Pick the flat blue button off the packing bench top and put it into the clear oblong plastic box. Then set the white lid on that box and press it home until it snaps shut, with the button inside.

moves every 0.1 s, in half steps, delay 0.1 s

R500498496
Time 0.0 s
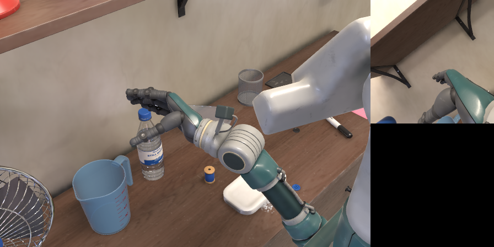C539 R466619405401508491489470595096t515488623i521606624m504606625r487607622l472604602e566685359

Rm500498500
Ri498500500m500481499r500489501l500498501
Ri496500500m500456485r500458494l502476507
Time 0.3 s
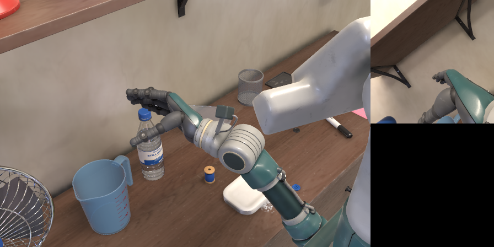C539 R466619405401508491489470595096t515488623i521606624m504605625r487606622l472604602e566685359

Ri495500500m502445462r502437467l506446496
Rm502458456r503449447l507439468
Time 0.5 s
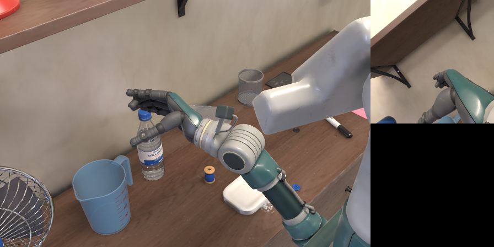C539 R466619405401508491489470595081t515488623i517606624m504562610r488563614l474577609e566685359

Ri498500500m502482469r502476456l505461455
Rr501496479l501489465
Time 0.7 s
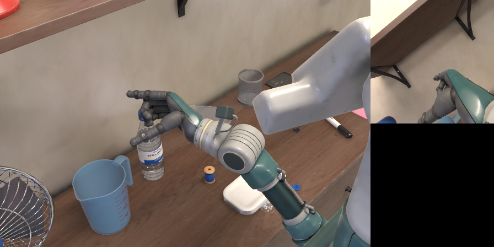C539 R466619405401508491489470595071t515488623i516604624m506544582r490540574l479538577e566685359

Rm500499494l500501483
Ri500499500m500500495r500501495
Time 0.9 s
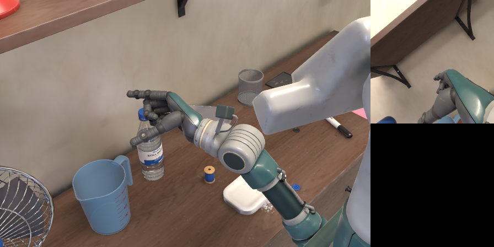C539 R466619405401508491489470595072t515488623i516605624m506544579r490539570l478539564e566685359

R504504498504498498500t500506501i500494501r500501496l501500497
R514510501510494499500t500511501i500489501
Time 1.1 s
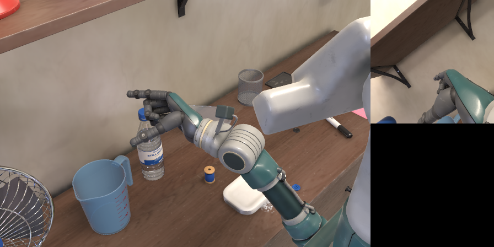C539 R466619405401508491489470595071t515488623i516604624m506544575r490540568l478539560e566685359

R528518505518490498500t500512501i500486498
R541524508527486495500t500511499i499486492
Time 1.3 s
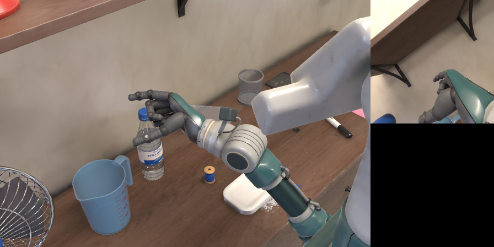C539 R468620405401509488486465593059t515496624i516596625m506544574r490540566l479539560e570684361

R549530509531482493500t500511494i500486485
R551532509533482495500t500513485i501488485
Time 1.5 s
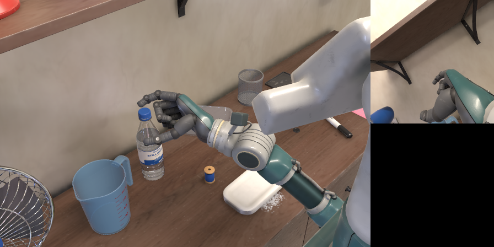C539 R473623406402513484480456587047t515503624i515585620m506544574r490540566l479539560e582680365

R551532509533482495500t500511484i501490491
R549530509533482493500t501508488i501491497
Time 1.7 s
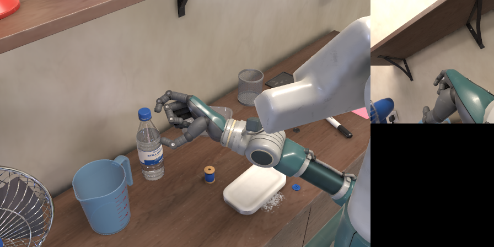C539 R478627408404517479473446580033t516512615i516577609m506544574r490540566l479539560e598670372

R549530509533480493500t501510495i500496500
R551530509533480493500t500503500i500498499
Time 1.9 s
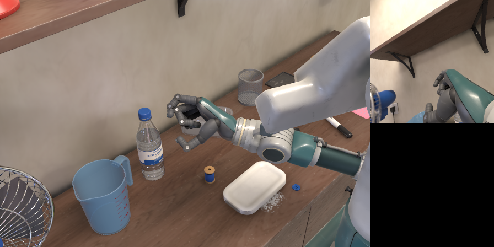C539 R485632409406524474465436568024t516518607i517571608m506544574r490540566l479539560e616646382

R551528509533480493500t500508498i501491497m500500498r500500498l500500498
R552528507533480495500t500502499i500499500m501500500r500500499l500500499
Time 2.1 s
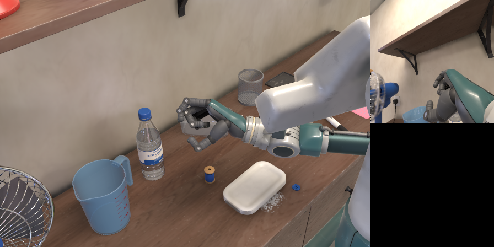C539 R489634410408528472460431560022t516521607i517571608m506544574r490540566l479539560e619637385

R552530505533480493500t501502499m500500501
R552530505533480493500i500501501m500500501r500500501l500500501
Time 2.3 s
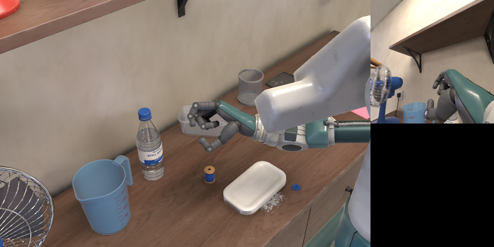C539 R495638411411534469455425548017t516524606i517568607m506544573r490540565l479539559e621626387

R550530505533480493500i500501500
R550530505533480493500
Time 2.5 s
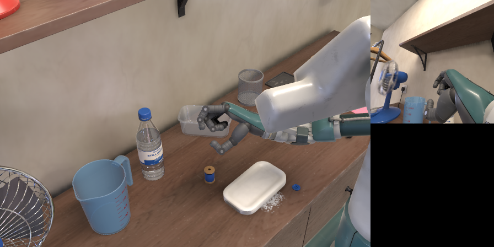C539 R501641412414540468450421535018t517523606i517569608m506544574r490540566l479539559e623620388

R550530507533480493500
R550530507533480493500
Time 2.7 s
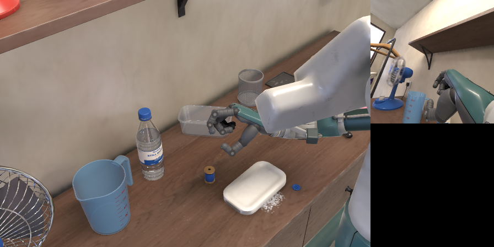C539 R506645413418546467446419522019t517523606i517570608m506544574r490540566l479539560e623617388

R550530507533480493500
R550530505533480493500
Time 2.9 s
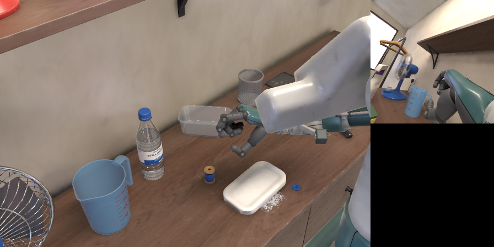C539 R512649414421552467443418508019t517523606i517570608m506544574r490540566l479539560e624615388

R550530505533480493500
R548530505533482493500
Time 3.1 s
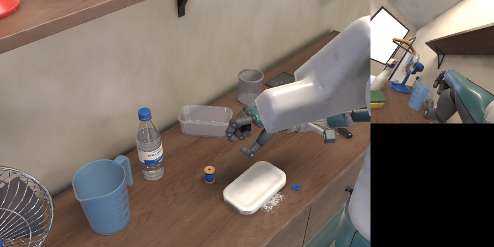C539 R517652415425558469441420494019t517523606i517570608m506544574r490540566l479539560e624613388

R548528505533482493500
R550530505533480493500
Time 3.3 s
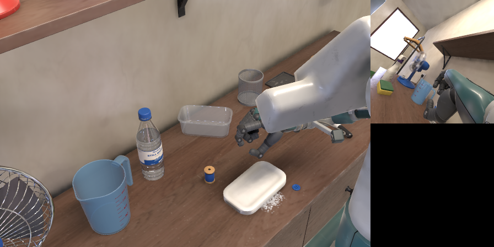C539 R523656416428564471440423480019t517523606i517570608m506544574r490540566l479539560e624612388

R552530505533480493500
R550530505533480493500
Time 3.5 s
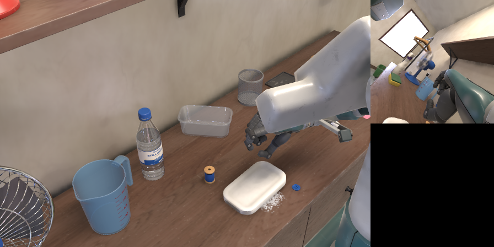C539 R528659417432569475440428466019t517523606i517570608m506544574r490540566l479539560e624611388

R550530505533480493500
R548530505533480493500
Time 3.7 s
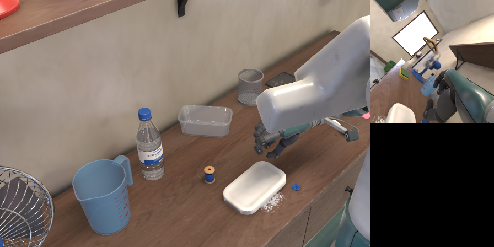C539 R534663418435573479441434453019t517523606i517570608m506544574r490540566l479539560e624609388

R548532505533482493500
R548534503533482493500
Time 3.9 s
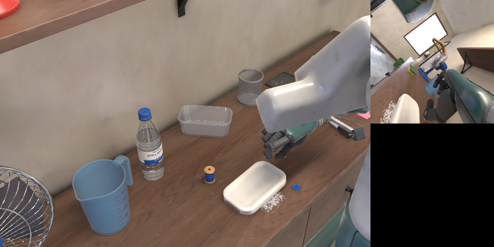C539 R539667420439577483443442441019t517523606i517570608m506544574r490540566l479539560e625608388

R546536503533480493500
R544536502533480493500
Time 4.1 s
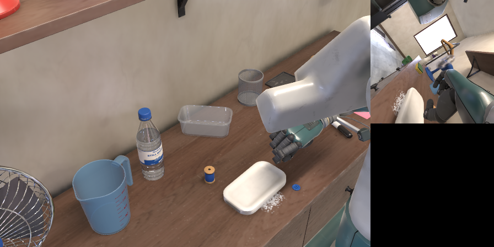C539 R546672421442581491447454429019t517523606i517570608m506544574r490540566l479539560e625605387

R542540502533482493500
R540542502533482493500
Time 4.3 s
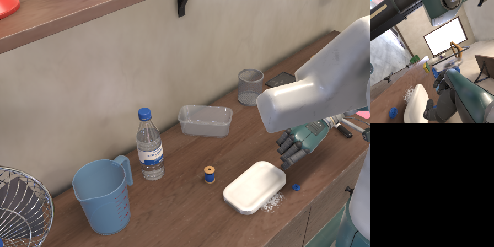C539 R549675421444583495450462422019t517523606i517570608m506544574r490540566l479539560e625605387

R538544502533482493500
R536546500533482493500
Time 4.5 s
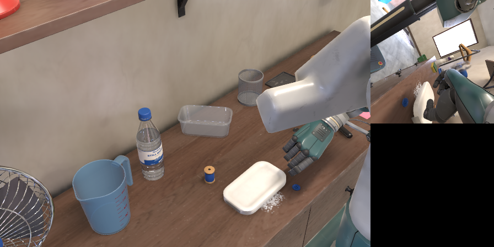C539 R554680422446584502455473415019t517523606i517570608m506544574r490540566l479539560e625603387

R532546499531482493500
R526544499529484493500
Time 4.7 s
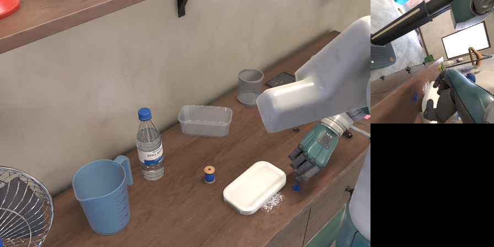C539 R558685423448585508461484409019t517523606i517570608m506544574r490540566l479539560e625601387

R520536498523488494500
R512522497514492497500
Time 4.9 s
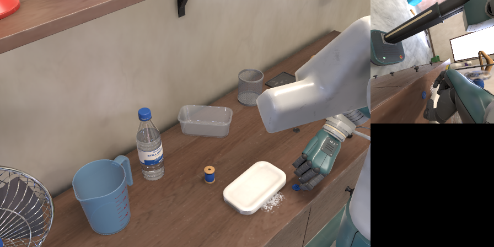C539 R560690423449585514465495406019t517523606i517570608m506544574r490540566l479539560e625601387

R506512497506496499500
R502506498504498498500
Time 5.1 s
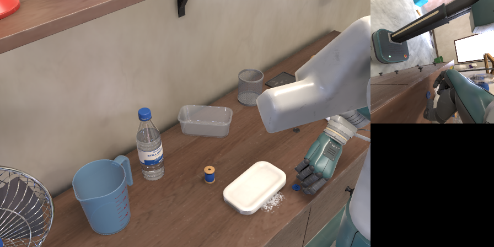C539 R561692423449585516468499405019t517523606i517570608m506544574r490540566l479539560e625600387

hold
hold
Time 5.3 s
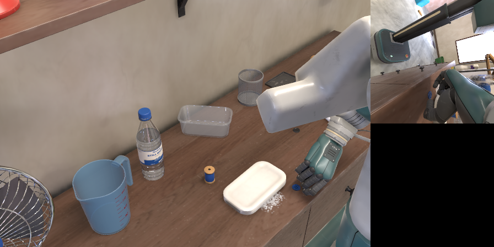C539 R562693424450585517468500405019t517523606i517570608m506544574r490540566l479539560e625601387

R500498496
hold
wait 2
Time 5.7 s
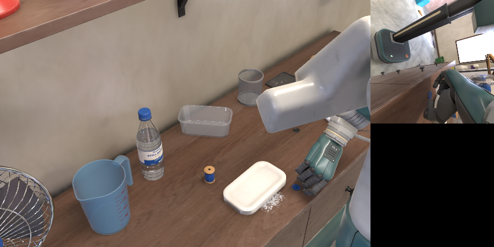C539 R562693424450585517468500405019t517523606i517570608m506544574r490540566l479539560e625600387

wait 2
R498496496
hold
R500498496
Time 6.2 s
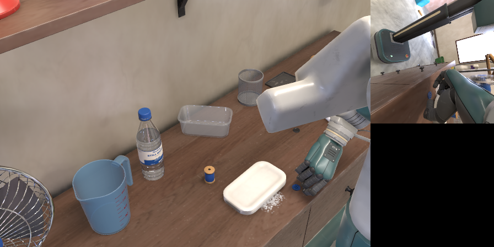C539 R562692423450585517468500405019t517523606i517570608m506544574r490540566l479539560e625600387

hold
hold
R498500498
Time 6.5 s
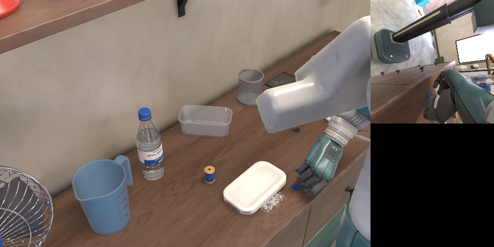C539 R562692423450585517468500405019t517523606i517570608m506544574r490540566l479539560e625600387

R494500499
R492502499
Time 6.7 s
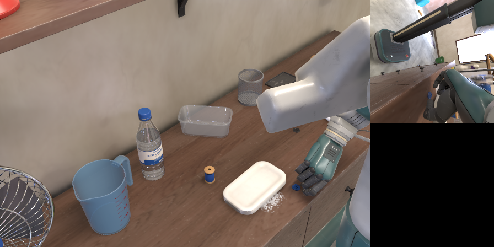C539 R561693423450585517468500405019t517523606i517570608m506544574r490540566l479539560e625601387

R490504499
R490504499
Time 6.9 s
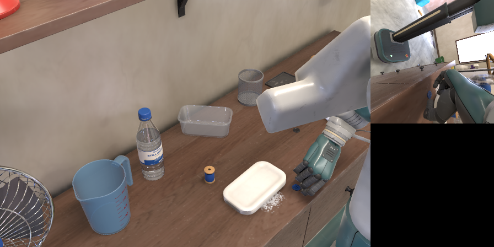C539 R561693424450585517468500405019t517523606i517570608m506544574r490540566l479539560e625601387

R490504501
R490504501
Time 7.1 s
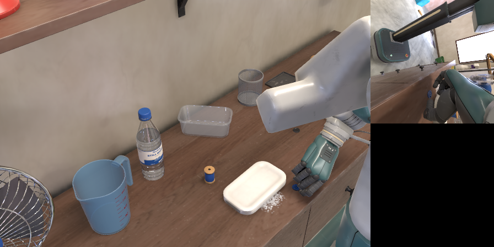C539 R559694424450585517468500405019t517523606i517570608m506544574r490540566l479539560e625604387

R490506499
R492506497
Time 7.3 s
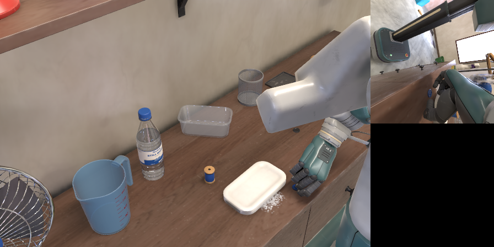C539 R558694424450585517468500405019t517523606i517570608m506544574r490540566l479539560e625605387

R492508495
R492508495
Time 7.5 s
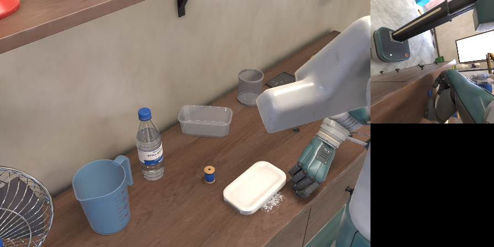C539 R558695424450585517468500405019t517523606i517570608m506544574r490540566l479539560e625606387

R492508495
R492506497
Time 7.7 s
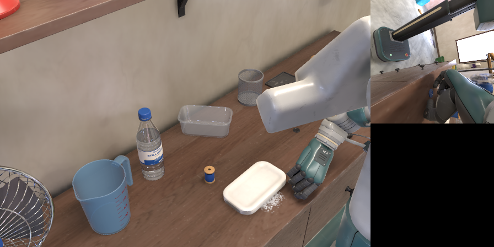C539 R557696424450585517468500405019t517523606i517570608m506544574r490540566l479539560e625607387

R492506497
R502498496t500500501
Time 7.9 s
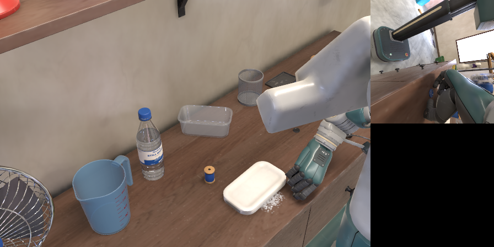C539 R556697424450585517468500405018t517524606i517569607m506544574r490540566l479539560e625609387

hold
Ri500501501
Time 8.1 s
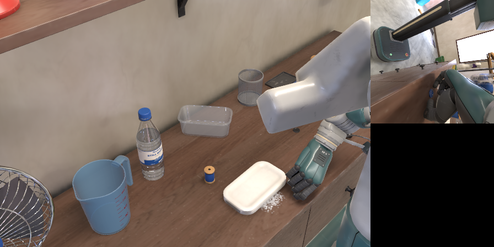C539 R557696424450585517468500405018t517523606i517570607m506544574r490540566l479539560e625608387

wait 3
R498500498t500505500i500495500
hold
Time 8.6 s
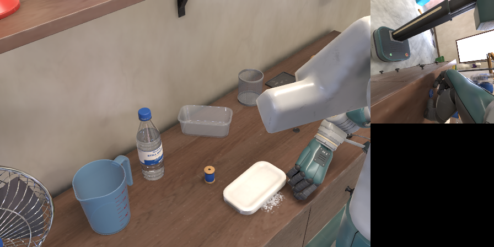C539 R557696424450585517468500405018t517524607i517570608m506544574r490540566l479539560e625608387

R500500500t501505500i501495500
Ri501495500
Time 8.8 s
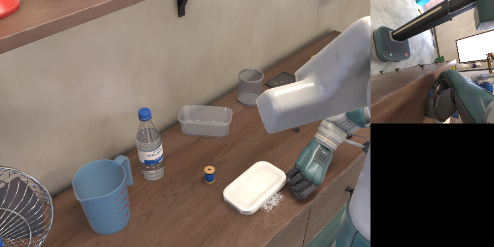C539 R556696424450585517468500405013t517527607i517566608m506544574r490540566l479539560e625608387

Ri501495500
Rt500501500i500495500
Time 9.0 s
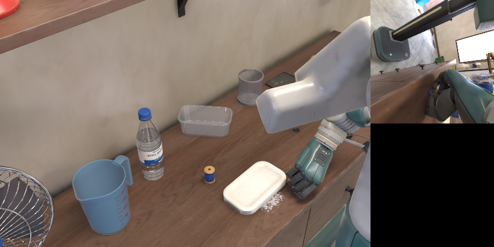C539 R556696424450585517468500405010t517529607i518564608m506544574r490540566l479539560e625608387

Rt500503500i500495500
Rt500502500i499500500
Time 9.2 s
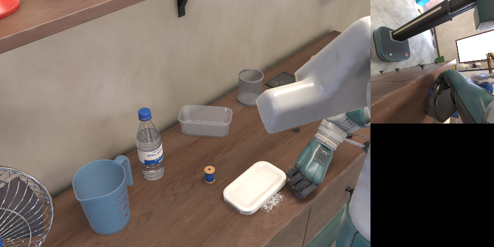C539 R557696424450585517468500405008t517529607i518562608m506544574r490540566l479539560e625608387

Rt500501499i500498499r500500499
Rt501503498i501496498m500500497r500500497l500500497
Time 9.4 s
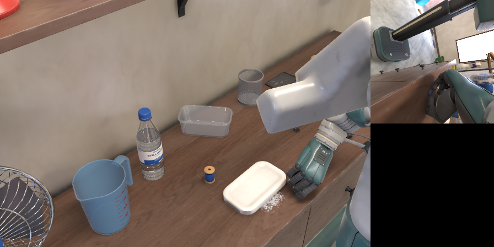C539 R557696424450585517468500405008t517530607i518562608m506544574r490540566l479539560e625608387

Rl501500497
Rt501504498i501495498m500500497r500500497
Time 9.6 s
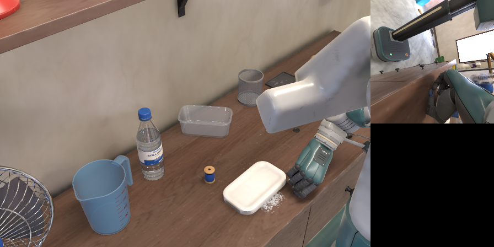C539 R557696424450585517468500405008t517530607i518562608m506544572r490540564l479539557e625608387

Rm500500497r500500497l501501498
R498500496
Rm500500497r500500497l500500498
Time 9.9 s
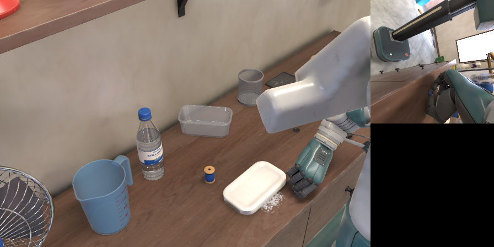C539 R557696424450585517468500405008t517530607i518562608m506544570r490540562l479539556e625608387

Rm500500497r500500497l500500498
hold
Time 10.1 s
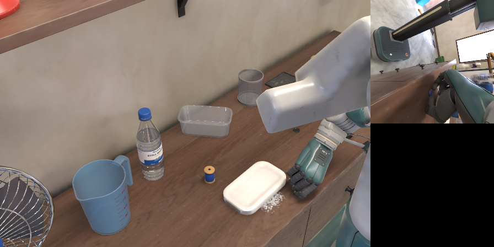C539 R557696424450585517468500405008t517530607i518562608m506544569r490540561l479540555e625608387

R500496498t500503498m500500497r500501498l500501498
R500490498
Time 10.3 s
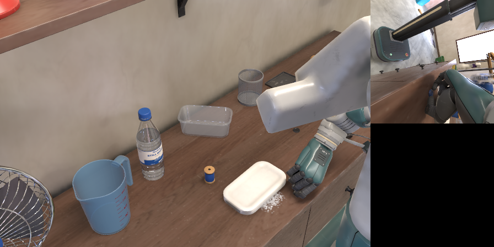C539 R556696424450585517468500405008t517530607i518562608m506544567r490540559l479540554e625608387

R498482498m500501499r500502499l500501499
R498476498t500501499i501496499
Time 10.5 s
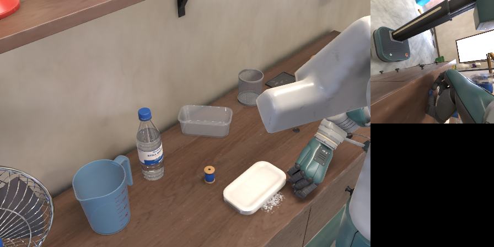C539 R557695424450585517468500405008t518530607i518562608m506544565r490541558l479541553e625607387

R496470500m500500502r499501501l500500501
R491462505500504500500r499500502l500499502
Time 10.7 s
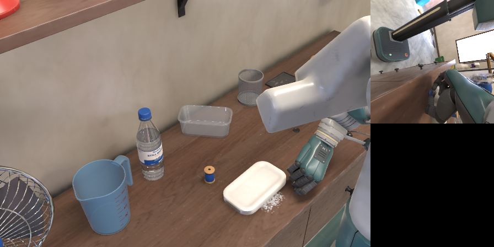C539 R556693424450585517468500405008t518530607i518562608m506544565r490542558l478541552e625605387

R486444515500510500500i500496498m500500502
R477422524500516500500
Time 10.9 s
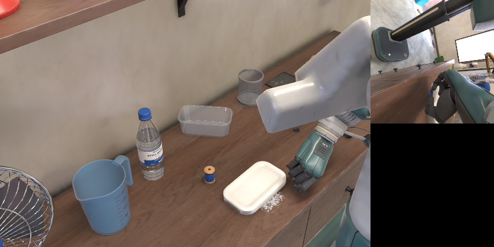C539 R556689425450585517467500406008t518530607i518562609m506544566r490542559l478541553e625603387

R468414535500522498500
R457422550498528498500
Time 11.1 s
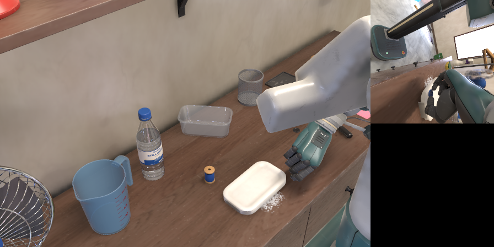C539 R554682428451585520462500408008t518530607i518562608m506544567r490541560l478540554e625598387

R444446561498532498500
R436478572498534498500
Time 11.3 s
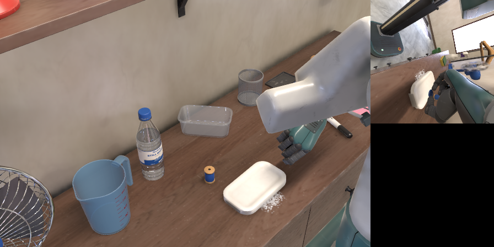C539 R549673433454585524453500412008t518530607i518562608m506544567r490541560l478540554e625597387

R432498578498538498500
R427508581500540498500
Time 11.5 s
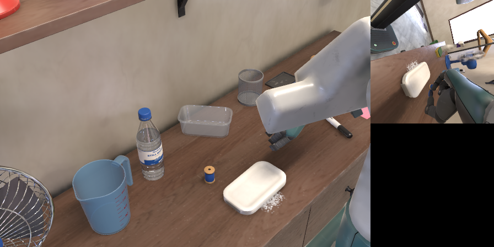C539 R543670441458586529442499418008t518530607i518562608m506544567r490541560l478540554e624609388

R424508581500538498500
R424510579500538498500t500502499
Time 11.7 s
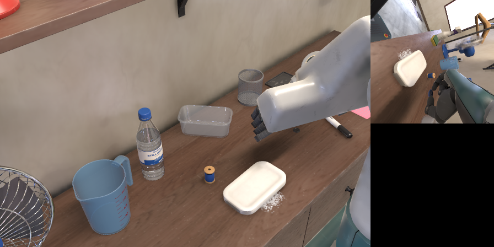C539 R534671453465587535428499430008t518530607i518561608m506544567r490541560l478540554e614628393

R426510577500538498500i501495498l501500500
R428508577500538498500t500503498m500500499r500500499
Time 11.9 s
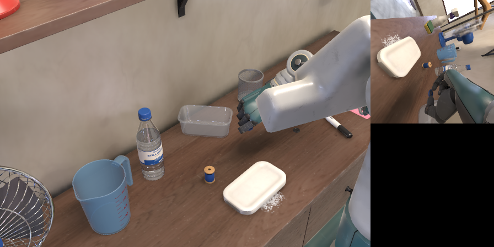C539 R528672460469587538421499438008t518530607i518561608m506544567r490541560l478540554e610631395

R428508579502538496500l501501499
R427510581502538496500i501495497m500500498r500501498l500501498
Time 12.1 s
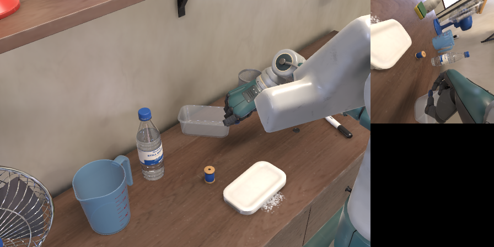C539 R521672469475588541413498450008t518530607i518561608m506544567r490541560l478540554e600635399

R430508575502536498500
R437508568502534498500
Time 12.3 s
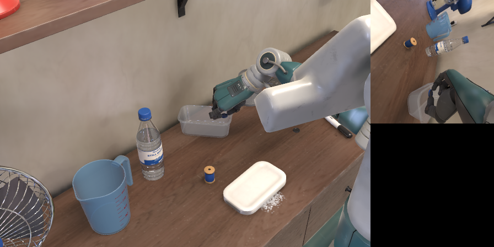C539 R513674478482588544407499463008t518530607i518561608m506544566r490542559l479541553e590637403

R452506553502528496500
R471502533502518498500
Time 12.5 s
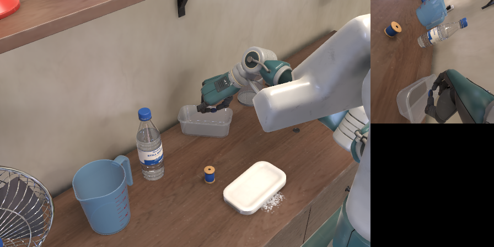C539 R507675486487588545403499475008t518530607i518561608m506544565r490542558l478541552e580637405

R484500517502510498500
R493500507i501495498
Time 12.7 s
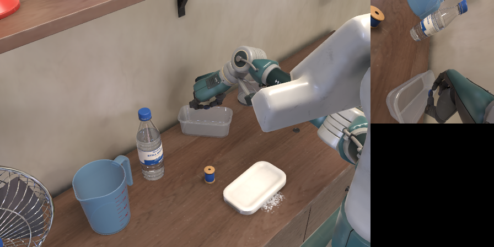C539 R503675490491589546402500482008t518530607i518561608m506544565r490542558l478541552e574636407

R496500502t499501498i500496498r500500501l501500501
R498500500502500500500m500500501l501499501
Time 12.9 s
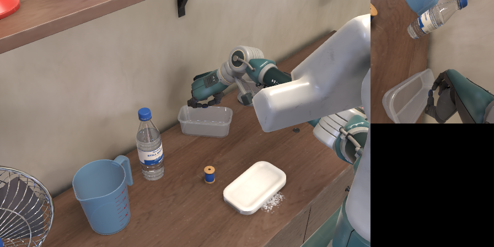C539 R502675492493588546401500484008t518530607i518561608m506544565r490542558l478541552e572635407

Ri501496498m500500502r500499502l501499502
R500498496
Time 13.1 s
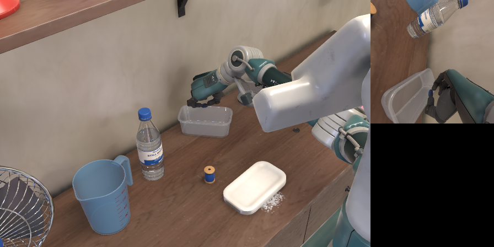C539 R502675492493588546401500484008t517530607i518561608m506544565r490542559l479541553e572635407

hold
hold
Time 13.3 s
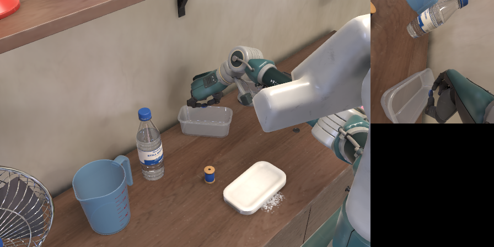C539 R502675492493588547401500484008t517530606i518561608m506544567r490541560l479540554e572635407

hold
R500500496500506500500
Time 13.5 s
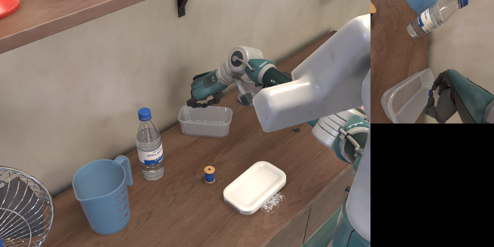C539 R502675492493588547401500484008t517530606i518561608m506544567r490541560l479540554e572635407

R500504496500512500500
R500508496502518500500
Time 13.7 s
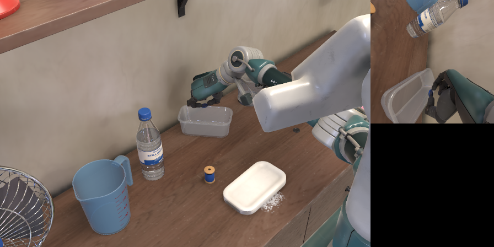C539 R502676492494588547401500487008t517530606i518561608m506544567r490541560l479540554e573636407

R503512494502522500500
R503526494500518500500
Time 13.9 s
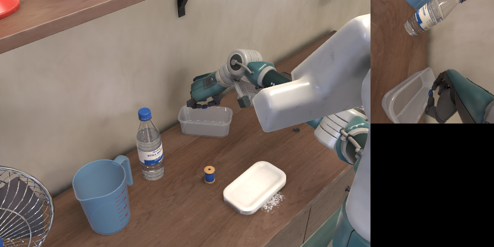C539 R502677492496588547400500492008t517530606i518561608m506544567r490541560l479540554e574636407

R500540496500512500500
R498550496
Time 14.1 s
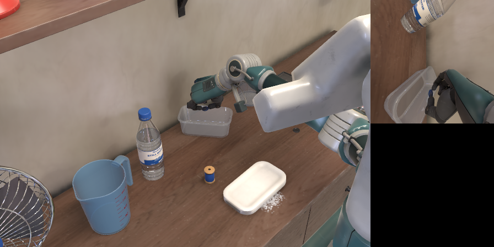C539 R503680492500588547400500500008t517530606i518561608m506544567r490541560l479540554e575638406

R498552496
R500540496
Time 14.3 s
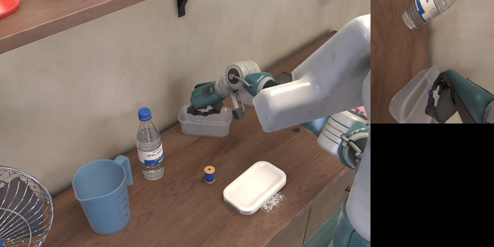C539 R503685492501588547400500502008t517530606i518561608m506544567r490541560l479540554e574640405

R503528494
R501512494
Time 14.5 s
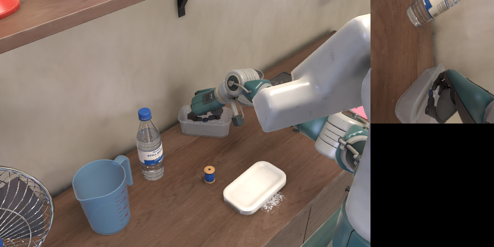C539 R503691492501588547400500502008t517530606i518561608m506544567r490541560l479540554e573642404

hold
hold
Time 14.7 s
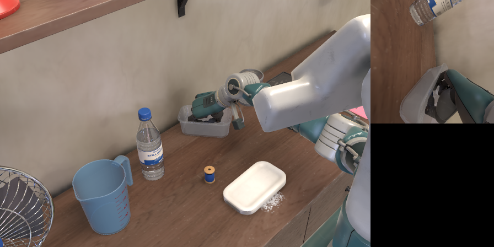C539 R503692492501588547400500502008t517530606i518561608m506544567r490541560l479540554e573642404

R500500498t500501500i500497499m500500501
R500502498i500499500
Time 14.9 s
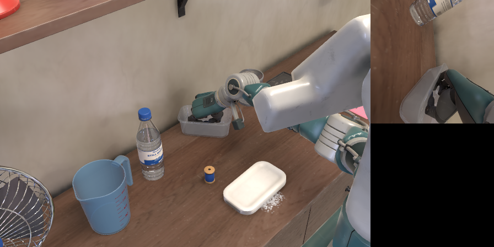C539 R503692492501588547400500502008t517530606i518561608m506544567r490541560l479540554e573642404

Rt500499500i500501500m500500499
R500492496t500498500i500502500m500500499
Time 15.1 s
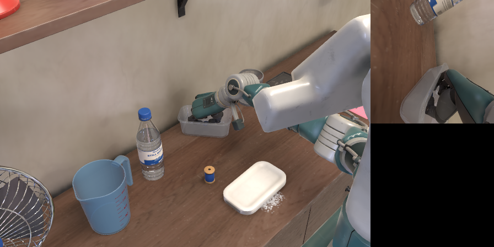C539 R503692492501588547400500502008t517530607i518562608m506544568r490541560l479540554e573642404

R500476496t500497501i500503500
R500454496t500495501i499507500m500500503r500500502l500500502
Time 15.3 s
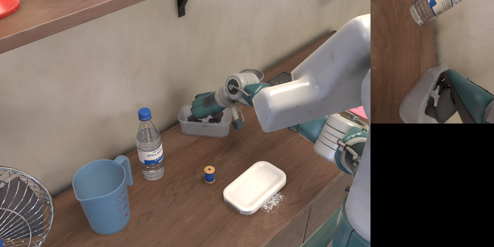C539 R503691492501588547400500502010t517529607i518563608m506544567r490541560l479540554e573642404

R498426496t500497499m500499505l500499503
R498406496500500502500m500500505
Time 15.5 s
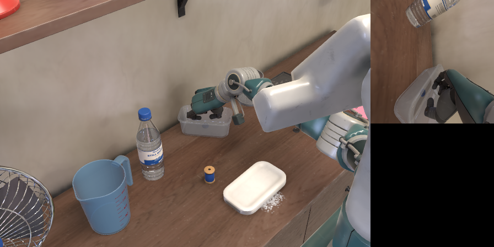C539 R503686492501588547400500502015t517526607i518567608m506544568r490541561l479540555e574641405

R495404493499498506500t500500499i500501499m500500504r500500502l500499503
R491414487501496512500r500500502
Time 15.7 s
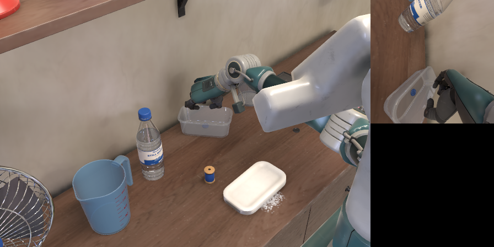C539 R502675492500588547400499501016t517525606i517569608m506544572r490541562l479539557e576637406

R484438478502492522500m500500502r500500502
R481464470503488532500r500500502
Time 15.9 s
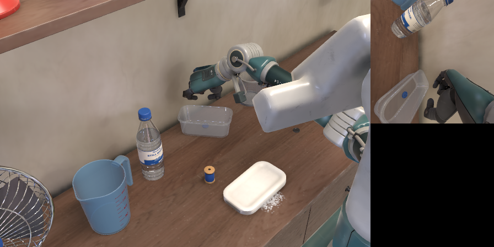C539 R501667490494588548400493499016t517525606i517569607m506544573r490541564l478539559e578635407

R481472466502488536500
R484468464502492536500r500499501
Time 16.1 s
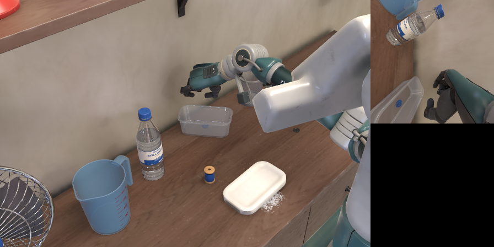C539 R498664487480585548402481494016t517525606i517569607m506544574r490541565l478539559e581636405

R487462465502494536500r500499501
R492460463500496538500
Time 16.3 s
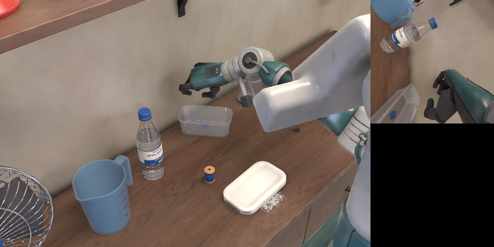C539 R496660484468581548406468492016t517525606i517569607m506544574r490541565l478539559e585639403

R498458464498500538500
R504458464496504538500
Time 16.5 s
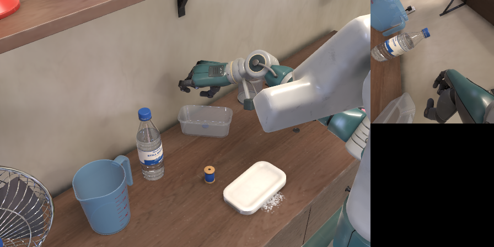C539 R495655480456576548411455490016t517525606i517569607m506544574r490540566l478539559e589642401

R510458465492508535500e531532469
R515462467491512533500e535528467
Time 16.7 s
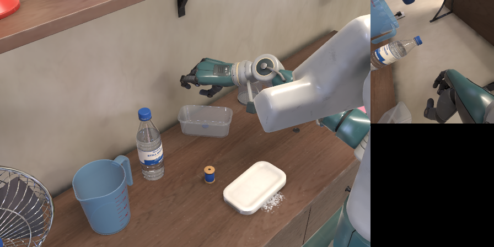C539 R495650476447570548418443493016t517525606i517569607m506544574r490540566l478539559e593644398

R521470470487518531500
R527478471481520526500
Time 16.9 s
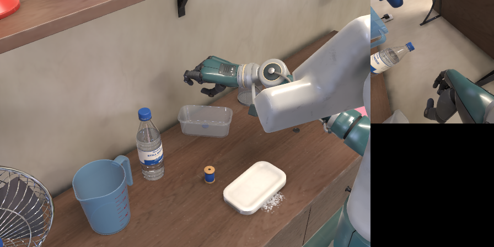C539 R497646473441565548425433499016t517525606i517569607m506544574r490540566l478539559e597647395

R531490471478522518500
R531500473477524512500
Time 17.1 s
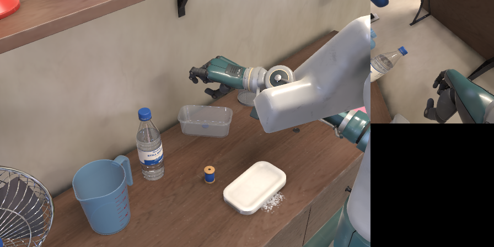C539 R500644470439564548432427510016t517525606i517569607m506544574r490540566l478539559e603646392

R523508476479520506500
R513510475484512502500e529464495
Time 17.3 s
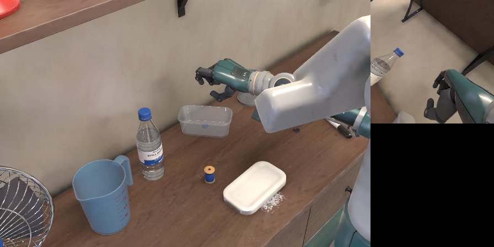C539 R504645468441565547436426522016t517525606i517569607m506544574r490540566l478539559e611639391

R510512477484510500500e503550474
R514520477482512498500e484602456
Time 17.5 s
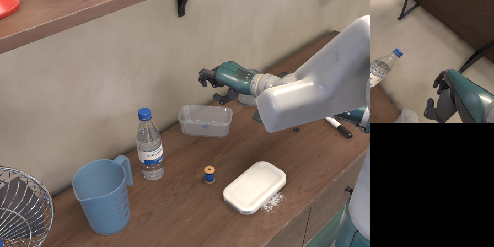C539 R505646465442568545437427528016t517525606i517569607m506544574r490540566l478539559e615633391

R523526472479516494500e462628442
R528538463473518489500e437640429
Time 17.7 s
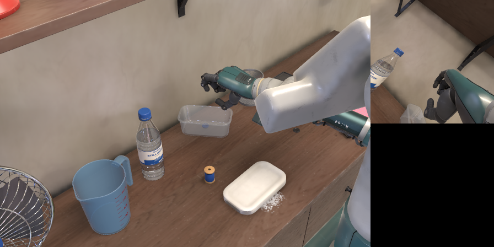C539 R507650462446573542438431539016t517525606i517569607m506544574r490540566l478539559e610651383

R531548455469518485500e421628428
R531550449470514483500e416602435
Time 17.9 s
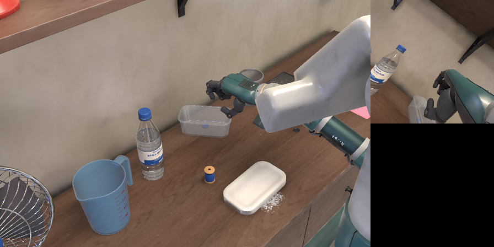C539 R510654459451578539439437548016t517525606i517569607m506544574r490540566l478539559e607659379

R532550445470512481500e423578444
R530550441470510479500e431558451
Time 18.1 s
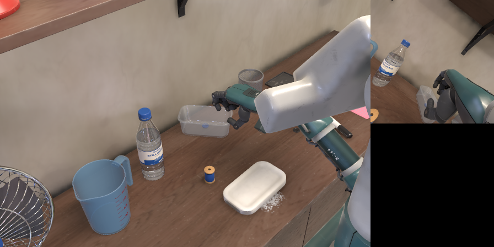C539 R515660454457585532438447558016t517525606i517569607m506544574r490540566l478539559e598671371

R529548437470506477500e440542458
R529546431470504475500e449532465
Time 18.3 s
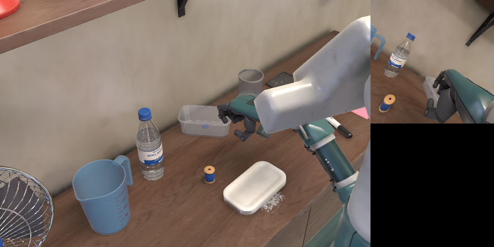C539 R520667446467592521437461567016t517525606i517569607m506544574r490540566l478539559e587680363

R531544429470504475500e459526468
R531542427472502475500e469520471
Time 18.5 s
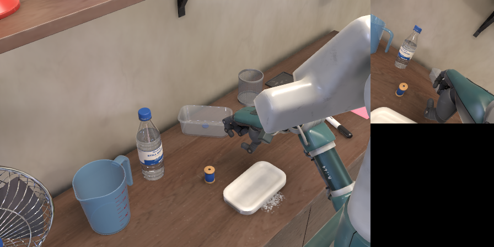C539 R523672440473595514436471571016t517525606i517569607m506544574r490540566l478539559e585681360

R529534431474498477500e476514477
R524528438476498479500e483510484
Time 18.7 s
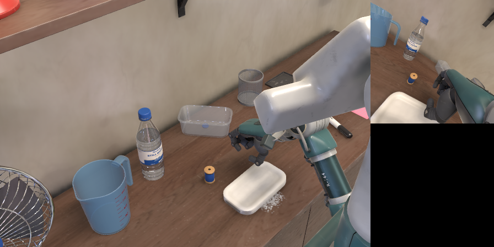C539 R527677432482598505435484574016t517525606i517569607m506544574r490540566l478539559e581684356

R517518453483498484500e491504491
R509510467489498489500e494502495
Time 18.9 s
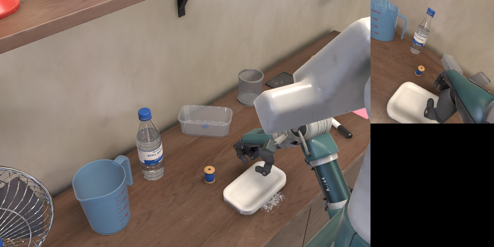C539 R530680426488599496434495575016t517525606i517569607m506544574r490540566l478539559e579685354

R504504482495498493500e496500500
hold
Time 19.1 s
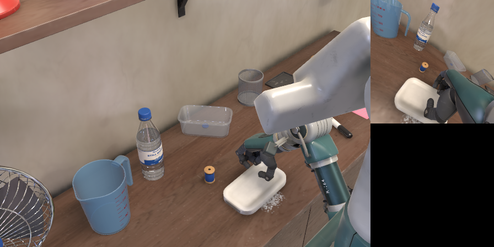C539 R531681423491599493434499575016t517525606i517569607m506544574r490540566l478539559e579686353

R498498498
hold
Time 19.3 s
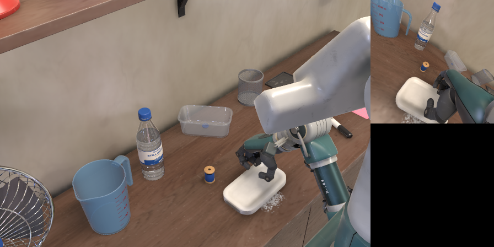C539 R531681423492599493434500575016t517525606i517569607m506544574r490540566l478539559e578686353

hold
Rt500496505i499508504m500501505r500500501
Rt501479514i499527508m498512524r500499512l501498505
Rt500459513i501545506m497546540r497523541l499507530
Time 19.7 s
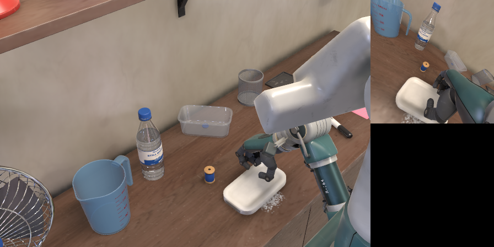C539 R531681423492599493434500575018t517524607i517570608m506544575r490540566l478539559e578686353

Rt498449498i504548496m498577529r496566546l494541545
Rt495460489i505531492m500574508r495589523l489579524
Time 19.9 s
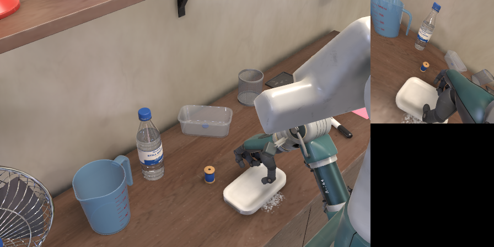C539 R531681423492599493434500575076t517496622i517605616m503569610r489548595l479539579e578686353

Rt497478487i503517492r500569498l489576497
Rt500492493l496547479
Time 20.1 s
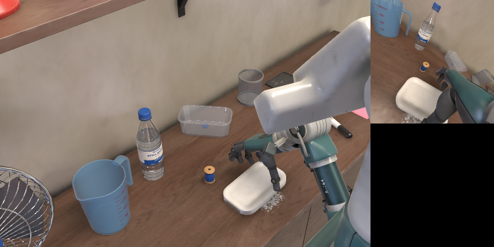C539 R531681423492599493434500575096t514469612i520625609m504622612r485613614l470595604e578686353

Rt501497496r502509494l501515488
Rt501503502i500498502m500497503r501497503l504499502
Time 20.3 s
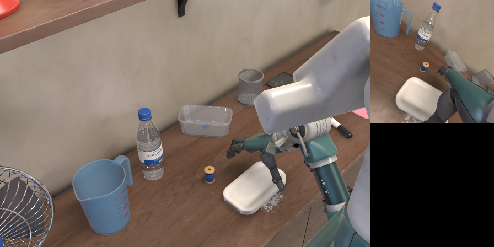C539 R531681423492599493434500575096t515465608i521629607m504630608r487629606l468621588e578686353

R500506498i500495504m500495504r500495504l503498502
R500514498t500504504i500495504m500495504l502497503
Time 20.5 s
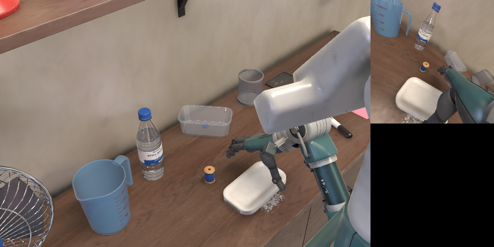C539 R531681423492599493434500575096t515465608i521629607m504630609r487630606l470622587e578686353

R500518498t500504503i500496504m500495504r500495504l501497503
R500520498t500503503i500496504m500496504r500495504l501498503
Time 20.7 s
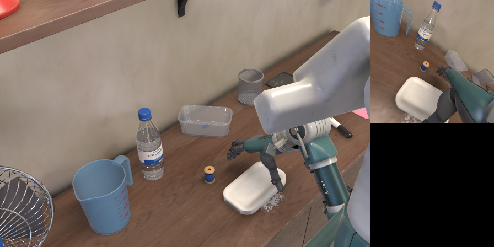C539 R531682423492599493434500575096t515468610i521625610m504626612r487625609l471620589e579686352

R498524498t500503502i500496504m500496504r500495504l501497503
R498526496t500503502i500494505m500495504r500495504l500496504
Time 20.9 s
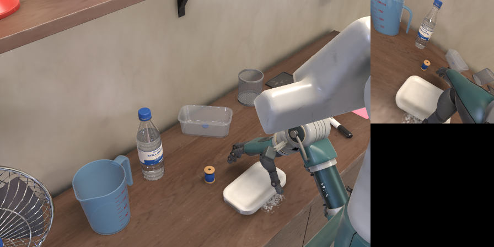C539 R531684423492599493434500575096t515470612i521624613m504623614r487622612l472618591e579686350

R500522496i500493505m500494504r500495504l500495505
R500518498t500503502i500492505m500494504r500495504l500495504
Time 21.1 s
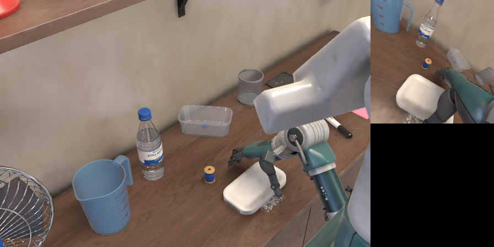C539 R531687423492599493434500575096t515472614i521621615m504621617r487619614l472615594e579687349

R500516498t500503502i501492504m500495503r500494504l500495504
R500512498t500504503i501493504m500495503r500493504l500496503
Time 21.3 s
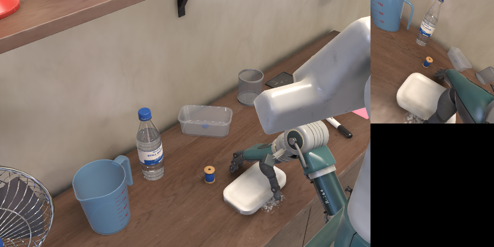C539 R531690423492599493434500575096t515474615i521614619m504616620r487616617l472611598e579687347

R500506498t500504502i500495503m500495503r500493503l500496503
Rt500505503i500496503m500495503r500493502l500493504
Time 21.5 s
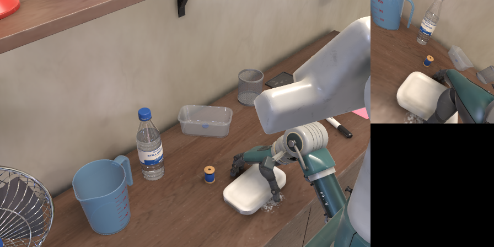C539 R531691423492599493434500575096t515476617i521611621m504614621r488612619l472609599e579687346

Rt500505503i500494503m500495503r500494501l500494504
Ri500494502m500495502
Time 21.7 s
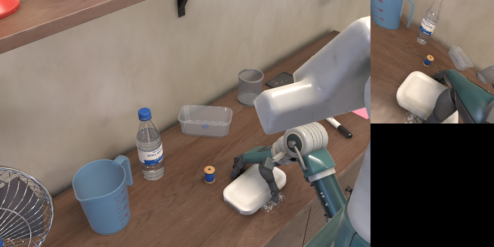C539 R531692423492599493434500575096t515480619i521608623m504610624r488607621l472604602e579687346

Rt500506503i500494502m500495501r500494501l500499501
Rt500506503m500495500r500494500l500499501
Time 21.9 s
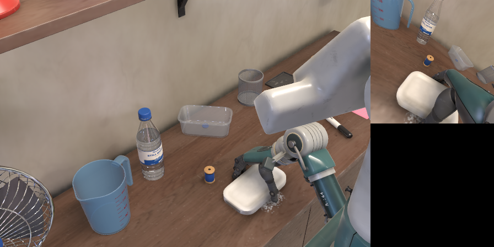C539 R531692423492599493434500575096t515482620i521604625m504607625r488604621l472602603e579687346

Rt500506502i500494500m500495500r500494500l500497502
Rt500505502m500495500r500495500
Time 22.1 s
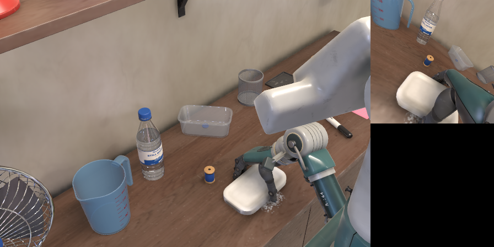C539 R531691423492599493434500575096t515486622i521602626m504603625r488599622l472601604e579687346

Rt500501500i500501500m500494500r500499500l500497502
Rm500495500l500496502
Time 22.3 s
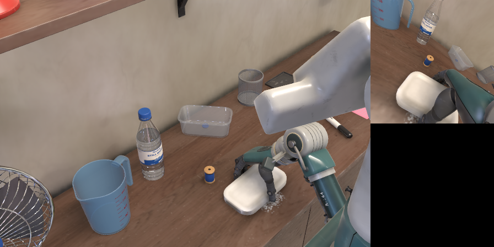C539 R531691423492599493434500575096t515487622i521598625m504601625r488598621l472599605e579687346

Rm500495500l500496502
Rt500506502i500496501m500499501r500498500l500498501
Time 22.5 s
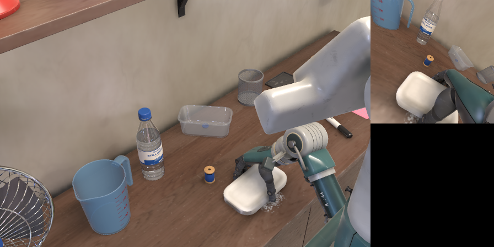C539 R531691423492599493434500575096t515486622i521602625m504598625r488598621l472597606e579687346

Rt500515504i500492501m500498500l501500500
Rt500523505i500489501m500496500r500497501l501500500
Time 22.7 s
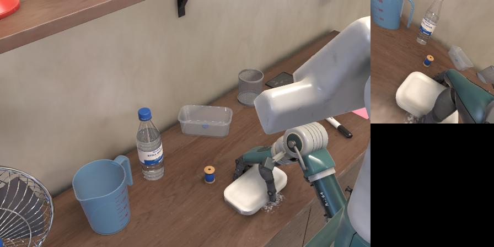C539 R531691423492599493434500575096t515486622i521601626m504597625r488598621l472596607e579687346

Rm500494500r500496501
Rt499524505i500488501m500490500l500499501
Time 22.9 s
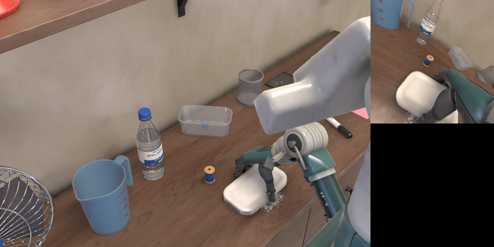C539 R531691423492599493434500575095t516488623i521598626m504598625r488598621l472596606e579687346

R498496498
R500482498r500497500
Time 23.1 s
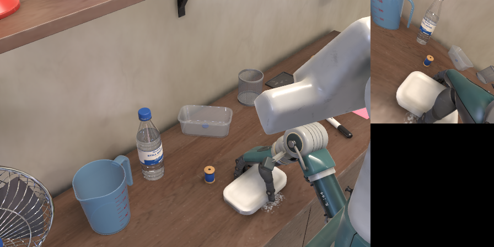C539 R531691423492599493434500575095t516488623i521597626m504597625r488597622l472596607e579687347

R502462504504502502500m500492500l500501500
R502438518513504507500
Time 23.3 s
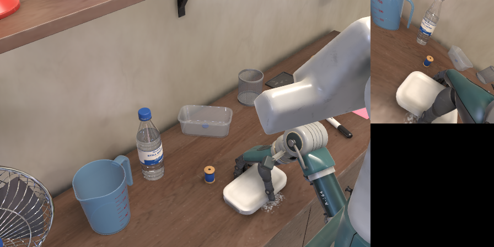C539 R531690424492599493434500575095t516488623i521597626m504597625r488597622l472596607e579687347

R505424531523508512500
R506428543529510515500t498524504m500491500r500496501l500498501
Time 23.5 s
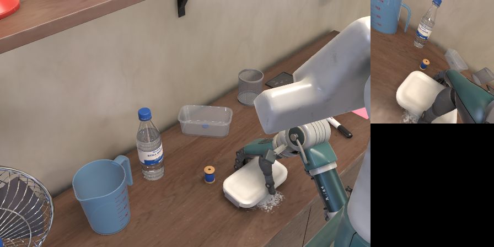C539 R531684426490599497435495576095t516488623i521597625m504597625r487597621l472596606e578687350

R507442549531510515500e479502508
R507452553533510515500e474504501
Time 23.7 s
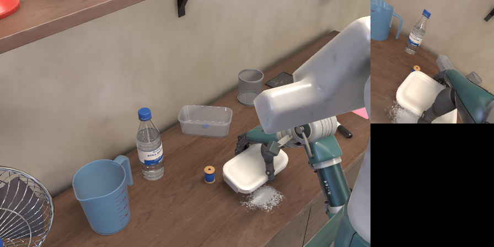C539 R531676431484598508438484577094t516488623i521598625m504597625r487597621l472596607e577686352

R507458553532512517500
R507460555532512517500
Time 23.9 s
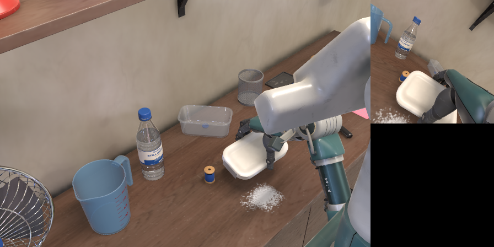C539 R532670437479596520442471576094t515488623i521597625m504597625r487597622l472595607e574687352

R507462555533510515500
R507462555533510515500
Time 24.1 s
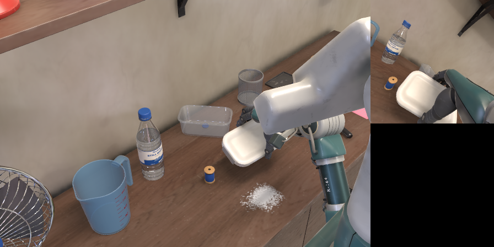C539 R533666444474591532448459575094t515488623i521597625m504597625r487597622l472595607e572687352

R507462555532512517500
R505462553532512517500
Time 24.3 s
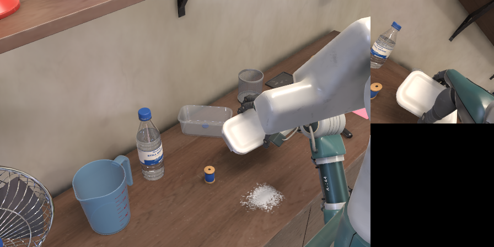C539 R534662450471585544453447571094t515488623i521597625m504597625r487597622l472595607e570687352

R505462553533512515500
R507462555533512515500e489496511
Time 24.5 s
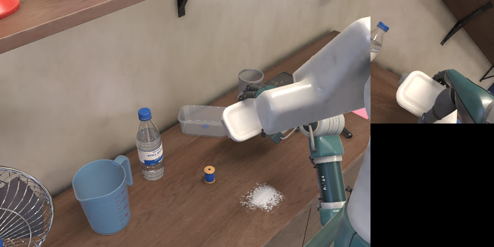C539 R534657457468577555460436566094t515488623i521597625m504597625r487597622l472595607e567687352

R507464555532510517500
R505464555532510517500
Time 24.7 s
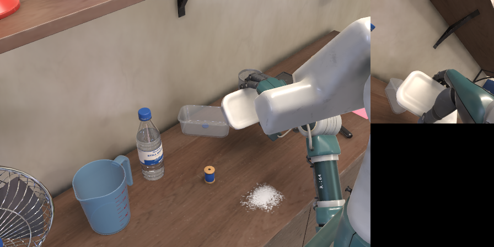C539 R535653463466568565466427559094t515488623i521597625m504597625r487597622l472595607e566687353

R503464555531510515500
R501466548529510513500t497523504m501491500r501497500
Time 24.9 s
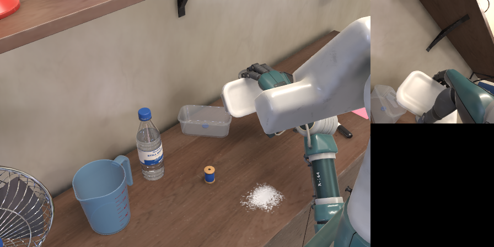C539 R536649470464558573474418551094t515488623i521597625m504597625r487597622l472595607e565686355

R504470543525510513500
R503478530519508510500
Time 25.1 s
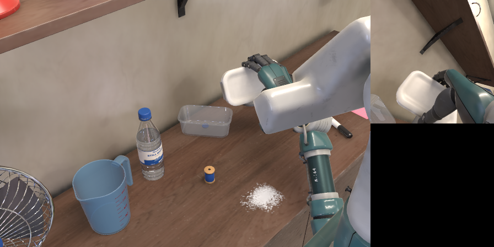C539 R536645476465548580479412543094t515488623i521597625m504597625r487597622l472595607e564685357

R502484518513504507500
R501490506
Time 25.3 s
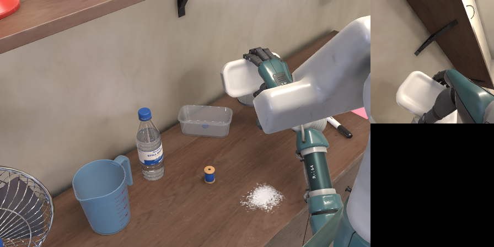C539 R536642480465540585484409537094t514488623i521597626m505597625r488597622l472595607e565685359

hold
hold
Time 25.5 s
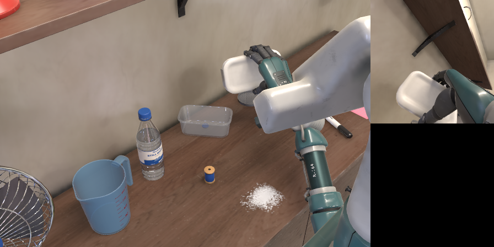C539 R537641482465538586486407535094t514488623i521597626m505597625r488597622l472595607e566684360

Rt500524504i499489501
R498500498
R498500500502494496500
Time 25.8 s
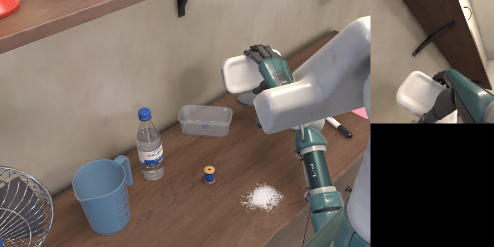C539 R537641482465538586486407535094t514488623i521597626m505597625r488597622l472595607e566684360

R496502500503488492500
R498506502503478488500
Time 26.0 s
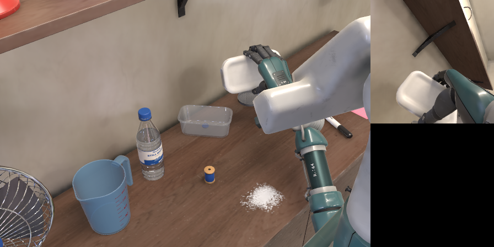C539 R536641482463538585483407534094t515488623i521597625m505597625r488597622l472595607e572683362

R494508503504472484500e623456537
R493512505502468480500e604448541
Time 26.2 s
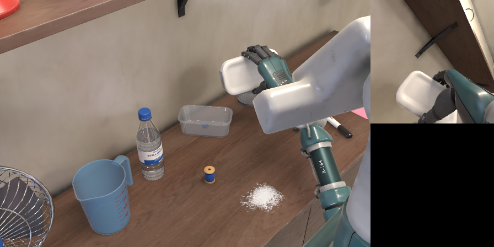C539 R535642482459538583478408532094t515488623i521597625m505597625r488597622l472595607e579682363

R489512505502466480500
R485508505504466480500
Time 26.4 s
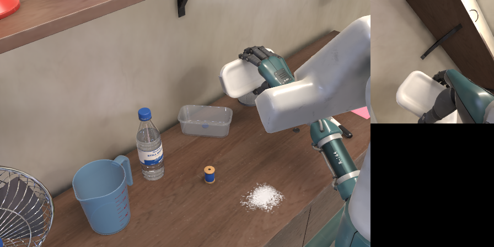C539 R535644483453541578468410528094t515488623i521597625m505597625r488597622l472595607e590676367

R483508506504464482500
R479518510505466486500
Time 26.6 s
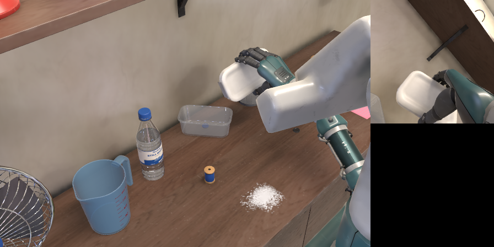C539 R533645484447544573458412522094t515488623i521597625m505597625r488597622l472595607e593673371

R475524514505470494500
R471526511503490510500
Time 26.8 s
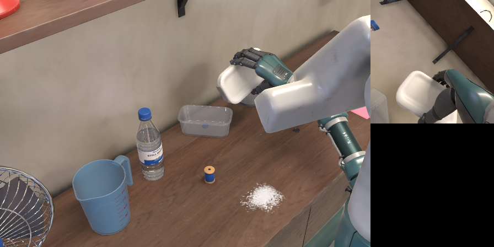C539 R531647485441546566450415515094t515488623i521597625m505597625r488597622l472595607e591670376

R473522507500512524500
R478520502497524528500
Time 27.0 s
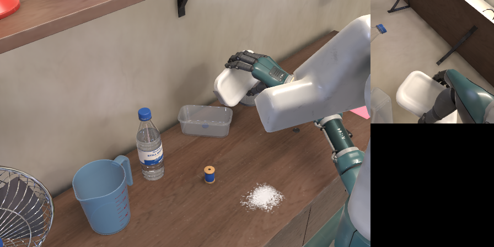C539 R528650487436543563452413511094t515488623i521597625m505597625r488597622l472595607e586671378

R484512500497526528500
R488510501495528526500
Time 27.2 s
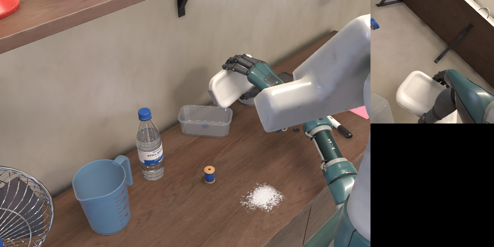C539 R525653488438536570465408517094t515488623i521597625m505597625r488597622l472595607e576677373

R488510503493528525500t500523504i500488501m500491500r499497500l501499500
R488508501493530525500
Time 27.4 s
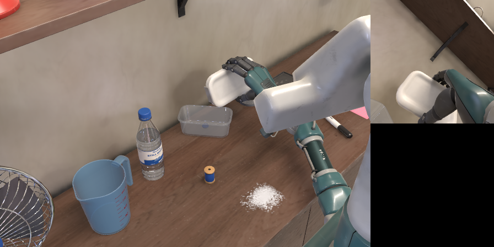C539 R524653489441532574474406520094t515488623i521597625m505597625r488597622l472595607e572678371

R488506501492530523500l500501500
R488504499490530523500r500496500l500497501
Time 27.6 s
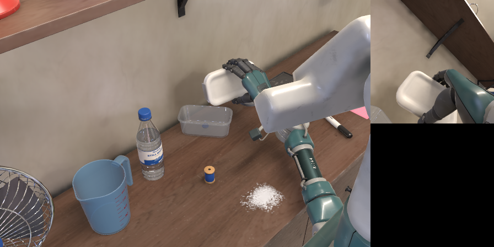C539 R523655490446529579485404525094t515488623i521597625m504597625r487597621l473595607e565681367

R488504499490530523500
R488504499486530521500
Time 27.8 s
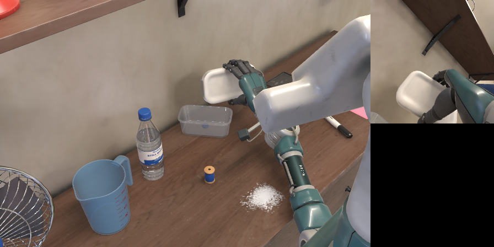C539 R522655490452528583497405530094t515488623i521597625m504597625r487597621l473596607e558682364

R488502501484528518500
R492500501480528516500
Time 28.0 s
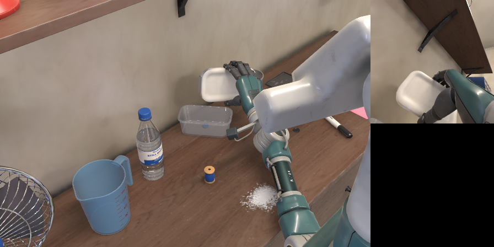C539 R521657490461529587511407536094t516488623i521597625m504597625r487596621l473594607e547683360

R492498501478526516500t498523504m500492500l500499501
R496498500475524512500
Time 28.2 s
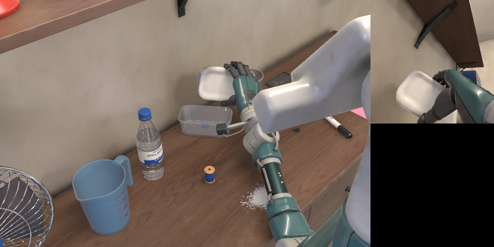C539 R520657491466532588518410540094t516488623i521597625m504597625r487596621l473594607e547683360

R494498501469520507500
R494502501464516502500t497523504l500501500
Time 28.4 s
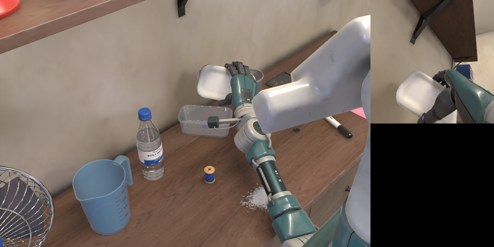C539 R520657491472538588527415546094t516488623i521597625m504597625r487596621l472595607e553683362

R490498499462512500500
R492496499462508498500
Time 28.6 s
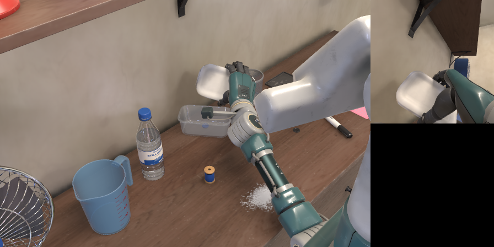C539 R520658492477550584531422555094t516488623i521597625m504597625r487596621l472595607e557681366

R494496499462504496500i500488502r501496501l500499500
R496498502462500496500
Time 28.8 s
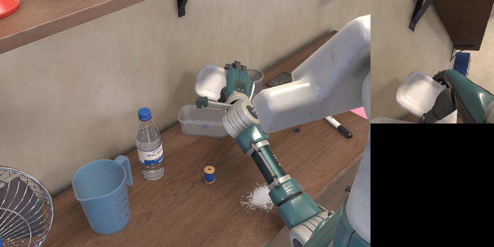C539 R518658492480564574533433567094t515488623i521597625m504597625r487596621l473595607e556678372

R496498502462498494500
R496498500460498494500r500497500l499499501
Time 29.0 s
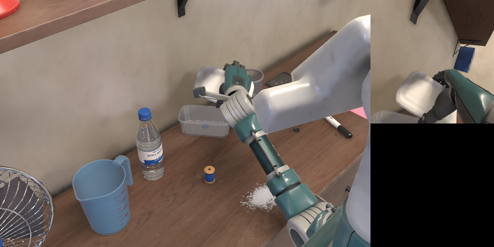C539 R518659492480574564532443576094t515488623i521596626m504597625r488596622l473594607e555675377

R494498499460496494500
R492502501462496494500
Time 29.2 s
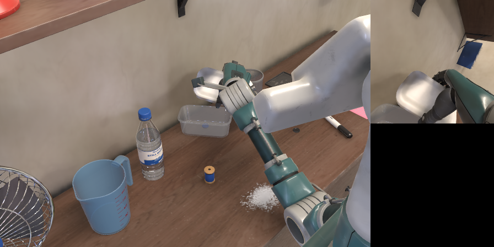C539 R517660491481583552530454584094t515488623i521596626m504596625r487596622l472594607e553671381

R492504501462494494500l500501500
R492510501462494494500
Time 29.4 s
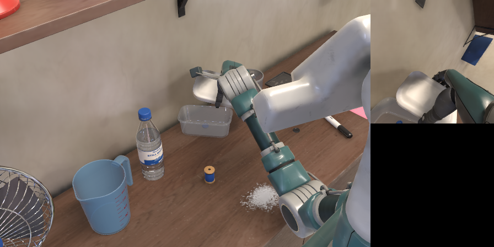C539 R516660491482589543528463589094t515488623i521596626m504597625r487596622l472594607e552669384

R490516501464494494500
R484526500466494497500
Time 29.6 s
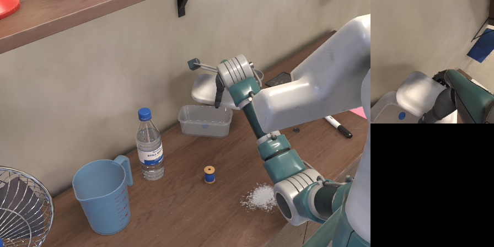C539 R515662491483595526525479595094t514488623i521596626m504597625r487596622l473595607e548662390

R482532498470494497500
R484528496478494498500
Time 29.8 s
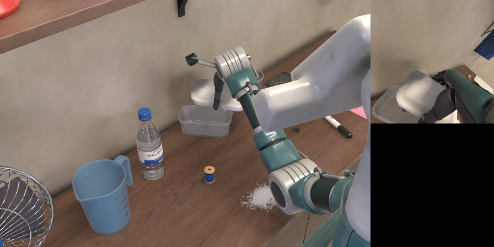C539 R514665491483597516523488597094t514488623i521596626m504597625r487596622l473595607e547660391

R488522497488496501500
R492512497494498501500
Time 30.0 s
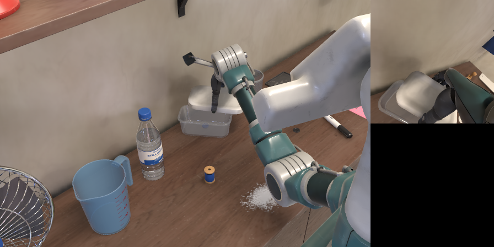C539 R512669491484598507521497598094t514488623i521596626m504597625r487596622l473595607e545657393

R496506496t499522504l499499500
hold
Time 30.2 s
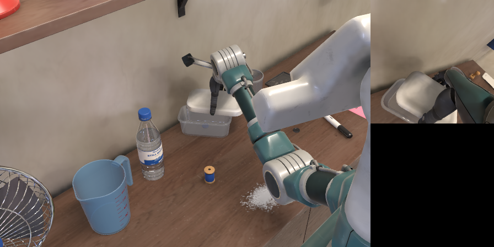C539 R511670491483598504520499598094t514488623i521596626m504597625r487596622l473595607e545656393

hold
R500498498
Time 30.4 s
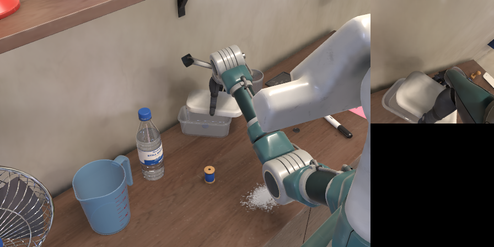C539 R511671491483598504520500598094t515487623i521596626m504596625r487596622l472594608e544656393

hold
hold
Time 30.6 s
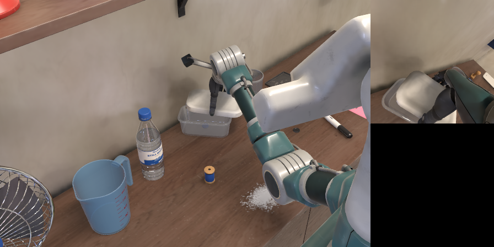C539 R511671491483598504520500598094t515487623i521596626m504596625r487596621l472593608e544656393

hold
R490498497494500499500
R480500496488498499500
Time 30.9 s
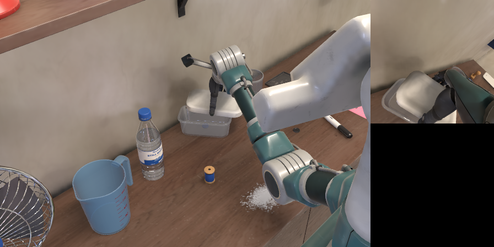C539 R511671491483598504520500598094t515487623i521596626m504596625r487596621l472593608e544656393

R472502497482496500500
R470506497482496500500
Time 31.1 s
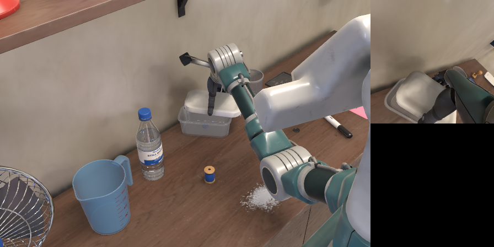C539 R509671491483599499519504598094t515487623i521596626m504596625r487596621l472593608e543654395

R478512496486498501500
R489516493
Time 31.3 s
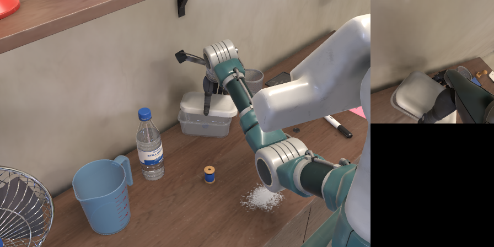C539 R505672491483598491517512598094t515487623i521596626m504596625r487596621l472593608e539648397

R495514493498500500500
R498510496
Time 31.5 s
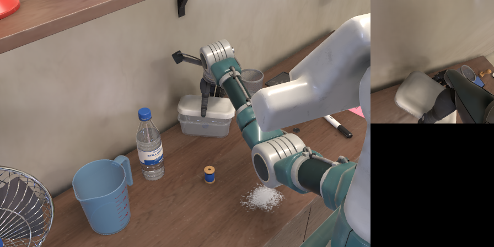C539 R504674490483598489517514597094t515487623i521596626m504596625r487596621l472593608e539648397

R496508496
R497506494
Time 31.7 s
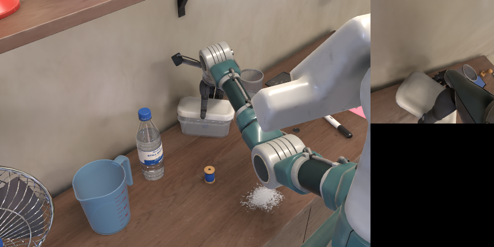C539 R504675490483598488517515597094t515487623i521596626m504596625r487596621l472593608e539648397

R493502491
R493500491
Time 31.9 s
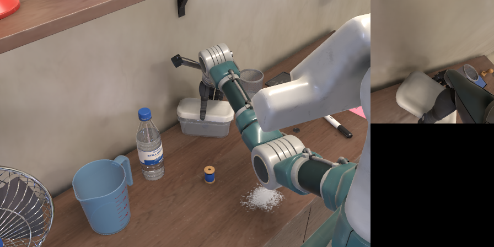C539 R504676490483598488517515597094t515487623i521596626m504596625r487596621l472593608e539649397

R493500491
R495500491
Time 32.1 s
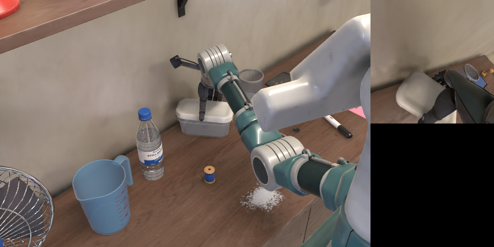C539 R503677489483598488517514597094t515487623i521596626m504596625r487596621l472593608e538649396

R495500493502500498500
R495502493
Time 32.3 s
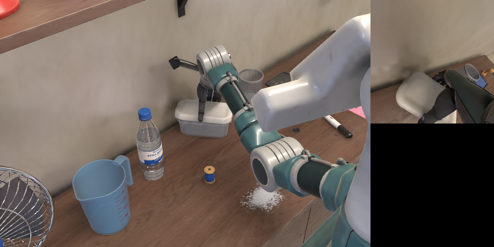C539 R502677489483598488517514597094t515487623i521596626m504596625r487596621l472593608e538649396

R495502493504500496500
R497502494509500495500
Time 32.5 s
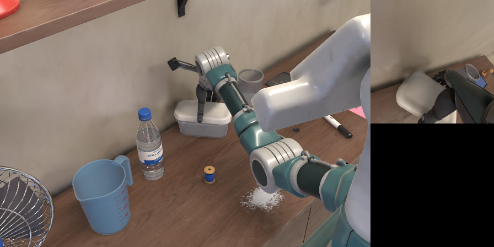C539 R502677489484598489517514598094t515487623i521596626m504596625r487596621l472593608e538650395

R497502494509500493500t500523505i500487501l499501500
R497504494507500493500
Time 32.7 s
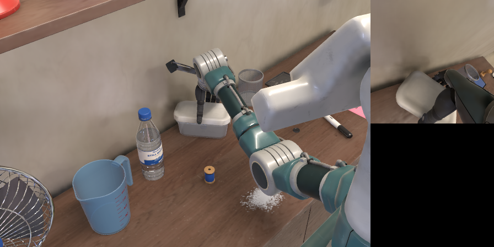C539 R501678488486599492518510598094t515487623i521596626m504596625r487596621l472593608e538651395

R497504494507500495500
R499504494506500497500t500523505i499488501l500502499
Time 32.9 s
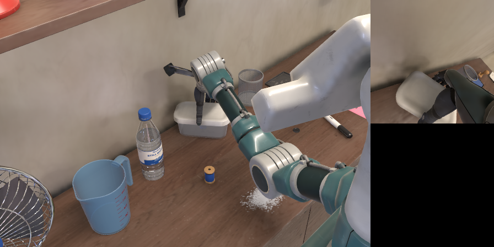C539 R501678488489599494518508598095t515487623i521596626m504596625r487596621l472594607e538652394

R500500496504500496500
hold
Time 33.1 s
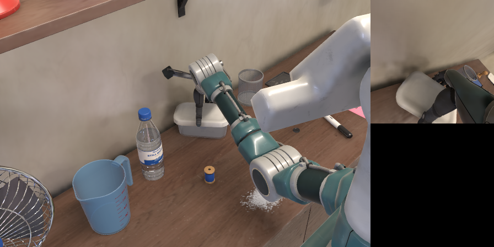C539 R501679488490599497518505598095t515487623i521596626m504596625r487596621l472595607e538653393

Rt499522505l500498501
hold
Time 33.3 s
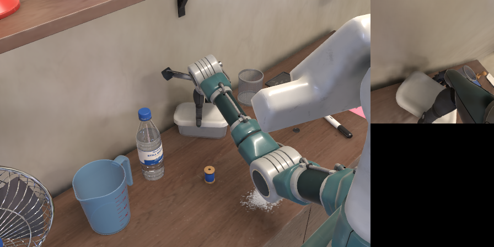C539 R501679488491600498518504598094t515487623i521596625m504596625r487596621l472595607e538654393

R500498496
hold
R500502496
R500508496
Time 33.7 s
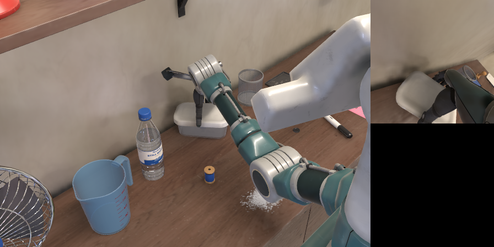C539 R501679488491600497518504598095t515487622i520596625m504596625r487596621l472594608e538654393

R500512496
R500514498
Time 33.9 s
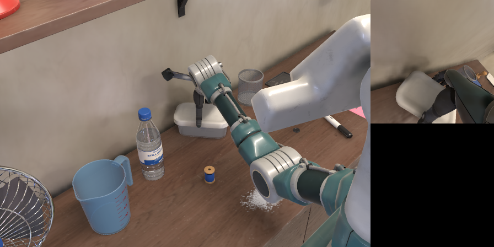C539 R501680488491600497518504598095t515487622i520596625m504596625r487596621l472594608e538654393

R500514498
R500516496
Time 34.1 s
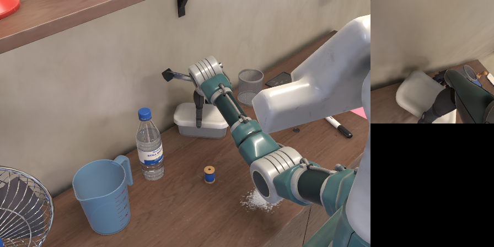C539 R501680488491600498518504598095t515486622i520596625m504596625r487596621l472594608e538654393

R500516496
hold
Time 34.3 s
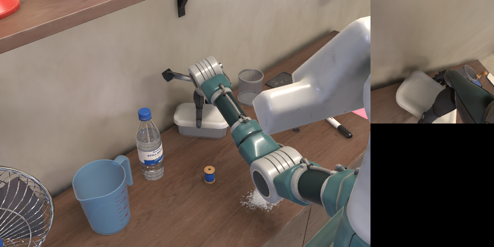C539 R501680488491600498518504598095t515486622i520596625m504596625r487596621l472594608e538654393

hold
R500512496t499512504i500494501m500497500r500499500
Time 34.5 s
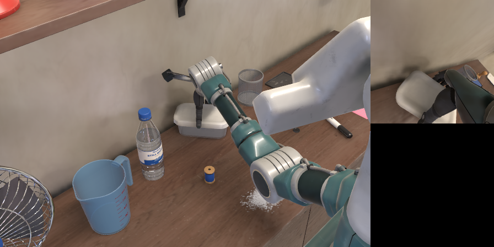C539 R501680488491600498518504598095t515486622i520596625m504596625r487596621l472594608e538654393

R500508496t500501500i500501500m500500501r500501500l500501500
R500506496t500499500m500501500
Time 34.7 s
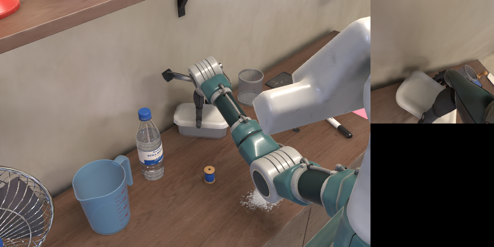C539 R501680488491600498518504598096t515485622i520596625m504596625r487596621l472593608e538653393

Rt500499500i500502500m500502500r500502500l500502499
R501500494t500499499i500502500m500503499r500503500l500503499
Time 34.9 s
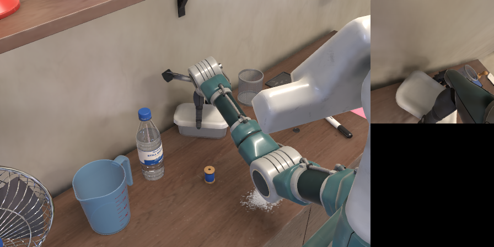C539 R501681488491600497518504598096t515483621i520597625m504597625r487597621l473594607e538654393

R501496494t500499499i500503500m500503500r500503500
R500478496t500493496i500511497m500512498r500512498l499509496
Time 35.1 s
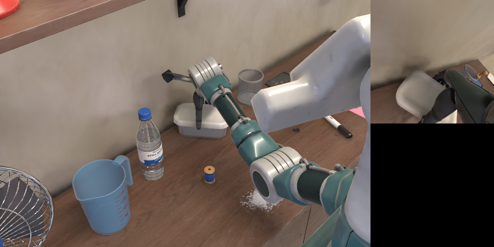C539 R501681488491600497518504598096t515483621i521599625m504599625r487598621l473595607e538654393

R501458494504500502500t500494496i500512495m500513497r500514497l499514492
R503444488513500511500t500498498l500511493
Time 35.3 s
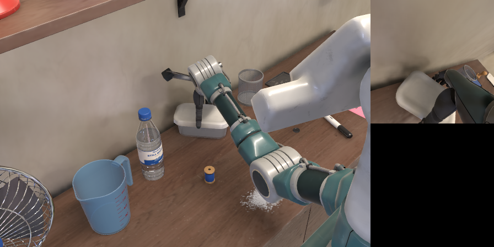C539 R501678488491600498518504598096t515479619i521605624m504605624r487605621l472600605e538654393

R508448481520502520500t500503501
R510458477524504524500t502504502l500503498
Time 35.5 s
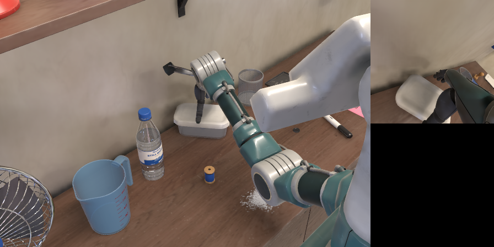C539 R501672487486599504518499598096t515478618i521611621m504612622r487612619l472608600e539655392

R511470475525504527500
R511478475527502527500t500501501
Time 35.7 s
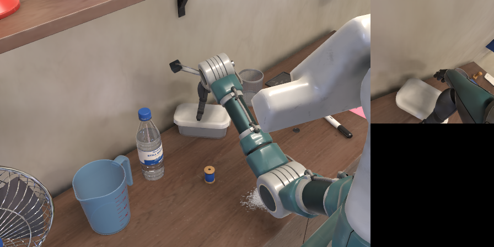C539 R502668485477596513520492598096t516481619i521611620m504612622r487613619l472610598e541661388

R511482475527502527500
R511482475527504527500
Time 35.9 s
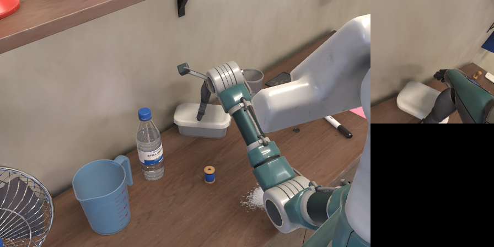C539 R503666483468592523522483596096t516481620i521611620m504612622r487613619l472610598e544667383

R510482477528504525500
R510484477528504525500e531538455
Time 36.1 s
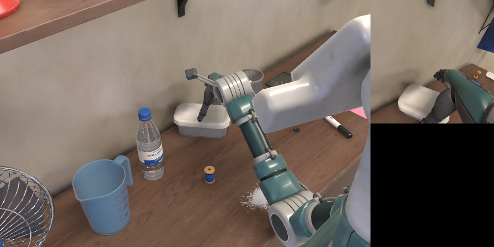C539 R504664481460585533526476594096t516481620i521611620m504612622r487613619l472610598e547672378

R510484477525502527500e546534462
R510486479524502524500e542528466
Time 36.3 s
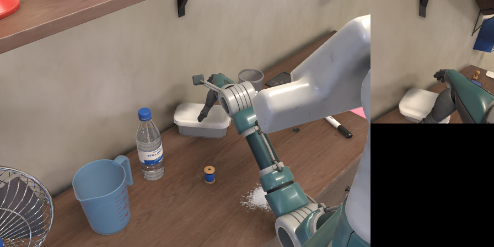C539 R504662479453577542529469590096t516481620i521611620m504612622r487613619l472610598e550676373

R508488481522502520500e535522469
R504490484517502516500e528514479
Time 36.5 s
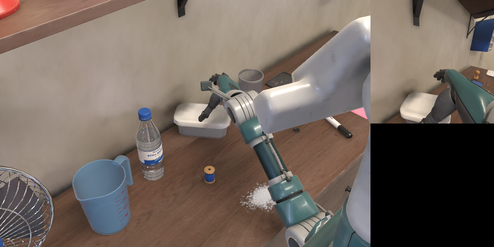C539 R506660477447569549533464587096t516481620i521611620m504612622r487613619l472610598e554680369

R503492488511502511500e523508488
hold
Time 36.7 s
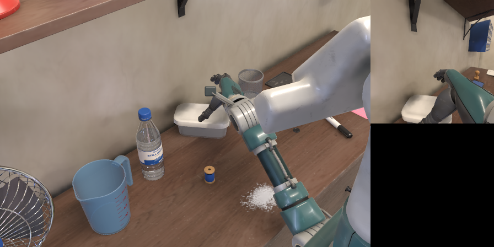C539 R506659476444563553535461585096t516481620i521611620m504612622r487613619l472610598e557681366

hold
hold
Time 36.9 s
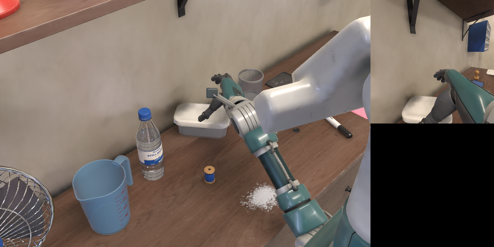C539 R506659476443562554536460584096t516481620i521611620m504612622r487613619l472610598e559682365

hold
hold
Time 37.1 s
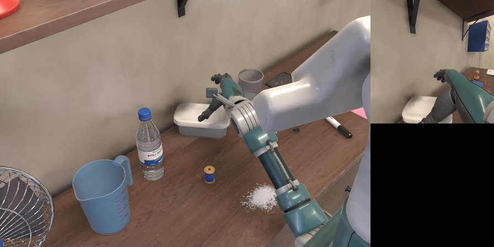C539 R506659476443562554536460584096t516481620i521611620m504612622r487613619l472610598e559682365

hold
hold
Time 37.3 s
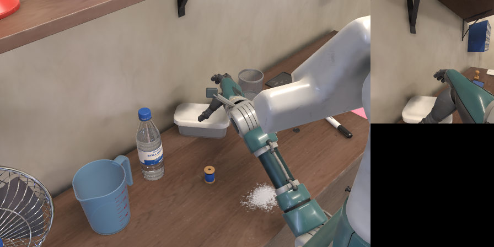C539 R506659476443562554536460584096t516481620i521611620m504612622r487613619l472610598e559682365

hold
hold
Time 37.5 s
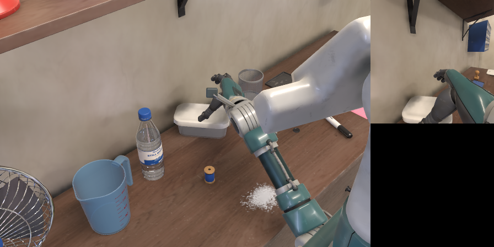C539 R506659476443562554536460584096t516481620i521611620m504612622r487613619l472610598e559682365

done
